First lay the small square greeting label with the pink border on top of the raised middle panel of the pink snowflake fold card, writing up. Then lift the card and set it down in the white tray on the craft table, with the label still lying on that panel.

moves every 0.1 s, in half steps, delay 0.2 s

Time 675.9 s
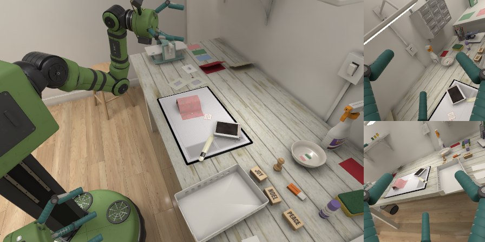C545 R450610294582507557558493419102e346645256 L498561412594507467467510406102e425624436

hold
L503504501499500503500
L508512503498498505492
L517528510498494512500
L527544517497490519492
L535562522496488526500
L542574526493484534492
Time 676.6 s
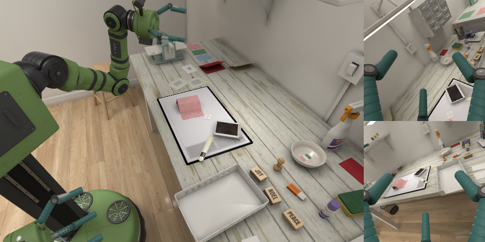C545 R450610294582507557558493419102e346645256 L499563413594510468468508406094e425624436

L542582527492482536500
L542584527492480538493
L540586526492478538500
L538584527492478536493
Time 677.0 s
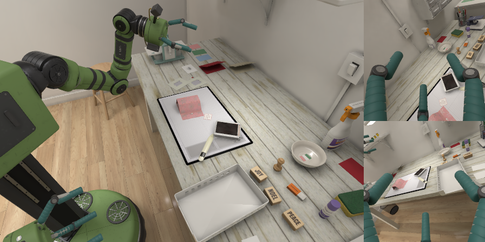C545 R450610294582507557558493419102e346645256 L506575417594526476476499403079e424623438

L533582527492476536500
L531580526492476536494
L527578523492476536500
L525576522491476534494
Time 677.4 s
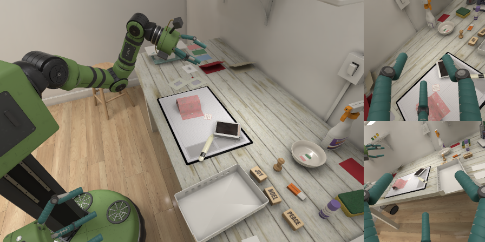C545 R450610294582507557558493419102e346645256 L513590422588546487490490401065e424621439

L523576523491476534500
L522576521491474534494
L519574520491474534500
L519572520490474533494
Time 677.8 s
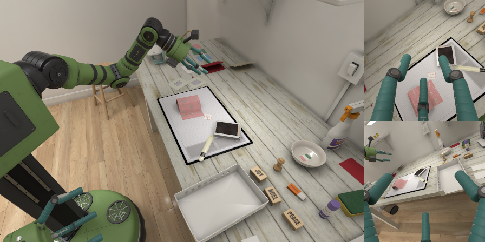C545 R450610294582507557558493419102e346645256 L518604426577564496508484402053e427617441

L517570519490474533500
L514572518490474533495
L512570519491474534500
L512570517493472534494
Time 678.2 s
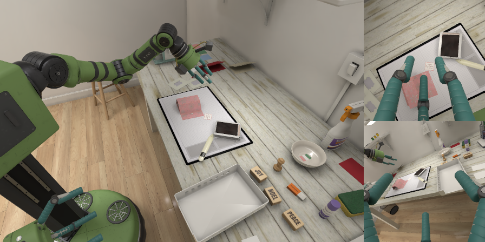C545 R450610294582507557558493419102e346645256 L521617429561579503527482406040e431613442

L512568517492472532500
L509568516492472532495
L507566517490472533500
L506566515492472532496
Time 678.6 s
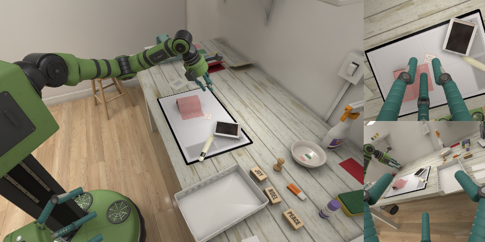C545 R450610294582507557558493419102e346645256 L524630432542590507547485413029e437608440

L506564515491472530500
L505564511493472529495
L505556511492474527500
L501550508495478524500
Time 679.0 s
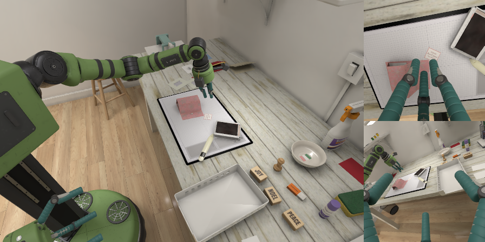C545 R450610294582507557558493419102e346645256 L525642435522597508564492423019e446606435

L501538508495484519500
L501528506497488514500
L502516504499492509500
L501508502
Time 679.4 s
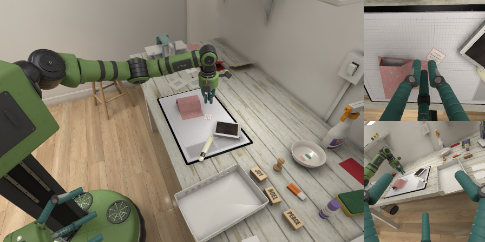C545 R450610294582507557558493419102e346645256 L526652437505600506575500433014e454604427

L500504500500498500500
hold
hold
hold
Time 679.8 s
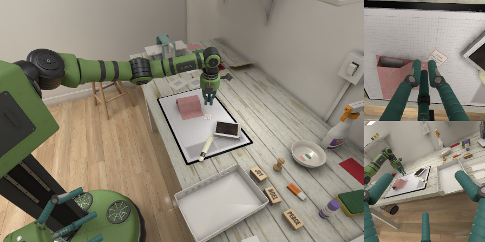C545 R450610294582507557558493419102e346645256 L526654438501600505577503436014e456603424

L501508502
L503520503500502500500
L504542505500504500500
L509558505500506500500
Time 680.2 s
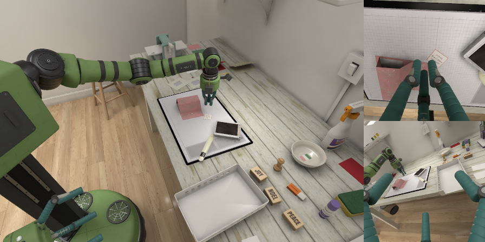C545 R450610294582507557558493419102e346645256 L526655438501600505577502436014e456603424

L507560506500506500500
L506550504500506500500
L503534503
L501520502
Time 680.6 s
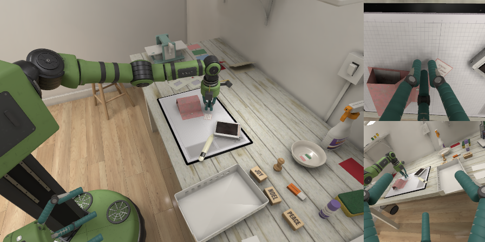C545 R450610294582507557558493419102e346645256 L527664439501600505575503434014e458604421

L501510502
hold
hold
hold
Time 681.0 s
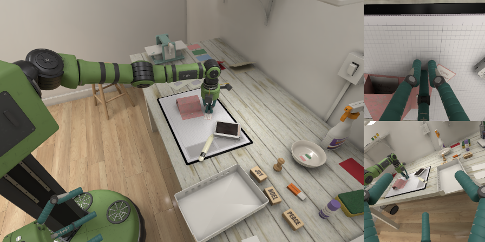C545 R450610294582507557558493419102e346645256 L527667439501600505574502433014e459604419

L500504500
L502502499
L500502496
L499502487
L499502477
L500502470500502500500
L501502471500508500500
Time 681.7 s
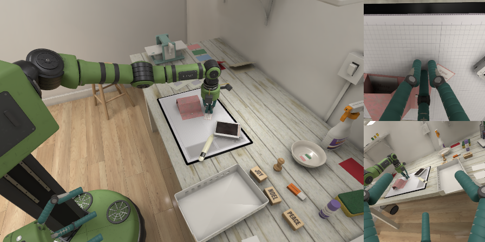C545 R450610294582507557558493419102e346645256 L527667438501600505574503433014e459604419

L501502478500514500500
L501502482500522500500
L501502482500528500500
L499502478500534500500
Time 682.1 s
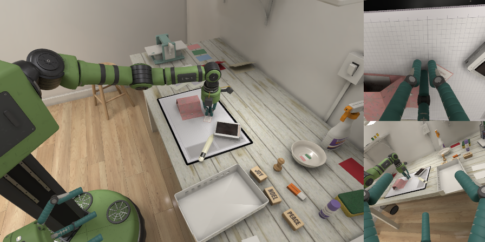C545 R450610294582507557558493419102e346645256 L527667433502600505570503429014e457607420

L500502474500538500500
L498502470498542501500
L496502471498544501500
L494502470500544500500
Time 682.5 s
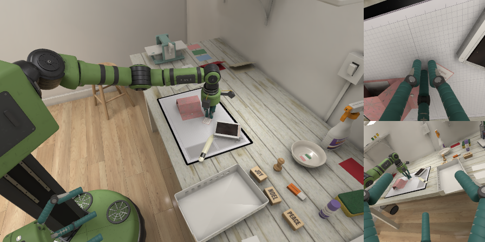C545 R450610294582507557558493419102e346645256 L527667429503600505553503415014e456608420

L492502471500544500500
L489502474500542500500
L488502477500540500500
L489502481500536500500
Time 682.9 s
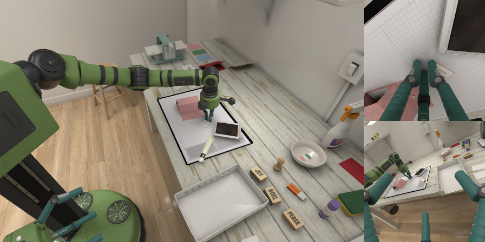C545 R450610294582507557558493419102e346645256 L526667424504600504528503404014e454610422

L491502484498530501500
L493502488498522501500
L494502492500516500500
L495502493500512500500
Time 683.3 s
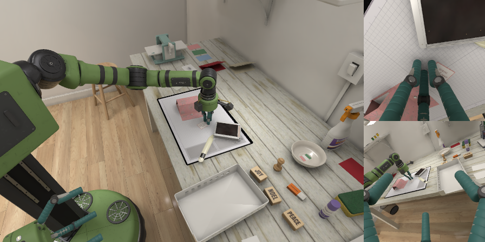C545 R450610294582507557558493419102e346645256 L524667421505600503507502400014e452611424

L495502493500510500500
hold
hold
hold
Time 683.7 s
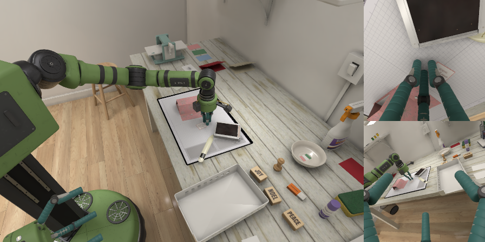C545 R450610294582507557558493419102e346645256 L523667419505600503499503400014e451611426

L501502502500500500500
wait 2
L498502501500504500500
L497502497500508500500
L494502496500510500500
L493502494500510500500
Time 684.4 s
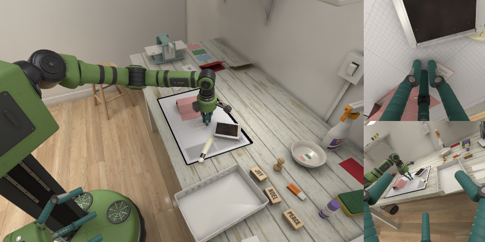C545 R450610294582507557558493419102e346645256 L523667419505600502497503400014e451611426

L492502492500512500500
L492502491500514500500
L487502490500514500500
L480502489498510501500
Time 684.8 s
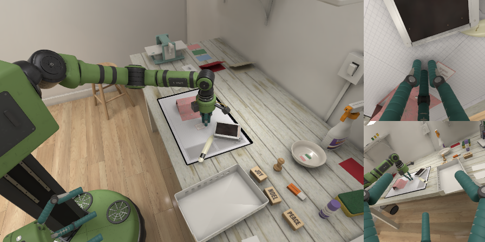C545 R450610294582507557558493419102e346645256 L522667418505600502491503400014e450611427

L471502488
L467502488e476510519
L466502486500500500500
L466502486
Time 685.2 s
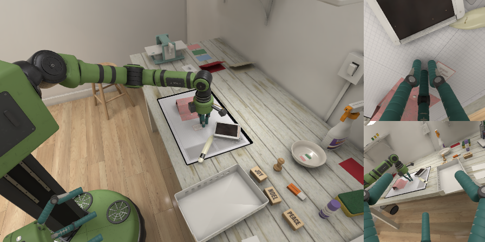C545 R450610294582507557558493419102e346645256 L519667416505600502484502401014e447611430

L466502486
L464502487
L463502485
L463502485
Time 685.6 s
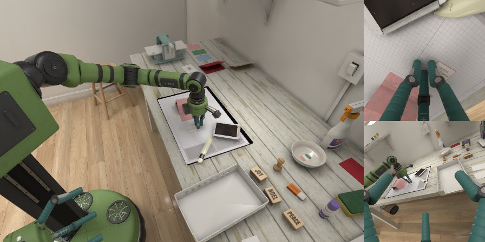C545 R450610294582507557558493419102e346645256 L512667414505600502484503401014e442613433

L466502486
L464502487
L463502485
L463502485
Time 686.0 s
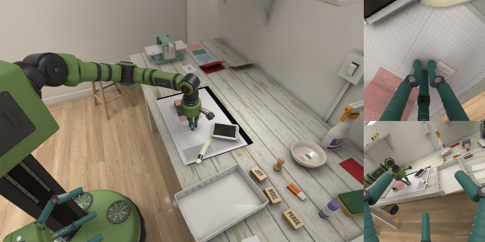C545 R450610294582507557558493419102e346645256 L506667412505600502484503401014e438612437

L463502485
L464502487
L466502486
L466502486
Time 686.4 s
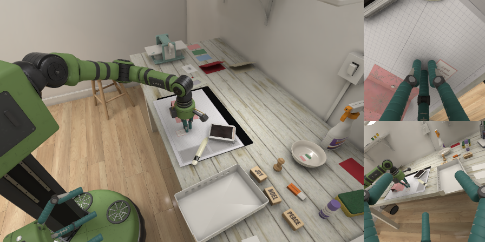C545 R450610294582507557558493419102e346645256 L499667409506600502484503401014e434612440

L471502488e483504507
L479502492
hold
L495502498
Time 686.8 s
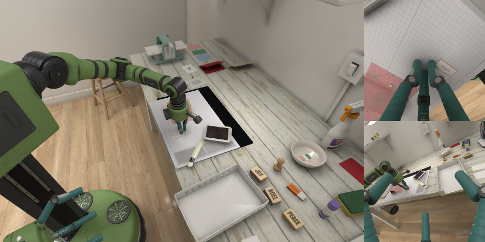C545 R450610294582507557558493419102e346645256 L493667407506600502484503401014e431611443

hold
hold
hold
hold
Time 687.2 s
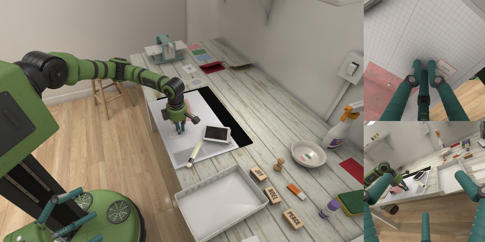C545 R450610294582507557558493419102e346645256 L492667406505600502484502401014e430612443

L502500499
L502494499
L505486496500504500500
L511490491500508500500
L515498485500512500500
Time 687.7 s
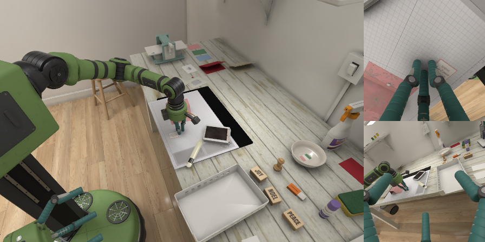C545 R450610294582507557558493419102e346645256 L492667406505600502484502401014e430612443

L512510486500510500500
L506512493
L502510499
hold
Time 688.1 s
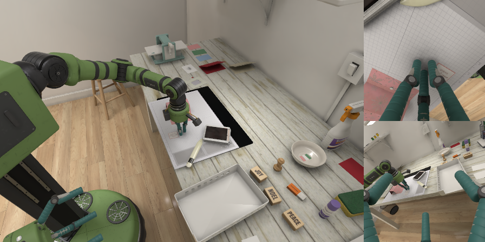C545 R450610294582507557558493419102e346645256 L494667404505600501478502403014e432612441

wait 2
L500502500
hold
L495502498
L492502497
L487502495500498500500
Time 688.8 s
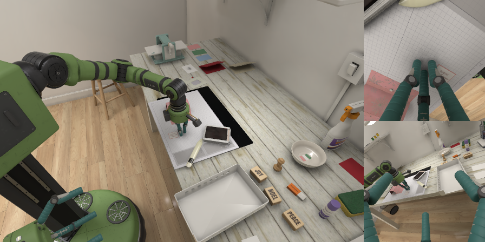C545 R450610294582507557558493419102e346645256 L494667404505600501477502403014e433612441

L486502497500494500500
L486502497500490500500
L488502498500490500500
L486502497500492500500
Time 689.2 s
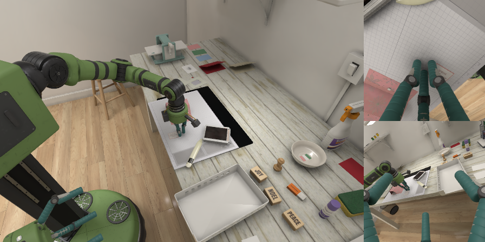C545 R450610294582507557558493419102e346645256 L492667403505600502479503402014e432612442

L478502494
L472502490
L468502487
L468502487
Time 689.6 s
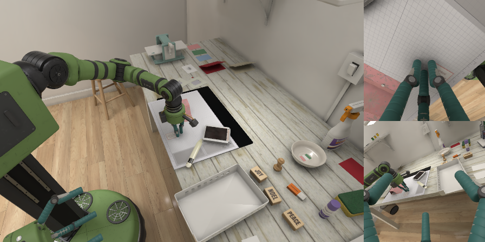C545 R450610294582507557558493419102e346645256 L490667403505600502484503401014e430612443

L468502487
L475502491
L482502495
L490502498
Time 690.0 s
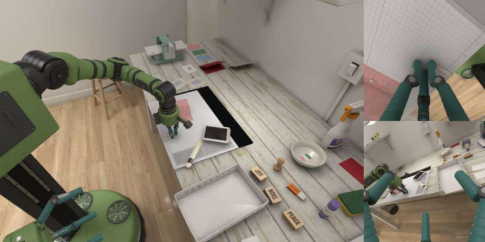C545 R450610294582507557558493419102e346645256 L484667401505600502484503401014e427612444

hold
hold
L500502500
hold
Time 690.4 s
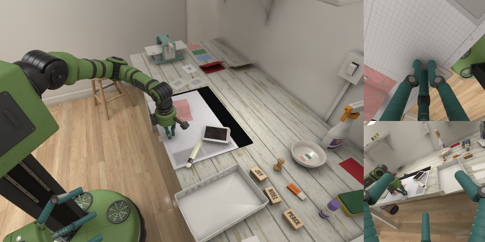C545 R450610294582507557558493419102e346645256 L482667400505600502484503401014e426612445

L500500500500498500506
L497492499
L495484498501500497533
L487480495506500489500
L475482491508500479522e472498512
L462488488510500474500
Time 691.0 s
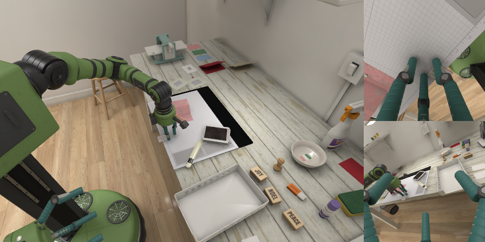C545 R450610294582507557558493419102e346645256 L481666400506600502484503401041e426611445

L460492487512502471500
L467502488509502476500
L479512492506500484500
L489520496501500493500
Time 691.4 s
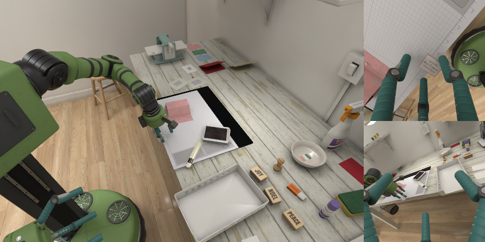C545 R450610294582507557558493419102e346645256 L475664398522597509485512402053e420611448

L497520499
L498514501
L500506500
hold
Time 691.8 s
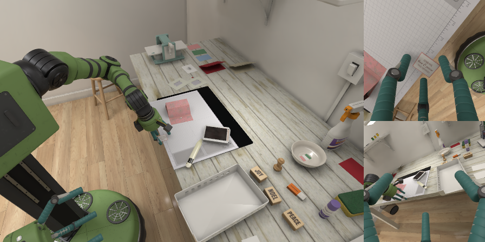C545 R450610294582507557558493419102e346645256 L473667397527596510486514402053e417612448

L500500500500500500487
hold
hold
hold
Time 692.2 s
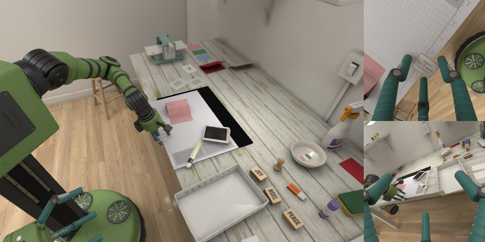C545 R450610294582507557558493419102e346645256 L473667397527596510486514402042e416613448

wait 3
L500496500
L500492500
L500484500
L500478500
L500478500
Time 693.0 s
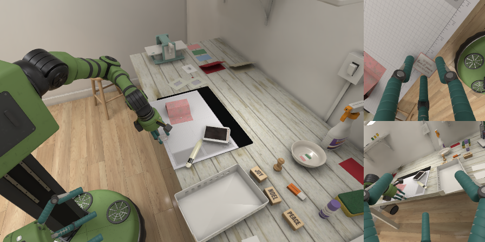C545 R450610294582507557558493419102e346645256 L473666397527596510486514402041e416612448

L500484500
hold
hold
hold
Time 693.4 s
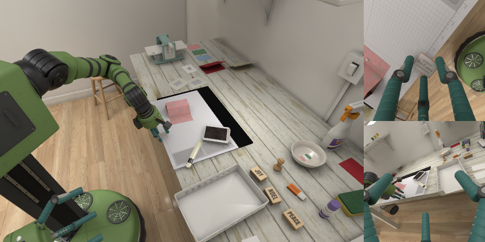C545 R450610294582507557558493419102e346645256 L473663397527596510486514402041e417611449

L503494507
L506488519501500502500
L512478538502502504500
L517470556502504506500
L525458574503504507500
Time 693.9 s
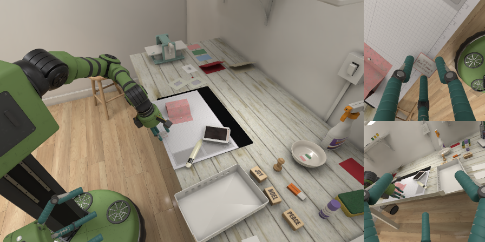C545 R450610294582507557558493419102e346645256 L473662398527596510486514402041e417610449

L529452588506504508500
L533456597506504508500
L534468603506506508500
L535484607505506511500
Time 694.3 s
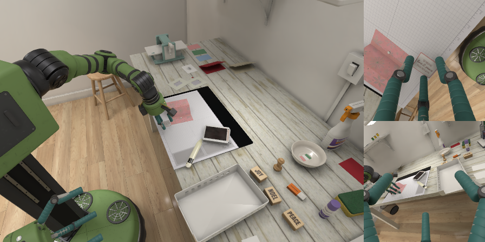C545 R450610294582507557558493419102e346645256 L477655410523597511483515403041e414607452

L533498608505506511500
L532504599506504508500
L527506584505504507500
L522504562504504505500
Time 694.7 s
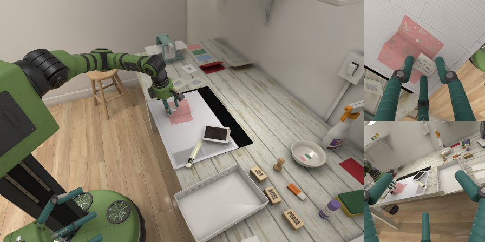C545 R450610294582507557558493419102e346645256 L483651429517598513478516404041e412605453

L513504540
L507502521
hold
hold
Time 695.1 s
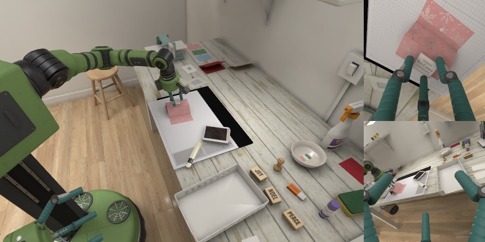C545 R450610294582507557558493419102e346645256 L488652441514598514475517405041e413603454

hold
L502510499
L503518501
L503522501
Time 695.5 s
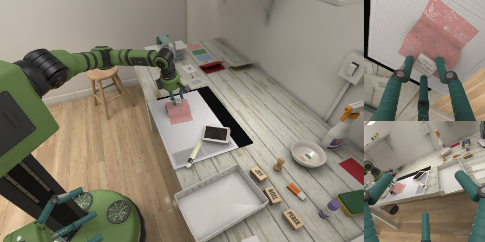C545 R450610294582507557558493419102e346645256 L488652442514598515475518405041e413603454

L501518502501500502508
L500510500
hold
hold
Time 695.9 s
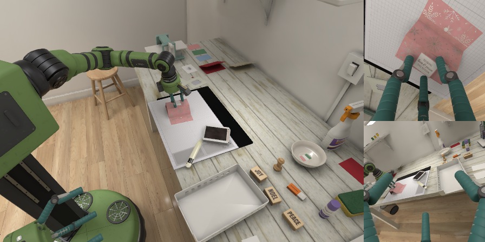C545 R450610294582507557558493419102e346645256 L488656443514598515475518405048e413603453

L500500500
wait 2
L500490500500500500505
L498480501499500498500
L491478499503494492500
L480484500505488487489
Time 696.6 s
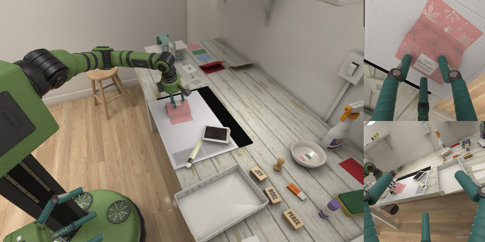C545 R450610294582507557558493419102e346645256 L488655443514598515475518405051e413603453

L470492500510480478500
L463496501510476474482
L459498500512474471500
L459496500513474470493
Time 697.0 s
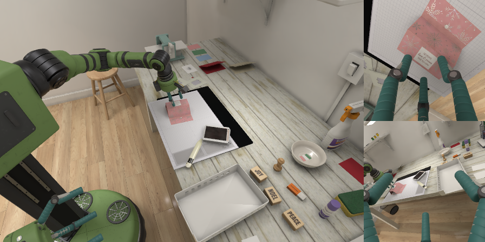C545 R450610294582507557558493419102e346645256 L485652443520596519482522404043e408606453

L459496500513474470500
L459496500513474470492
L461498500510476472500
L465498500509478476500
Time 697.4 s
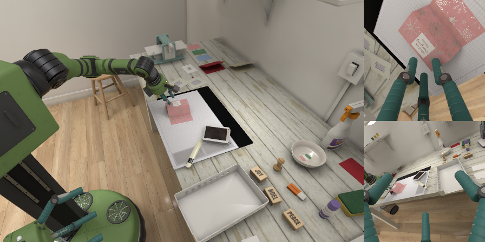C545 R450610294582507557558493419102e346645256 L478652443533589530503531405029e395612451

L474498500507484482500
L483498501505488487500
hold
hold
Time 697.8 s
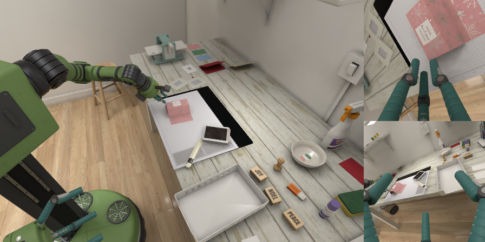C545 R450610294582507557558493419102e346645256 L472651443542581540521535409021e385617447

hold
L500508500
L501516502
L502532506
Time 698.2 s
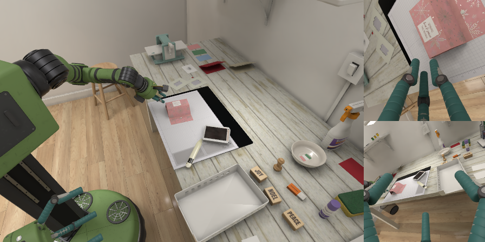C545 R450610294582507557558493419102e346645256 L471651443543580542525535410021e383617446

L506544508
L509546511
L512542512
L512534512
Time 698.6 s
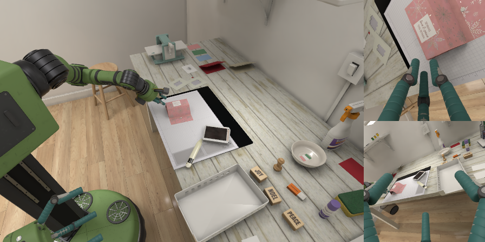C545 R450610294582507557558493419102e346645256 L471656444543580542525535410021e382618445

L513530514502500499500e507500501
L512522512e509496505
L511518510e509494507
hold
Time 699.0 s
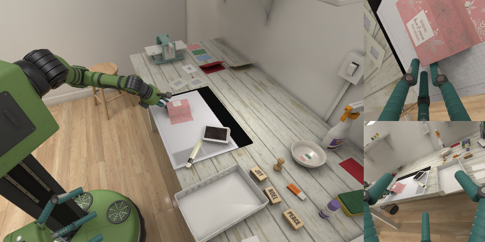C545 R450610294582507557558493419102e346645256 L473662446543579543525535410021e382620444

hold
hold
L500500500500500500479
hold
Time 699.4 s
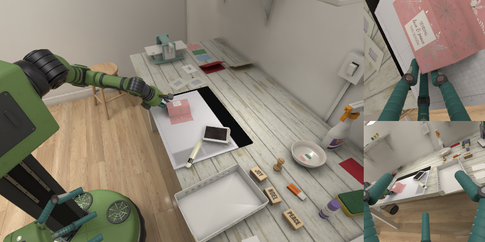C545 R450610294582507557558493419102e346645256 L475665447543579543525536410021e384619445

hold
hold
hold
hold
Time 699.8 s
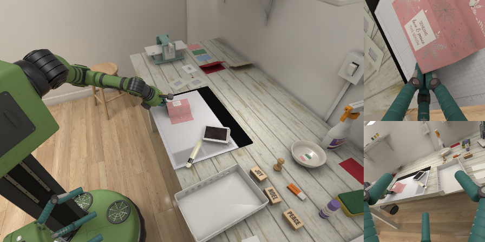C545 R450610294582507557558493419102e346645256 L475665447543579543525536410004e384619445

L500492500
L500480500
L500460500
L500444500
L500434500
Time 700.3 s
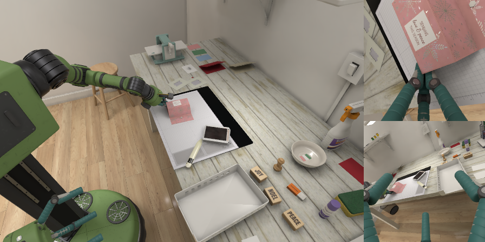C545 R450610294582507557558493419102e346645256 L475663447543579543525536410003e384619446

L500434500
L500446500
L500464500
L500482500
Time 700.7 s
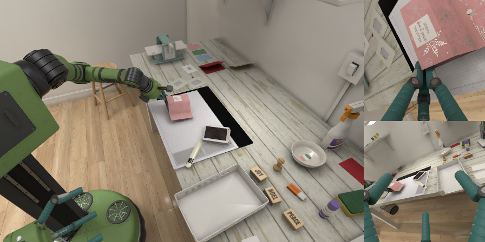C545 R450610294582507557558493419102e346645256 L475653447544579543525535410006e385616447

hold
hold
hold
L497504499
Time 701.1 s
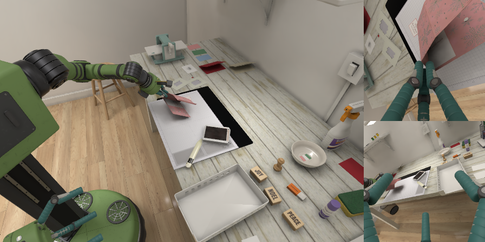C545 R450610294582507557558493419102e346645256 L475648447543579543525536410006e386615448

L495508498500502500500
L490514498
L488520497500504500500
L487526495498504501500
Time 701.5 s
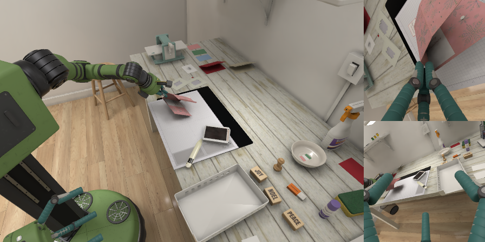C545 R450610294582507557558493419102e346645256 L474648447543579543525536410004e385615448

L485530496499504503500
L486534497498504505500
L488536498498504505500e484496498
L491536499499504503500
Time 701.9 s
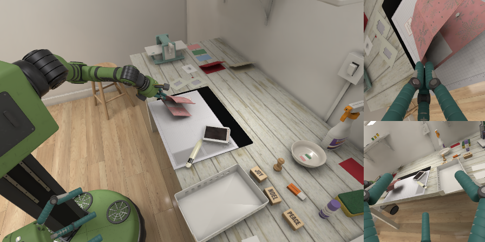C545 R450610294582507557558493419102e346645256 L472651446546578542522535409004e381616447

L493534499498504501500
L493532499498506501500
L496530500
L497526499499504503500
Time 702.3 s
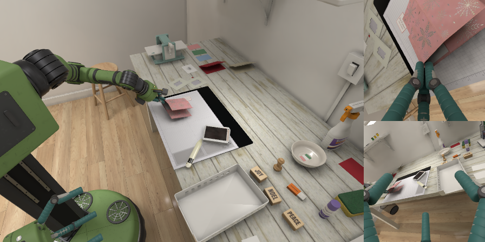C545 R450610294582507557558493419102e346645256 L470657446546579541520536409003e378616446

L500520500499504503500
hold
L501506502
L500504500
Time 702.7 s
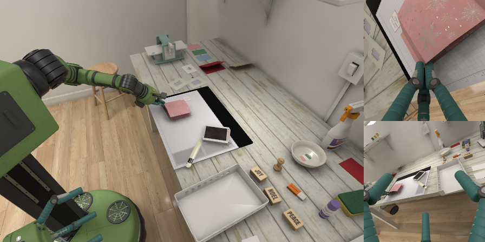C545 R450610294582507557558493419102e346645256 L470662445547579539517536408004e376617445

hold
hold
L501504502
L499506503497502503500
L496510506494502507500
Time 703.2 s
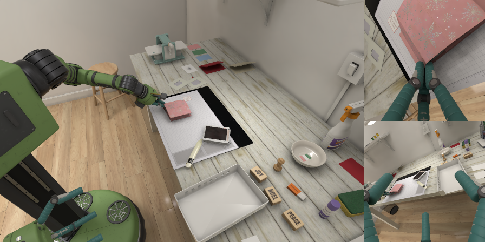C545 R450610294582507557558493419102e346645256 L470662446547579539517536408004e376616445

L495512509493504509500e498500501
L496512511493504509500e498508494
L497512508494504507510e496512491
L498508505495502504507e499508494
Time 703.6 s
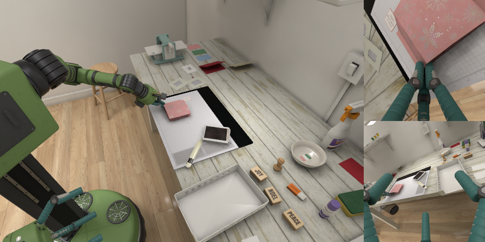C545 R450610294582507557558493419102e346645256 L469663446546581536514534407004e376616445

hold
hold
hold
L495494498
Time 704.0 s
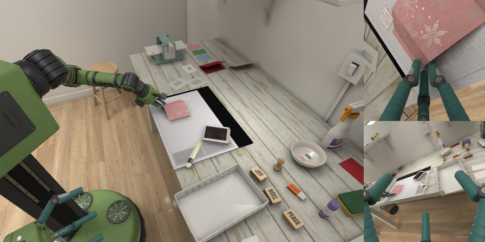C545 R450610294582507557558493419102e346645256 L469665447544583534512532406016e375618443

L487488495
L483482490500502500503e482506488
L484476483500504500526e482518479
L502476473499510498500
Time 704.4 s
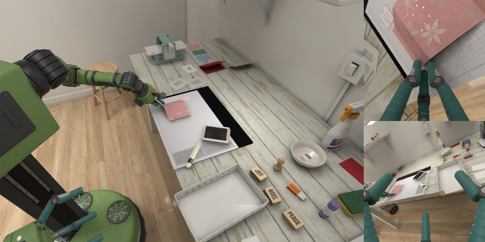C545 R450610294582507557558493419102e346645256 L467663447544583534512532406014e374617443

L521474463499514498540
L539474453497520497531
L547472447497524497540
L547474447496524495522
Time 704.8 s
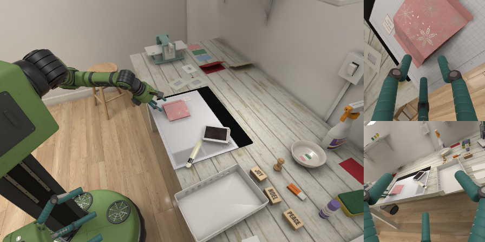C545 R450610294582507557558493419102e346645256 L468659442547583531506532405060e373619441

L541476454496522495516
L530482468497516497500
L519488479497510499500
L510494489
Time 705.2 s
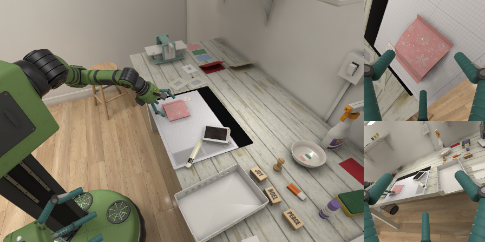C545 R450610294582507557558493419102e346645256 L476654433553582521493529405099e380619444

L504498494500502500500
hold
hold
hold
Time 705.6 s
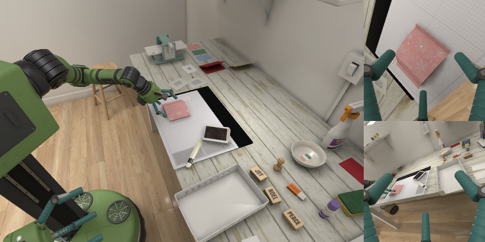C545 R450610294582507557558493419102e346645256 L478653431554582519491529405099e383619445

R500504500 L501506502
R500518500e500518500 L501518502e496516502
R500536500e500536500 L498536501e496534502
R500550500e500550500 L498548501e498548501
R500548500e502552499 L500548500e498550501
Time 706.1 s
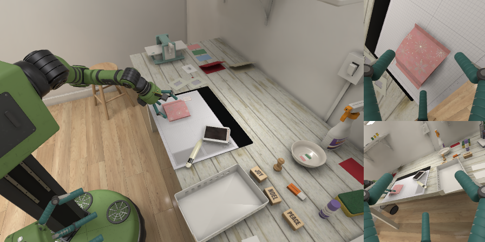C545 R450612294582507557558493419102e345645256 L478655431554582519490529405099e383620445

R500536500e502540499 L502536499e500540500
R500518500
hold
hold
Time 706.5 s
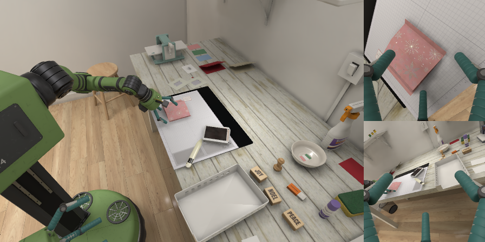C545 R450620294582507557558493419102e345654256 L478663431554582519490529405099e383628445

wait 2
L503502501499500498500
L508504503500500496500
L514504507501498491500
L520504507502498490500
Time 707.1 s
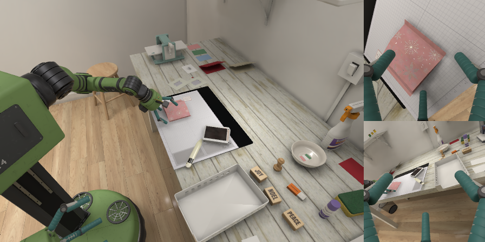C545 R450620294582507557558493419102e346655256 L478663431554582519490529405099e383629445

L521506508502496490500
L521508508
L514508507
L508508503
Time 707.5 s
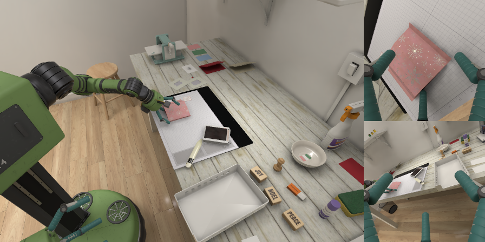C545 R450620294582507557558493419102e346655256 L481664432558579521493530405099e383630444

hold
hold
hold
L503502501
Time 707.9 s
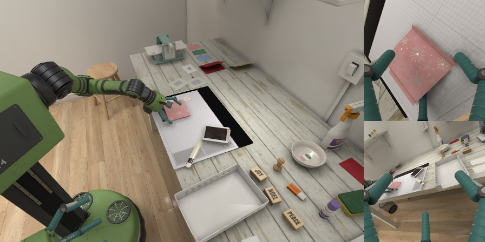C545 R450620294582507557558493419102e346655256 L483665433559578522494531405099e384631444

L504500500
hold
L503504501499500498496
L501504502
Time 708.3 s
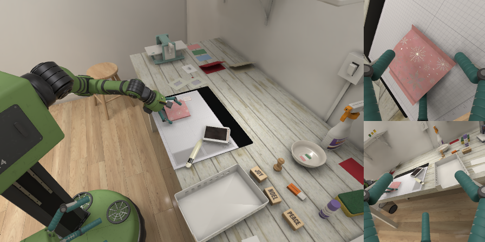C545 R450620294582507557558493419102e346655256 L483665433558578522494531405099e385631444

L498504501499502498495
L496504502
L496504502499500498496
L494504502
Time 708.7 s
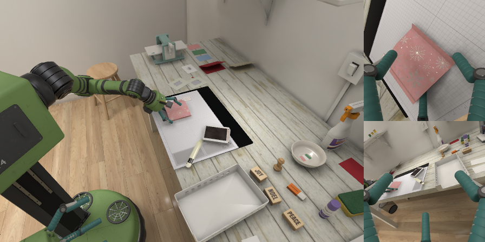C545 R450620294582507557558493419102e346655256 L483665433559578522495531405092e384631444

L494504502497500499495
L494504502
L494504502498500501496
L494504502
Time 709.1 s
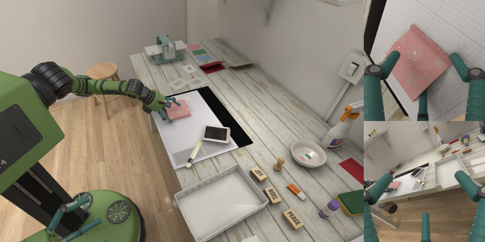C545 R450620294582507557558493419102e346655256 L482664433559577522495532405084e383631443

L494504502498500501496
L495504504
L495504504498500501496
L493504505
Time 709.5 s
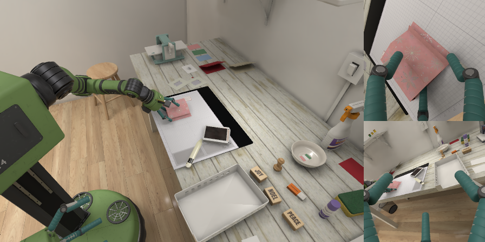C545 R450620294582507557558493419102e346655256 L481664434559578522495531405076e382631443

L494504502
hold
L496504502500500500500
hold
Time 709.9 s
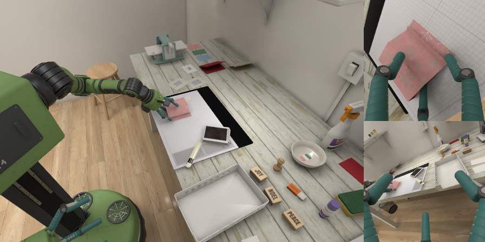C545 R450620294582507557558493419102e346655256 L481664434559578522495531405072e381630443

hold
L496504502500500500496
L494504502500500500492
L493504503
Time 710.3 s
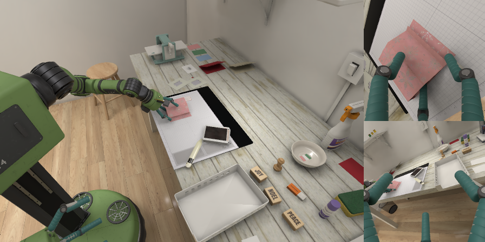C545 R450620294582507557558493419102e346655256 L480664435559577522495531405072e381630443

L496504502498500501497
L495504504
L495504504498500501496
L493504505
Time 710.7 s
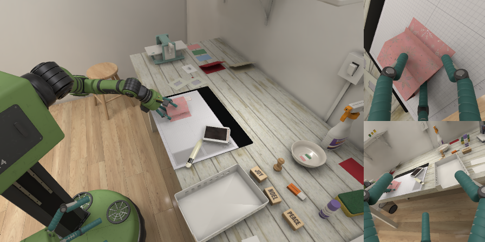C545 R450620294582507557558493419102e346655256 L479664435559577522495531405061e379630443

L494504502500500500496
L494504502
L494504502500500500497
L495504504
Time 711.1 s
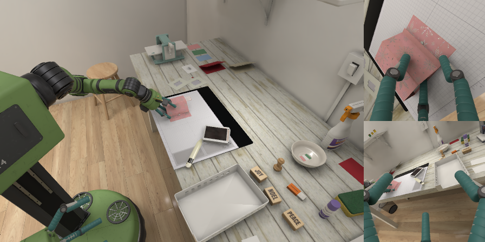C545 R450620294582507557558493419102e346655256 L479665436559578522495531405053e378630443

L495504504499500503496
L495504504
L495504504
L497504503500500500500
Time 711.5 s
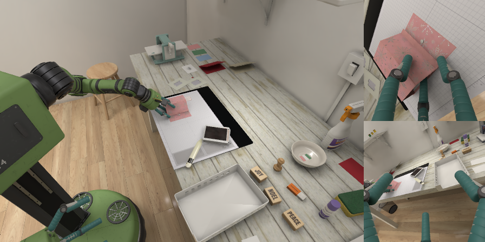C545 R450620294582507557558493419102e346655256 L478665436559577522495531405045e377630443

hold
hold
hold
L499504503499496503500
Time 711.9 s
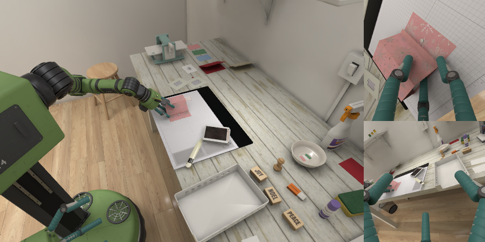C545 R450620294582507557558493419102e346655256 L478665436559578521494530405045e377630443

L500504504500490504500
L502504504499486507500
L504504505497486508500
L504504505497486508500
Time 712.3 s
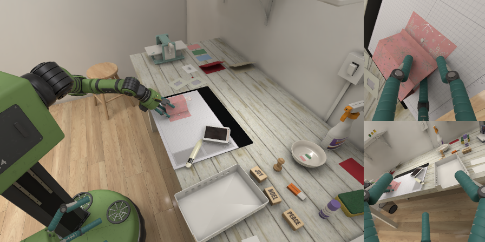C545 R450620294582507557558493419102e346655256 L478665437558578522496530405045e378630443

L504504505497490508500
L503504503498498505500
L500504500499508503500
L500504500500514500500
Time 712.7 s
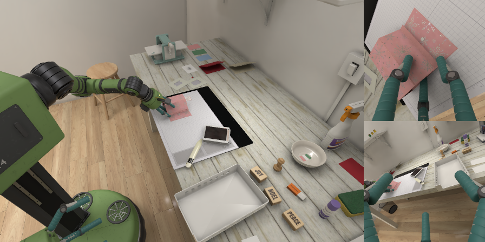C545 R450620294582507557558493419102e346655256 L478665437552581525502528404045e382631443

L497504499500514500500
L497504499500510500500
hold
hold
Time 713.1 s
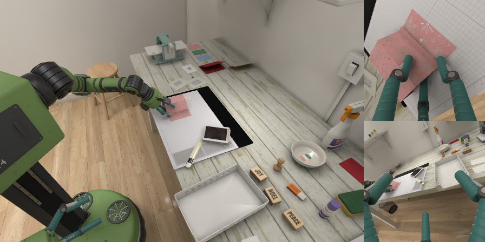C545 R450620294582507557558493419102e346655256 L478665437553582522497528404045e381630444

hold
L498504501500502500497
L497504503499502503500
L499504503497500508500
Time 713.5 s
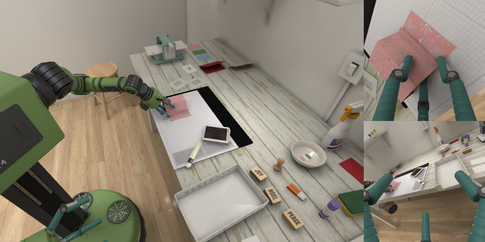C545 R450620294582507557558493419102e346655256 L478665437554582521494528404045e381629444

L502506504496500515500
L503506503493500520500e538480523
L503506503492500523500
L503506503493500520500
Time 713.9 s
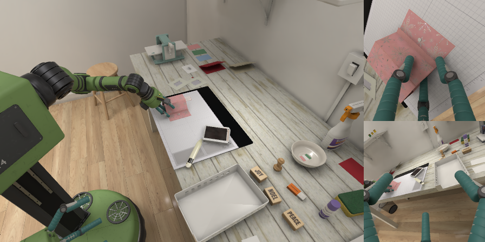C545 R450620294582507557558493419102e346655256 L478665437551584519493526404042e382628445

L503506503495500518500
L501506502494500516500
L501506502494500516500
L501504502
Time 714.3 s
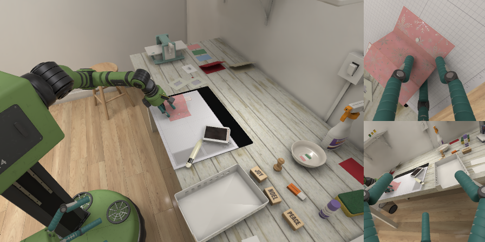C545 R450620294582507557558493419102e346655256 L478666437540590516490521403042e389625449

hold
hold
hold
L500502500500498496503
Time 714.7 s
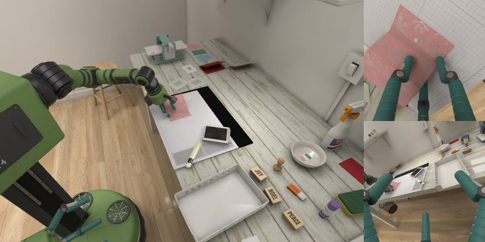C545 R450620294582507557558493419102e346655256 L478666437534593513488518402042e393624450

L502500499501498491507
L501500497502500488500
L501500497503500486503
L503500497504500485500
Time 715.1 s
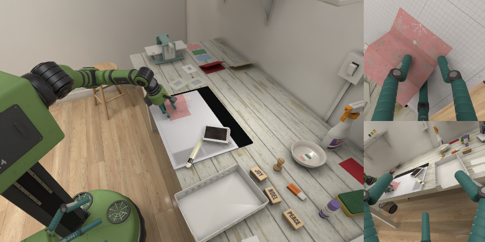C545 R450620294582507557558493419102e346655256 L479666437536592514489518402049e392624449

L503500497504500485504
L503500497504500485500
L503500497501500487500
L503500497501500491500
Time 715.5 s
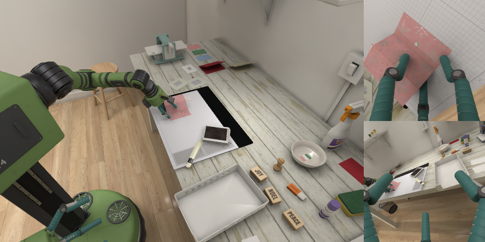C545 R450620294582507557558493419102e346655256 L479665437544588516491522403057e388626448

hold
hold
L502502499
hold
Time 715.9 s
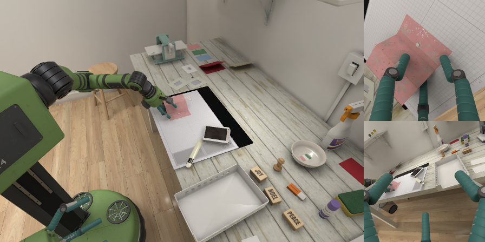C545 R450620294582507557558493419102e346655256 L479665436548586517492524403057e385627446

hold
Le499518487
Le499534477
Le499544468
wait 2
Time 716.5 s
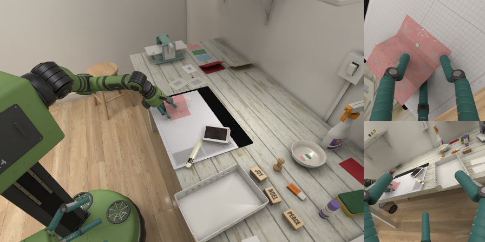C545 R450620294582507557558493419102e346655256 L479665436549586517492523403057e385630445

hold
hold
L497496497
L489486496
L482472493
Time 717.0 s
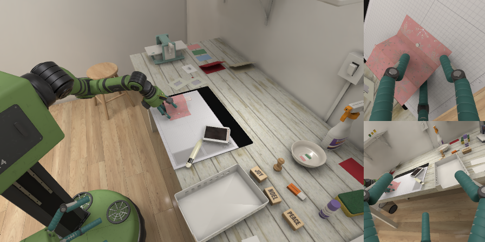C545 R450620294582507557558493419102e346655256 L479665436549586517492523403057e385633442

L480458493498498501495
L490442502494492507500
L509434516490486513487
L532444530485480520500
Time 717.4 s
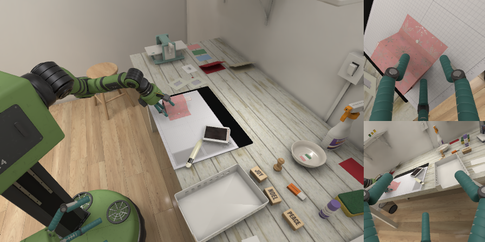C545 R450620294582507557558493419102e346655256 L476660435548586516493522403054e384633442

L548464540482476523493
L558484545481474526500e596442537
L562498547481474526492e590432533
L564506547481472526500e589430525
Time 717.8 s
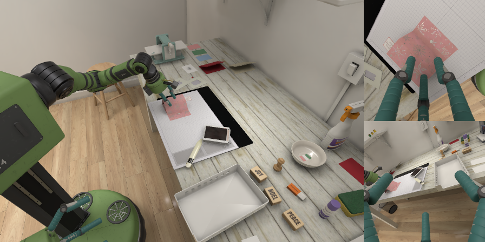C545 R450620294582507557558493419102e346655256 L482651440536593513503513401037e397628447

L566508548480472524493
L565508546480472524500
L563508545482474523493
L554508540483478522500
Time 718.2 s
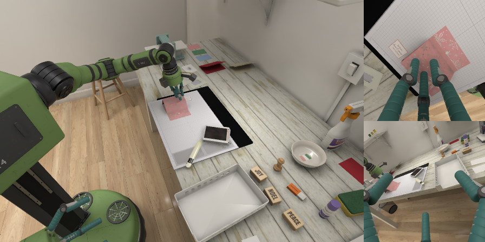C545 R450620294582507557558493419102e346655256 L493652449518598505518502402021e414616452

L547506534486482519500
L535506522490488513500e561400491
L525502522494490507500e542396491
L512500517499492503500
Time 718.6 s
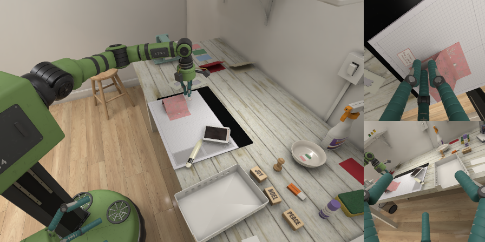C545 R450620294582507557558493419102e345655256 L503653455503600497531496405014e430601451

L506498513
hold
hold
hold
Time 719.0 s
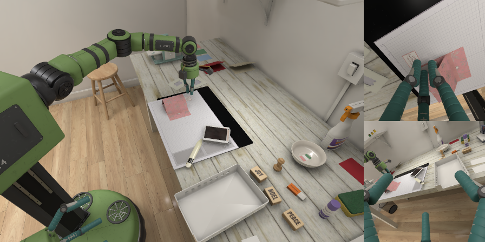C545 R450620294582507557558493419102e346655256 L505653458501600496536495407014e436586450

L500512500
L500524500499500498495
L498544501
L498560501
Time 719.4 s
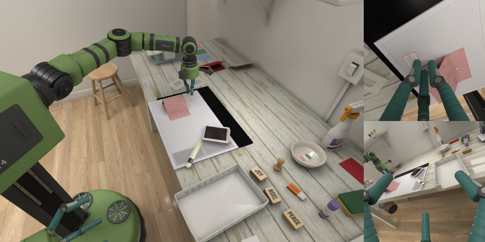C545 R450620294582507557558493419102e346655256 L505654458502600496536495407014e436586450

L498564501
L500554500
L502538499
L502524499
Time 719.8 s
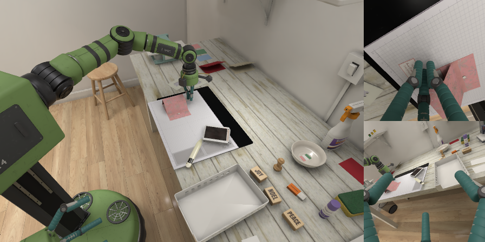C545 R450620294582507557558493419102e346655256 L505664458502600495536495407009e439583448

hold
L500504500
hold
hold
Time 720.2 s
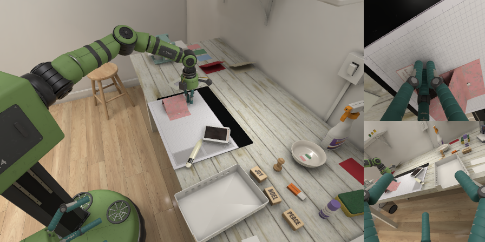C545 R450620294582507557558493419102e346655256 L505668458502600495536495407009e442582446

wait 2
L498502505
L496502511
L493502518
L491502524
L488502529
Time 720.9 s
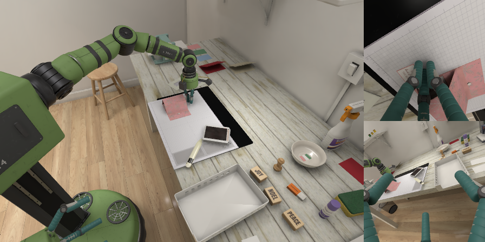C545 R450620294582507557558493419102e346655256 L505668458502600495536495407008e441582446

L488502529
L488502529
L488502529
L490502526
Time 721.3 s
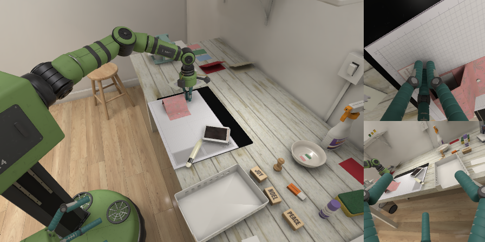C545 R450620294582507557558493419102e346655256 L503668463502600495536495407009e440584447

L490502526
L492502521
L495502518
hold
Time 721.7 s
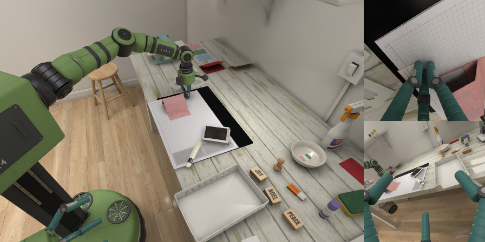C545 R450620294582507557558493419102e346655256 L501668468502600495536495407009e439585448

hold
hold
hold
L498494501498500501505
L499486503498500501532
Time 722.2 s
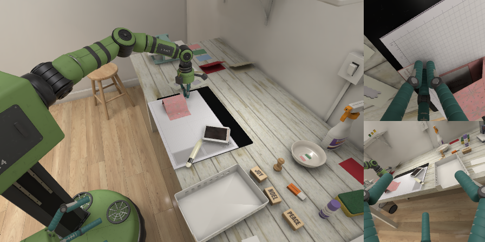C545 R450620294582507557558493419102e346655256 L500668470502600495536495407009e439585448

L497482508495502498500
L491484515492502497540
L483488522488502497500
L481494526485502496500
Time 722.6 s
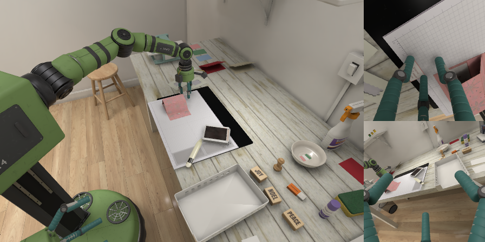C545 R450620294582507557558493419102e346655256 L500665471503600493535493407046e438585448

L480504524485502496500e510496493
L487512521489502496500e524488485
L496516515e528488484
L502516506
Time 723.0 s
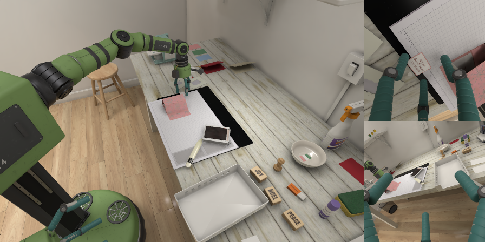C545 R450620294582507557558493419102e346655256 L497665475505599484534484407059e437587449

L503512501
hold
L500502500
L500500500500500500487
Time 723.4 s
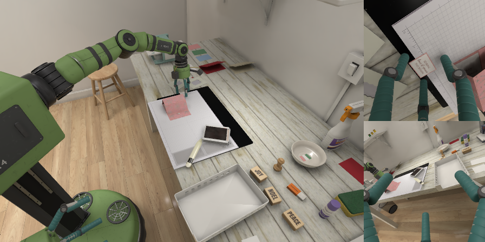C545 R450620294582507557558493419102e346655256 L497667476506598483533482407059e441586446

hold
hold
L499502498
hold
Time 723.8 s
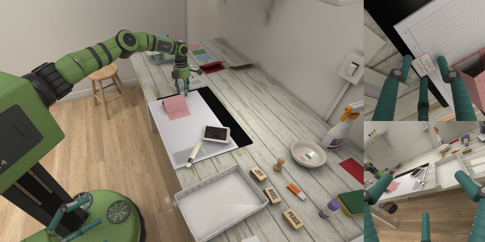C545 R450620294582507557558493419102e346655256 L497667476506598483533482407048e441586446

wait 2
L499498498
L499494498
L499484498
L500478500
L500478500
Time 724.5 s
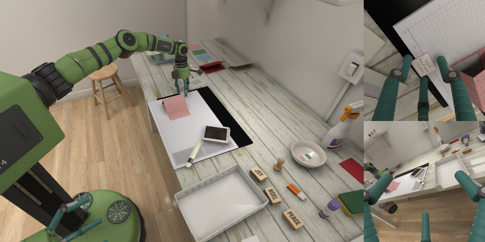C545 R450620294582507557558493419102e346655256 L497667476506598483533482407047e441586447

L498486501
L500492500
hold
hold
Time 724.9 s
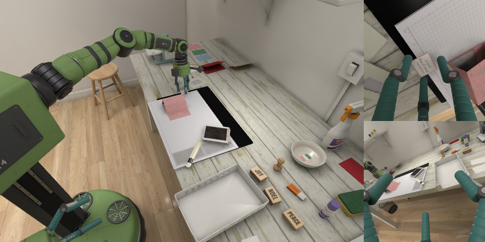C545 R450620294582507557558493419102e346655256 L497663476506598483533482407047e439585448

hold
L499492498502500499500
L498484496
L497474488503500501500
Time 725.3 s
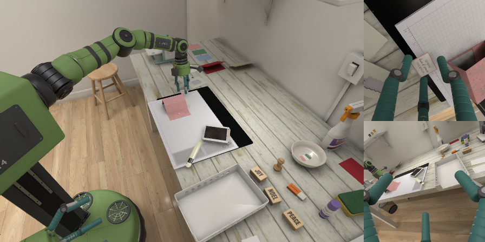C545 R450620294582507557558493419102e346655256 L497663476506598483533482407047e439585448

L494464485
L490456482505500502500
L482454469511500504500
L472458449518498505500
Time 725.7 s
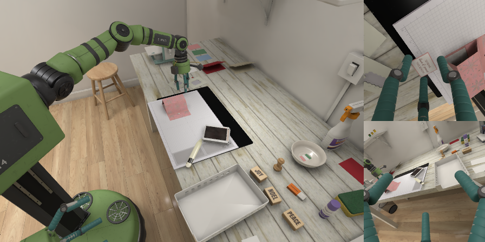C545 R450620294582507557558493419102e346655256 L496658474505599485533484407047e437579449

L460472428521496508500
L455492415524496511500
L457506416524498511500
L463510424522500510500
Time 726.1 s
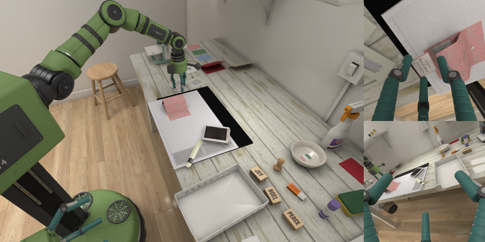C545 R450620294582507557558493419102e346655256 L491651465502600496535495406047e435560445

L473508442514500507500
L481506460509500505500
L489502479
hold
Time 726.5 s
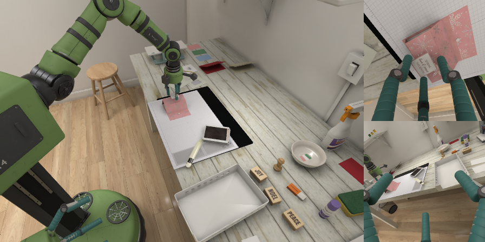C545 R450620294582507557558493419102e346655256 L485653452497600509535509407047e438547435

L499500498
hold
hold
L500510500
L501518502
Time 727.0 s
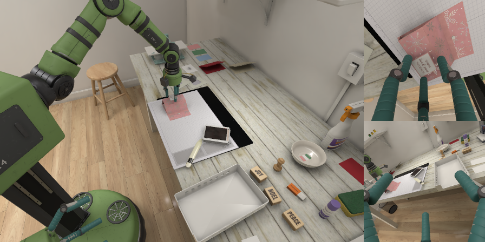C545 R450620294582507557558493419102e346655256 L484653451496599510535511407047e439546433

L501522502
L501518502502500499508
hold
hold
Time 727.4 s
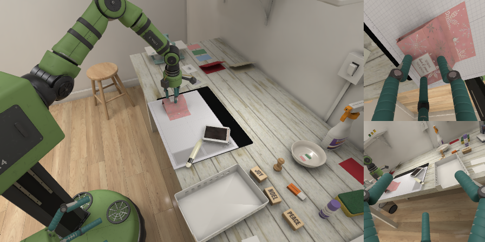C545 R450620294582507557558493419102e346655256 L484656451496599510535511407048e440547433

hold
hold
L500494500
L500486500
L500478500
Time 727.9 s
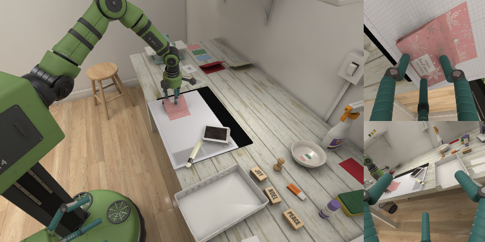C545 R450620294582507557558493419102e346655256 L484657451496599510535511407056e441548433

L500478500
L500484500
hold
hold
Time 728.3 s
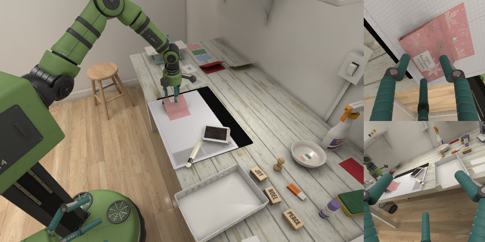C545 R450620294582507557558493419102e346655256 L484653451497599511535511407056e440546433

hold
Le491508515
Le480516530
Le470524541
Le469530544
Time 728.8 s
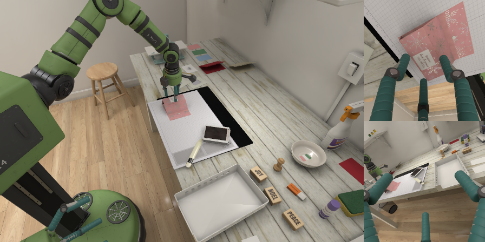C545 R450620294582507557558493419102e346655256 L484653451496599510535511407056e439545433

Le466532543
Le468536542
Le469540539
Le471544539
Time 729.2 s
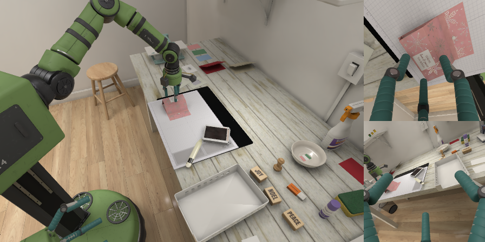C545 R450620294582507557558493419102e346655256 L484653451497599510535511407056e433550441

Le472546536
Le475546533
Le477544527
Le480544524
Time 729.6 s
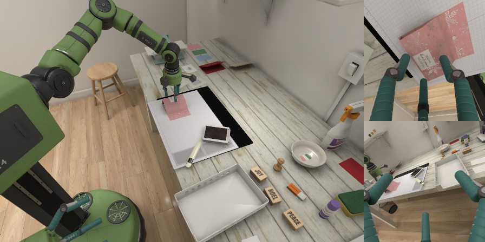C545 R450620294582507557558493419102e346655256 L484653451496599510535511407056e428557448

Le481544521
Le482542519
Le483540516
Le488540514
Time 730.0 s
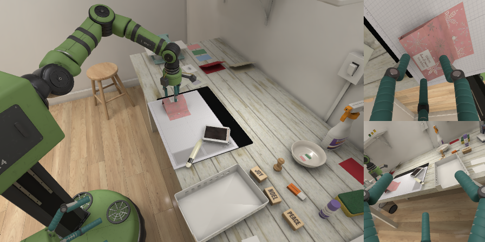C545 R450620294582507557558493419102e346655256 L484653451497599510535511407056e424565452

Le490536511
hold
hold
hold
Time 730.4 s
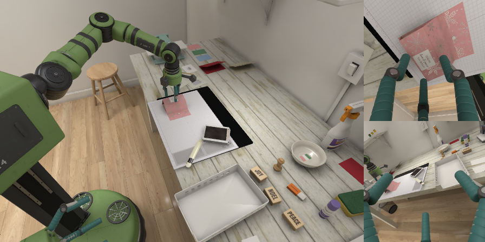C545 R450620294582507557558493419102e346655256 L484653451497599510535511407056e421572455

hold
L500490500500500500505
L498480501e493502503
L489480500506502493500
L478488501513504486487
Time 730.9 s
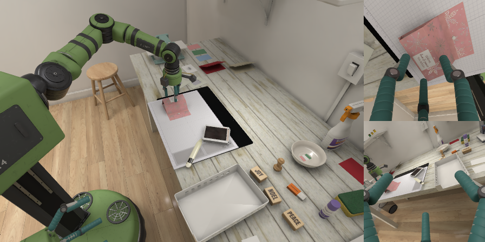C545 R450620294582507557558493419102e346655256 L484652451496599510535511407057e421573455

L467498499520506476500
L462502497524506470478
L458504494526508469500
L456504495526508469469
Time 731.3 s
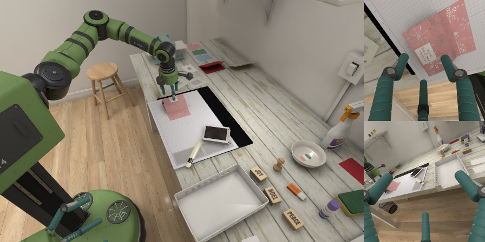C545 R450620294582507557558493419102e346655256 L481650451504598517535515407061e415570456

L456504495526510469500
L456504495525508467464
L460502493524508470500
L467502495521508473500
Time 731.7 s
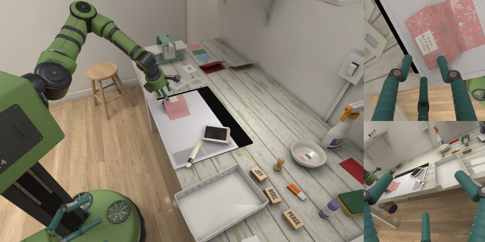C545 R450620294582507557558493419102e346655256 L473651450524591532534523409037e405562456

L477500497517506479500
L484500498511504484500
L493500499507502491500
hold
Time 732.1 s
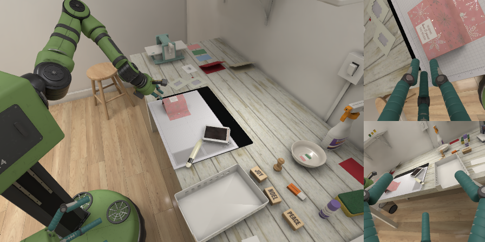C545 R450620294582507557558493419102e346655256 L467651449541581542534530411021e399561456

hold
hold
L501508502
L502516504
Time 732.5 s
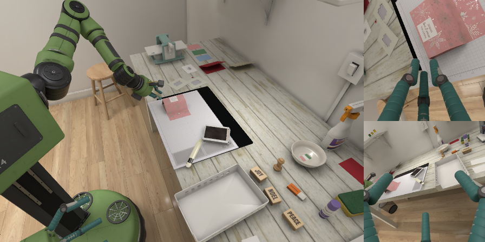C545 R450620294582507557558493419102e346655256 L466651449545578544534531411021e398561456

L502532506
L506544508
L511546510
L512540512
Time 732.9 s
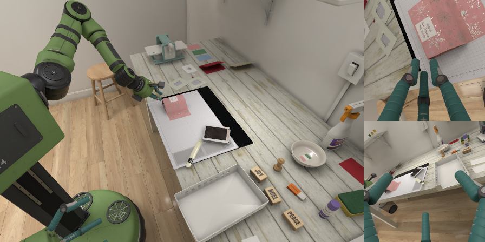C545 R450620294582507557558493419102e346655256 L466654450545578544534531411021e399563456

L513532514
L513528514
L512522512
L511518510
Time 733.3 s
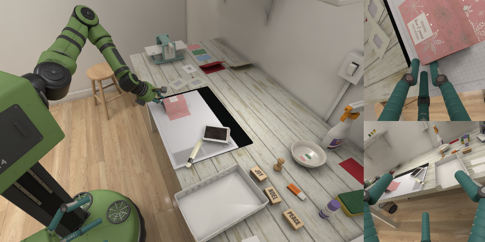C545 R450620294582507557558493419102e346655256 L468661452545578544534531411021e404567457

hold
L503504503
hold
L500500500500500500479
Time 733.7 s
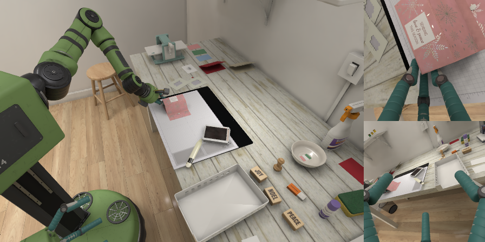C545 R450620294582507557558493419102e346655256 L470665454545578544534531411021e407569458

hold
hold
hold
hold
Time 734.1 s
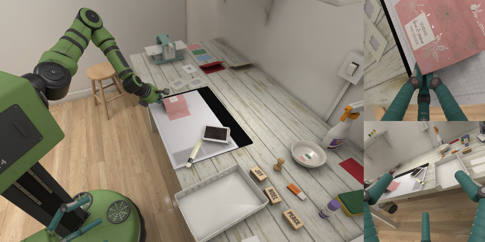C545 R450620294582507557558493419102e346655256 L470665454545578544534531411004e407569458

hold
L500498500
L500494500
L500486500
L500478500
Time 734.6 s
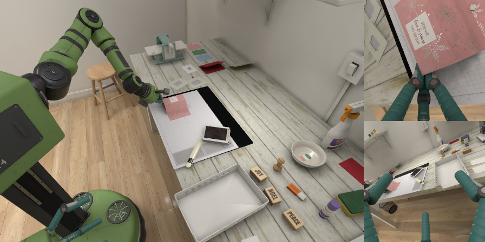C545 R450620294582507557558493419102e346655256 L470665454545578544534531411003e407569458

L499474498
L500474500
L500480500
L500486500
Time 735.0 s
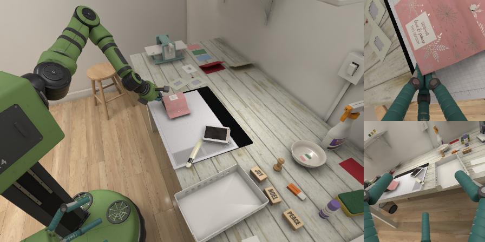C545 R450620294582507557558493419102e346655256 L470661453545578544534531411003e405567457

L500492500
hold
hold
hold
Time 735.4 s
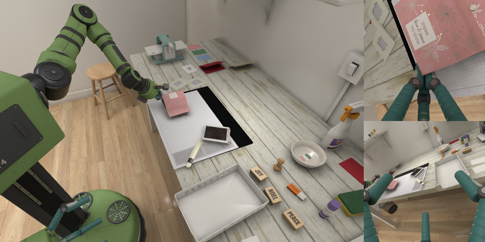C545 R450620294582507557558493419102e346655256 L470658454544578544534531411003e403566457

L504494494500502500500
L508488488500506500500
L518476477500510500500
L526468465500514500500
L541460448500522500500
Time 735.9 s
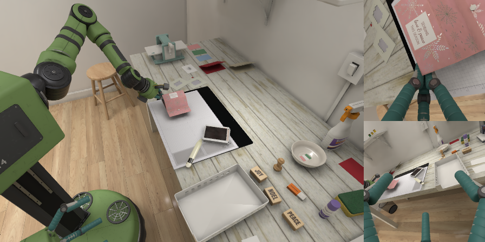C545 R450620294582507557558493419102e346655256 L471657452545578543532531411003e403565457

L552458430500528500500
L566464411500534500500
L573476397500540500500
L576490389500542500500
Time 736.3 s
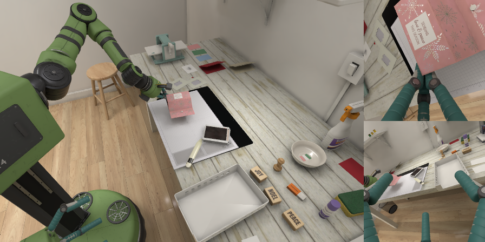C545 R450620294582507557558493419102e346655256 L478650442551578537520531407003e404565457

L575498387500544500500
L573500386499544498500
L572500384499544498500
L569500381497544499500
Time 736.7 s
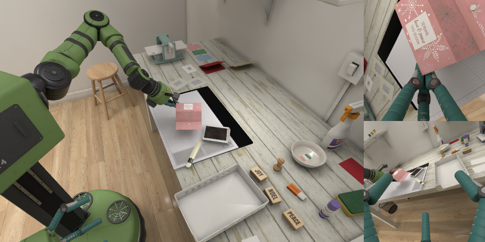C545 R450620294582507557558493419102e345655256 L492648422558578523495531405003e415571457

L569500381500544500500
L566498380500544500500
L563498379500544500500
L561500378499544498500
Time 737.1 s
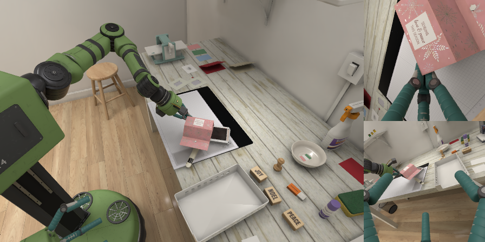C545 R450620294582507557558493419102e345655256 L504648401562578506469531410003e429582453

L559500379499544498500
L558498377499544498500
L555498376500544500500
L553498375500544500500e566540430
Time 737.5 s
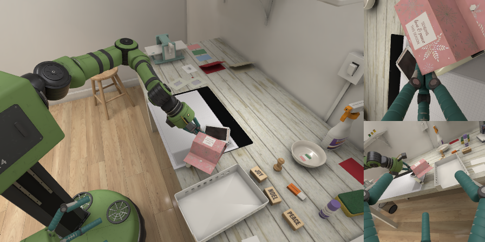C545 R450620294582507557558493419102e346655256 L515648379562578489446531422003e442593446

L551500376500544500500
L547500382499542498500
L542500390497538499500
L533500410497532499500
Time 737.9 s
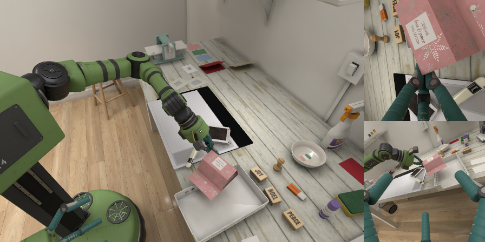C545 R450620294582507557558493419102e346655256 L525648357556578473427531439003e454602433

L526500428500526500500
L517500449500518500500
L510500467500512500500
L506500484
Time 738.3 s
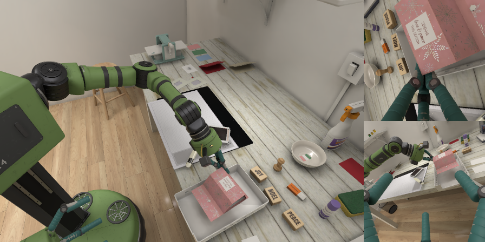C545 R450620294582507557558493419102e346655256 L531648341550578462416531454003e461605421

hold
hold
hold
L500508500
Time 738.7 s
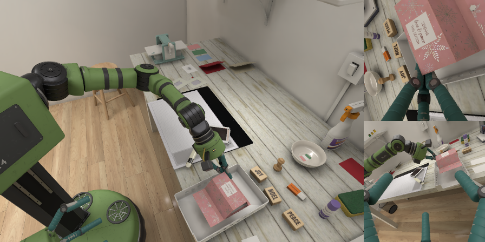C545 R450620294582507557558493419102e346655256 L532648337548578460415531458003e463606417

L500516500
L500534500
L500548500
L502560499
L502564499
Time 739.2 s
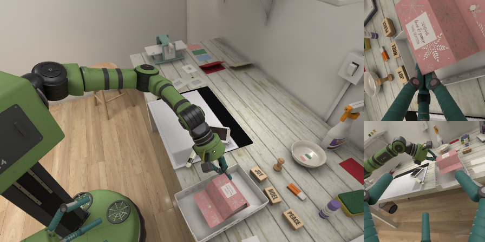C545 R450620294582507557558493419102e346655256 L532651337548578460415531457003e463607417

L502554499
L500542500
L500528500
L498520501500502500500
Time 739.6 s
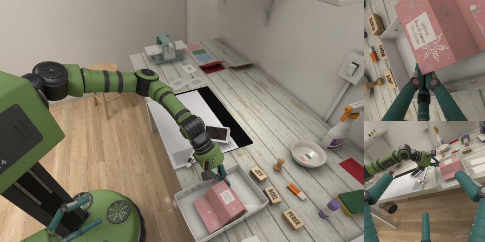C545 R450620294582507557558493419102e346655256 L532661337548578460415531458003e462611415

L500512500
hold
hold
hold
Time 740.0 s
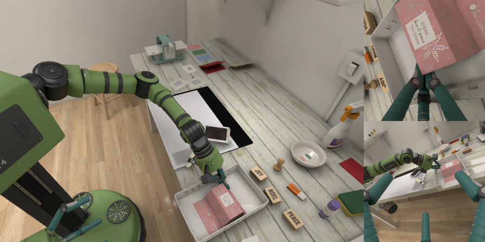C545 R450620294582507557558493419102e346655256 L532665337548578460415531458003e462613415

hold
hold
L500500500500500500510
L500500500500500500507
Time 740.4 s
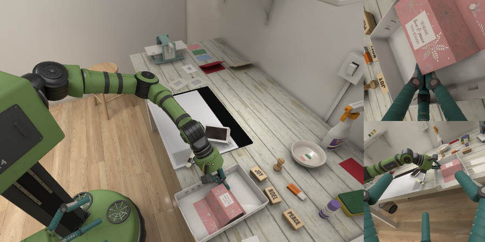C545 R450620294582507557558493419102e346655256 L532666337548578459415531458003e462613415

hold
hold
L498498501
L495492504
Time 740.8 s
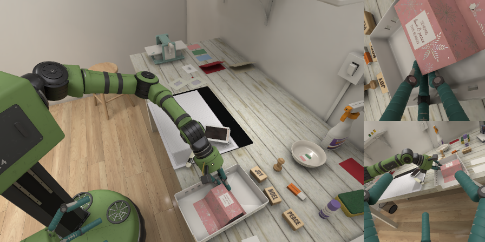C545 R450620294582507557558493419102e346655256 L532666337548578459415531458013e462613415

L491482508
L485472515
L479460518500500500503
L478446516
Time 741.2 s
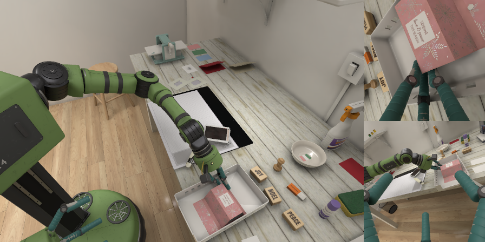C545 R450620294582507557558493419102e346655256 L531665338548578460415531458013e461612416

L478434514501500502516
L471428514503500503500
L464432513504500505509
L468448512504500505500
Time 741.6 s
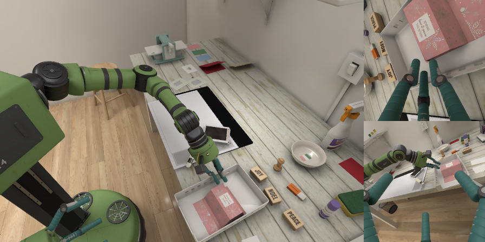C545 R450620294582507557558493419102e346655256 L528656341548578460415531458026e460608421

L477464508
L488484503502500504500
L496494502
hold
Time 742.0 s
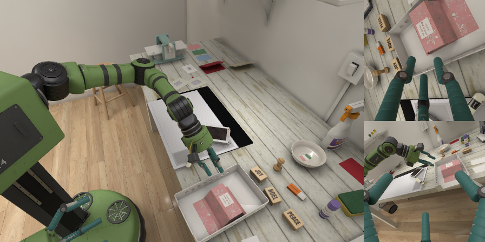C545 R450620294582507557558493419102e346655256 L522645343546580461414530459035e459604425

hold
hold
L495502513500494500500e496490511
L489504531500488500500
L485506550500480500500
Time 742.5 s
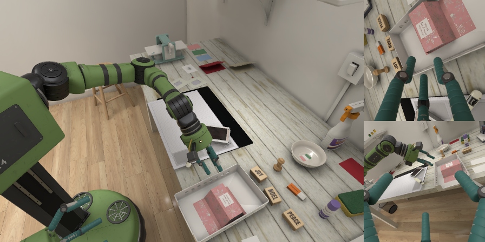C545 R450620294582507557558493419102e346655256 L521645343545580462414529459035e459603425

L479508563499474498500
L471514580499466498500
L468516597500460500500
L463516607500456500500
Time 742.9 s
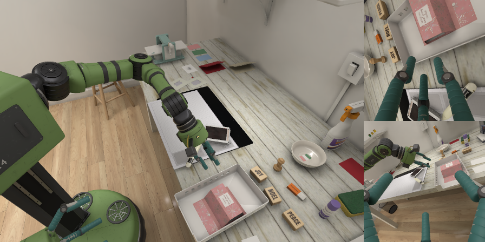C545 R450620294582507557558493419102e346655256 L519646351549580467419529450035e456601430

L461516612502456499500
L459516613502454499500
L461516612502454499500
L461518612500454500500
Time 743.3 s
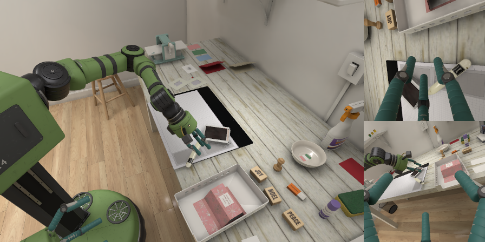C545 R450620294582507557558493419102e346655256 L513648369557580480434530431035e447597441

L461518612499454498500
L459518613499454498500
L459516611500454500500
L461516611500454500500
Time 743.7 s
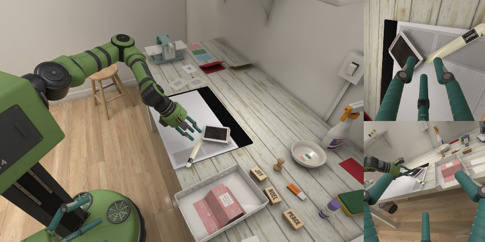C545 R450620294582507557558493419102e346655256 L506652389561579498457530415035e437590449

L461520606502456499500
L468532588502464499500
L478546564500474500500
L487552536500486500500
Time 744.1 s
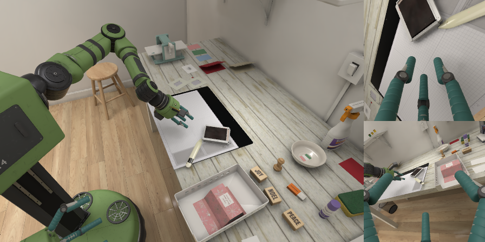C545 R450620294582507557558493419102e346655256 L499655409560579515483530406035e428581454

L496548515
L498536501
L502526499
L505514502
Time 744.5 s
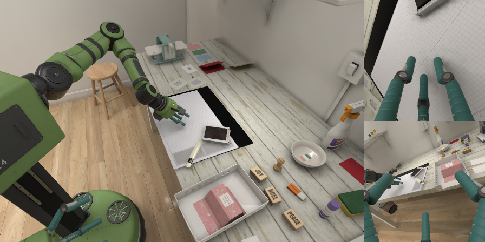C545 R450620294582507557558493419102e346655256 L496663418558579522494531405035e427581454

L509508507
L520508511
L531508517
L534508518
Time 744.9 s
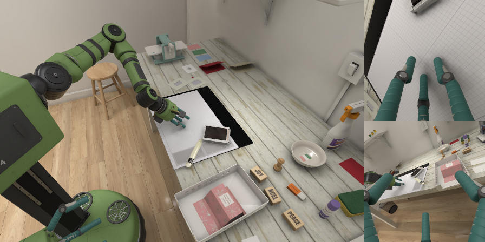C545 R450620294582507557558493419102e346655256 L496665418558578522494531405035e429583453

L535508520
L535508522
L537508521
L537508521
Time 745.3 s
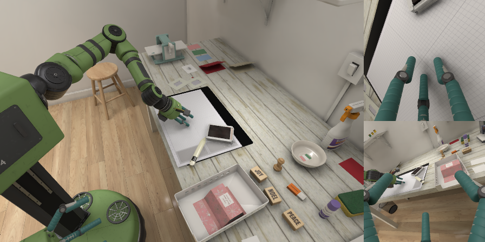C545 R450620294582507557558493419102e346655256 L501665420558579522494531405035e429583453

L535508520
L529508516
L523508512
L515508509
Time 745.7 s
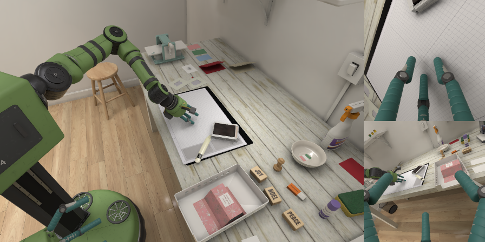C545 R450620294582507557558493419102e346655256 L507665424558579521494531405035e430585453

hold
hold
L503508503
hold
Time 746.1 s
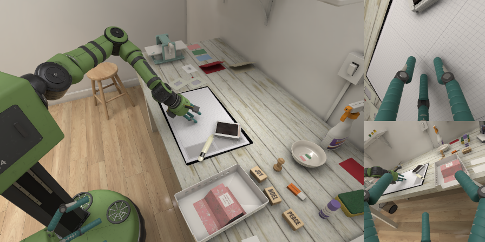C545 R450620294582507557558493419102e346655256 L510665425558579521494531405035e431585452

L503506503
L503498503
L503486503501498502511
L498462501
L492436497500500500536
L484414494
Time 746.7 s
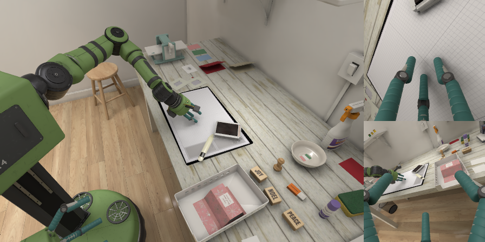C545 R451620294582507557558493419102e346655256 L510664425557579522494531405038e431585452

L479402492500500500529e459466516
L476406491500500500500e460468513
L479416492500500500516e465478511
L484438494e476480506
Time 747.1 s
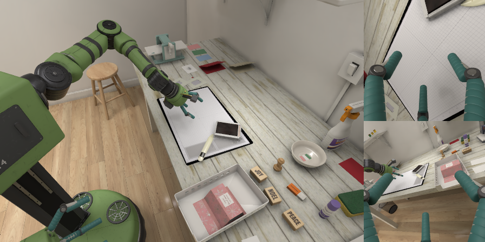C545 R450620294582507557558493419102e346655256 L507649424557579522494531405089e426579454

L491458495
L495480498
hold
hold
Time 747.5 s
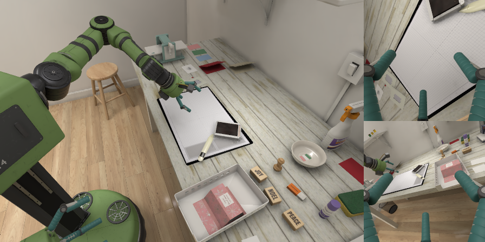C545 R450620294582507557558493419102e346655256 L504638423557579522494531405097e421576456

hold
hold
hold
hold
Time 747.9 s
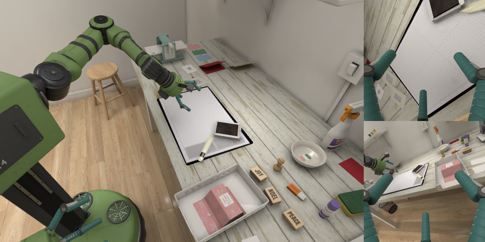C545 R450620294582507557558493419102e346655256 L504637423557579522494531405097e421575456

hold
hold
hold
hold
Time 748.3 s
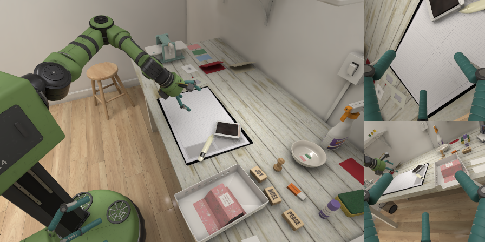C545 R450620294582507557558493419102e346655256 L504637423557579522494531405097e421575456

done
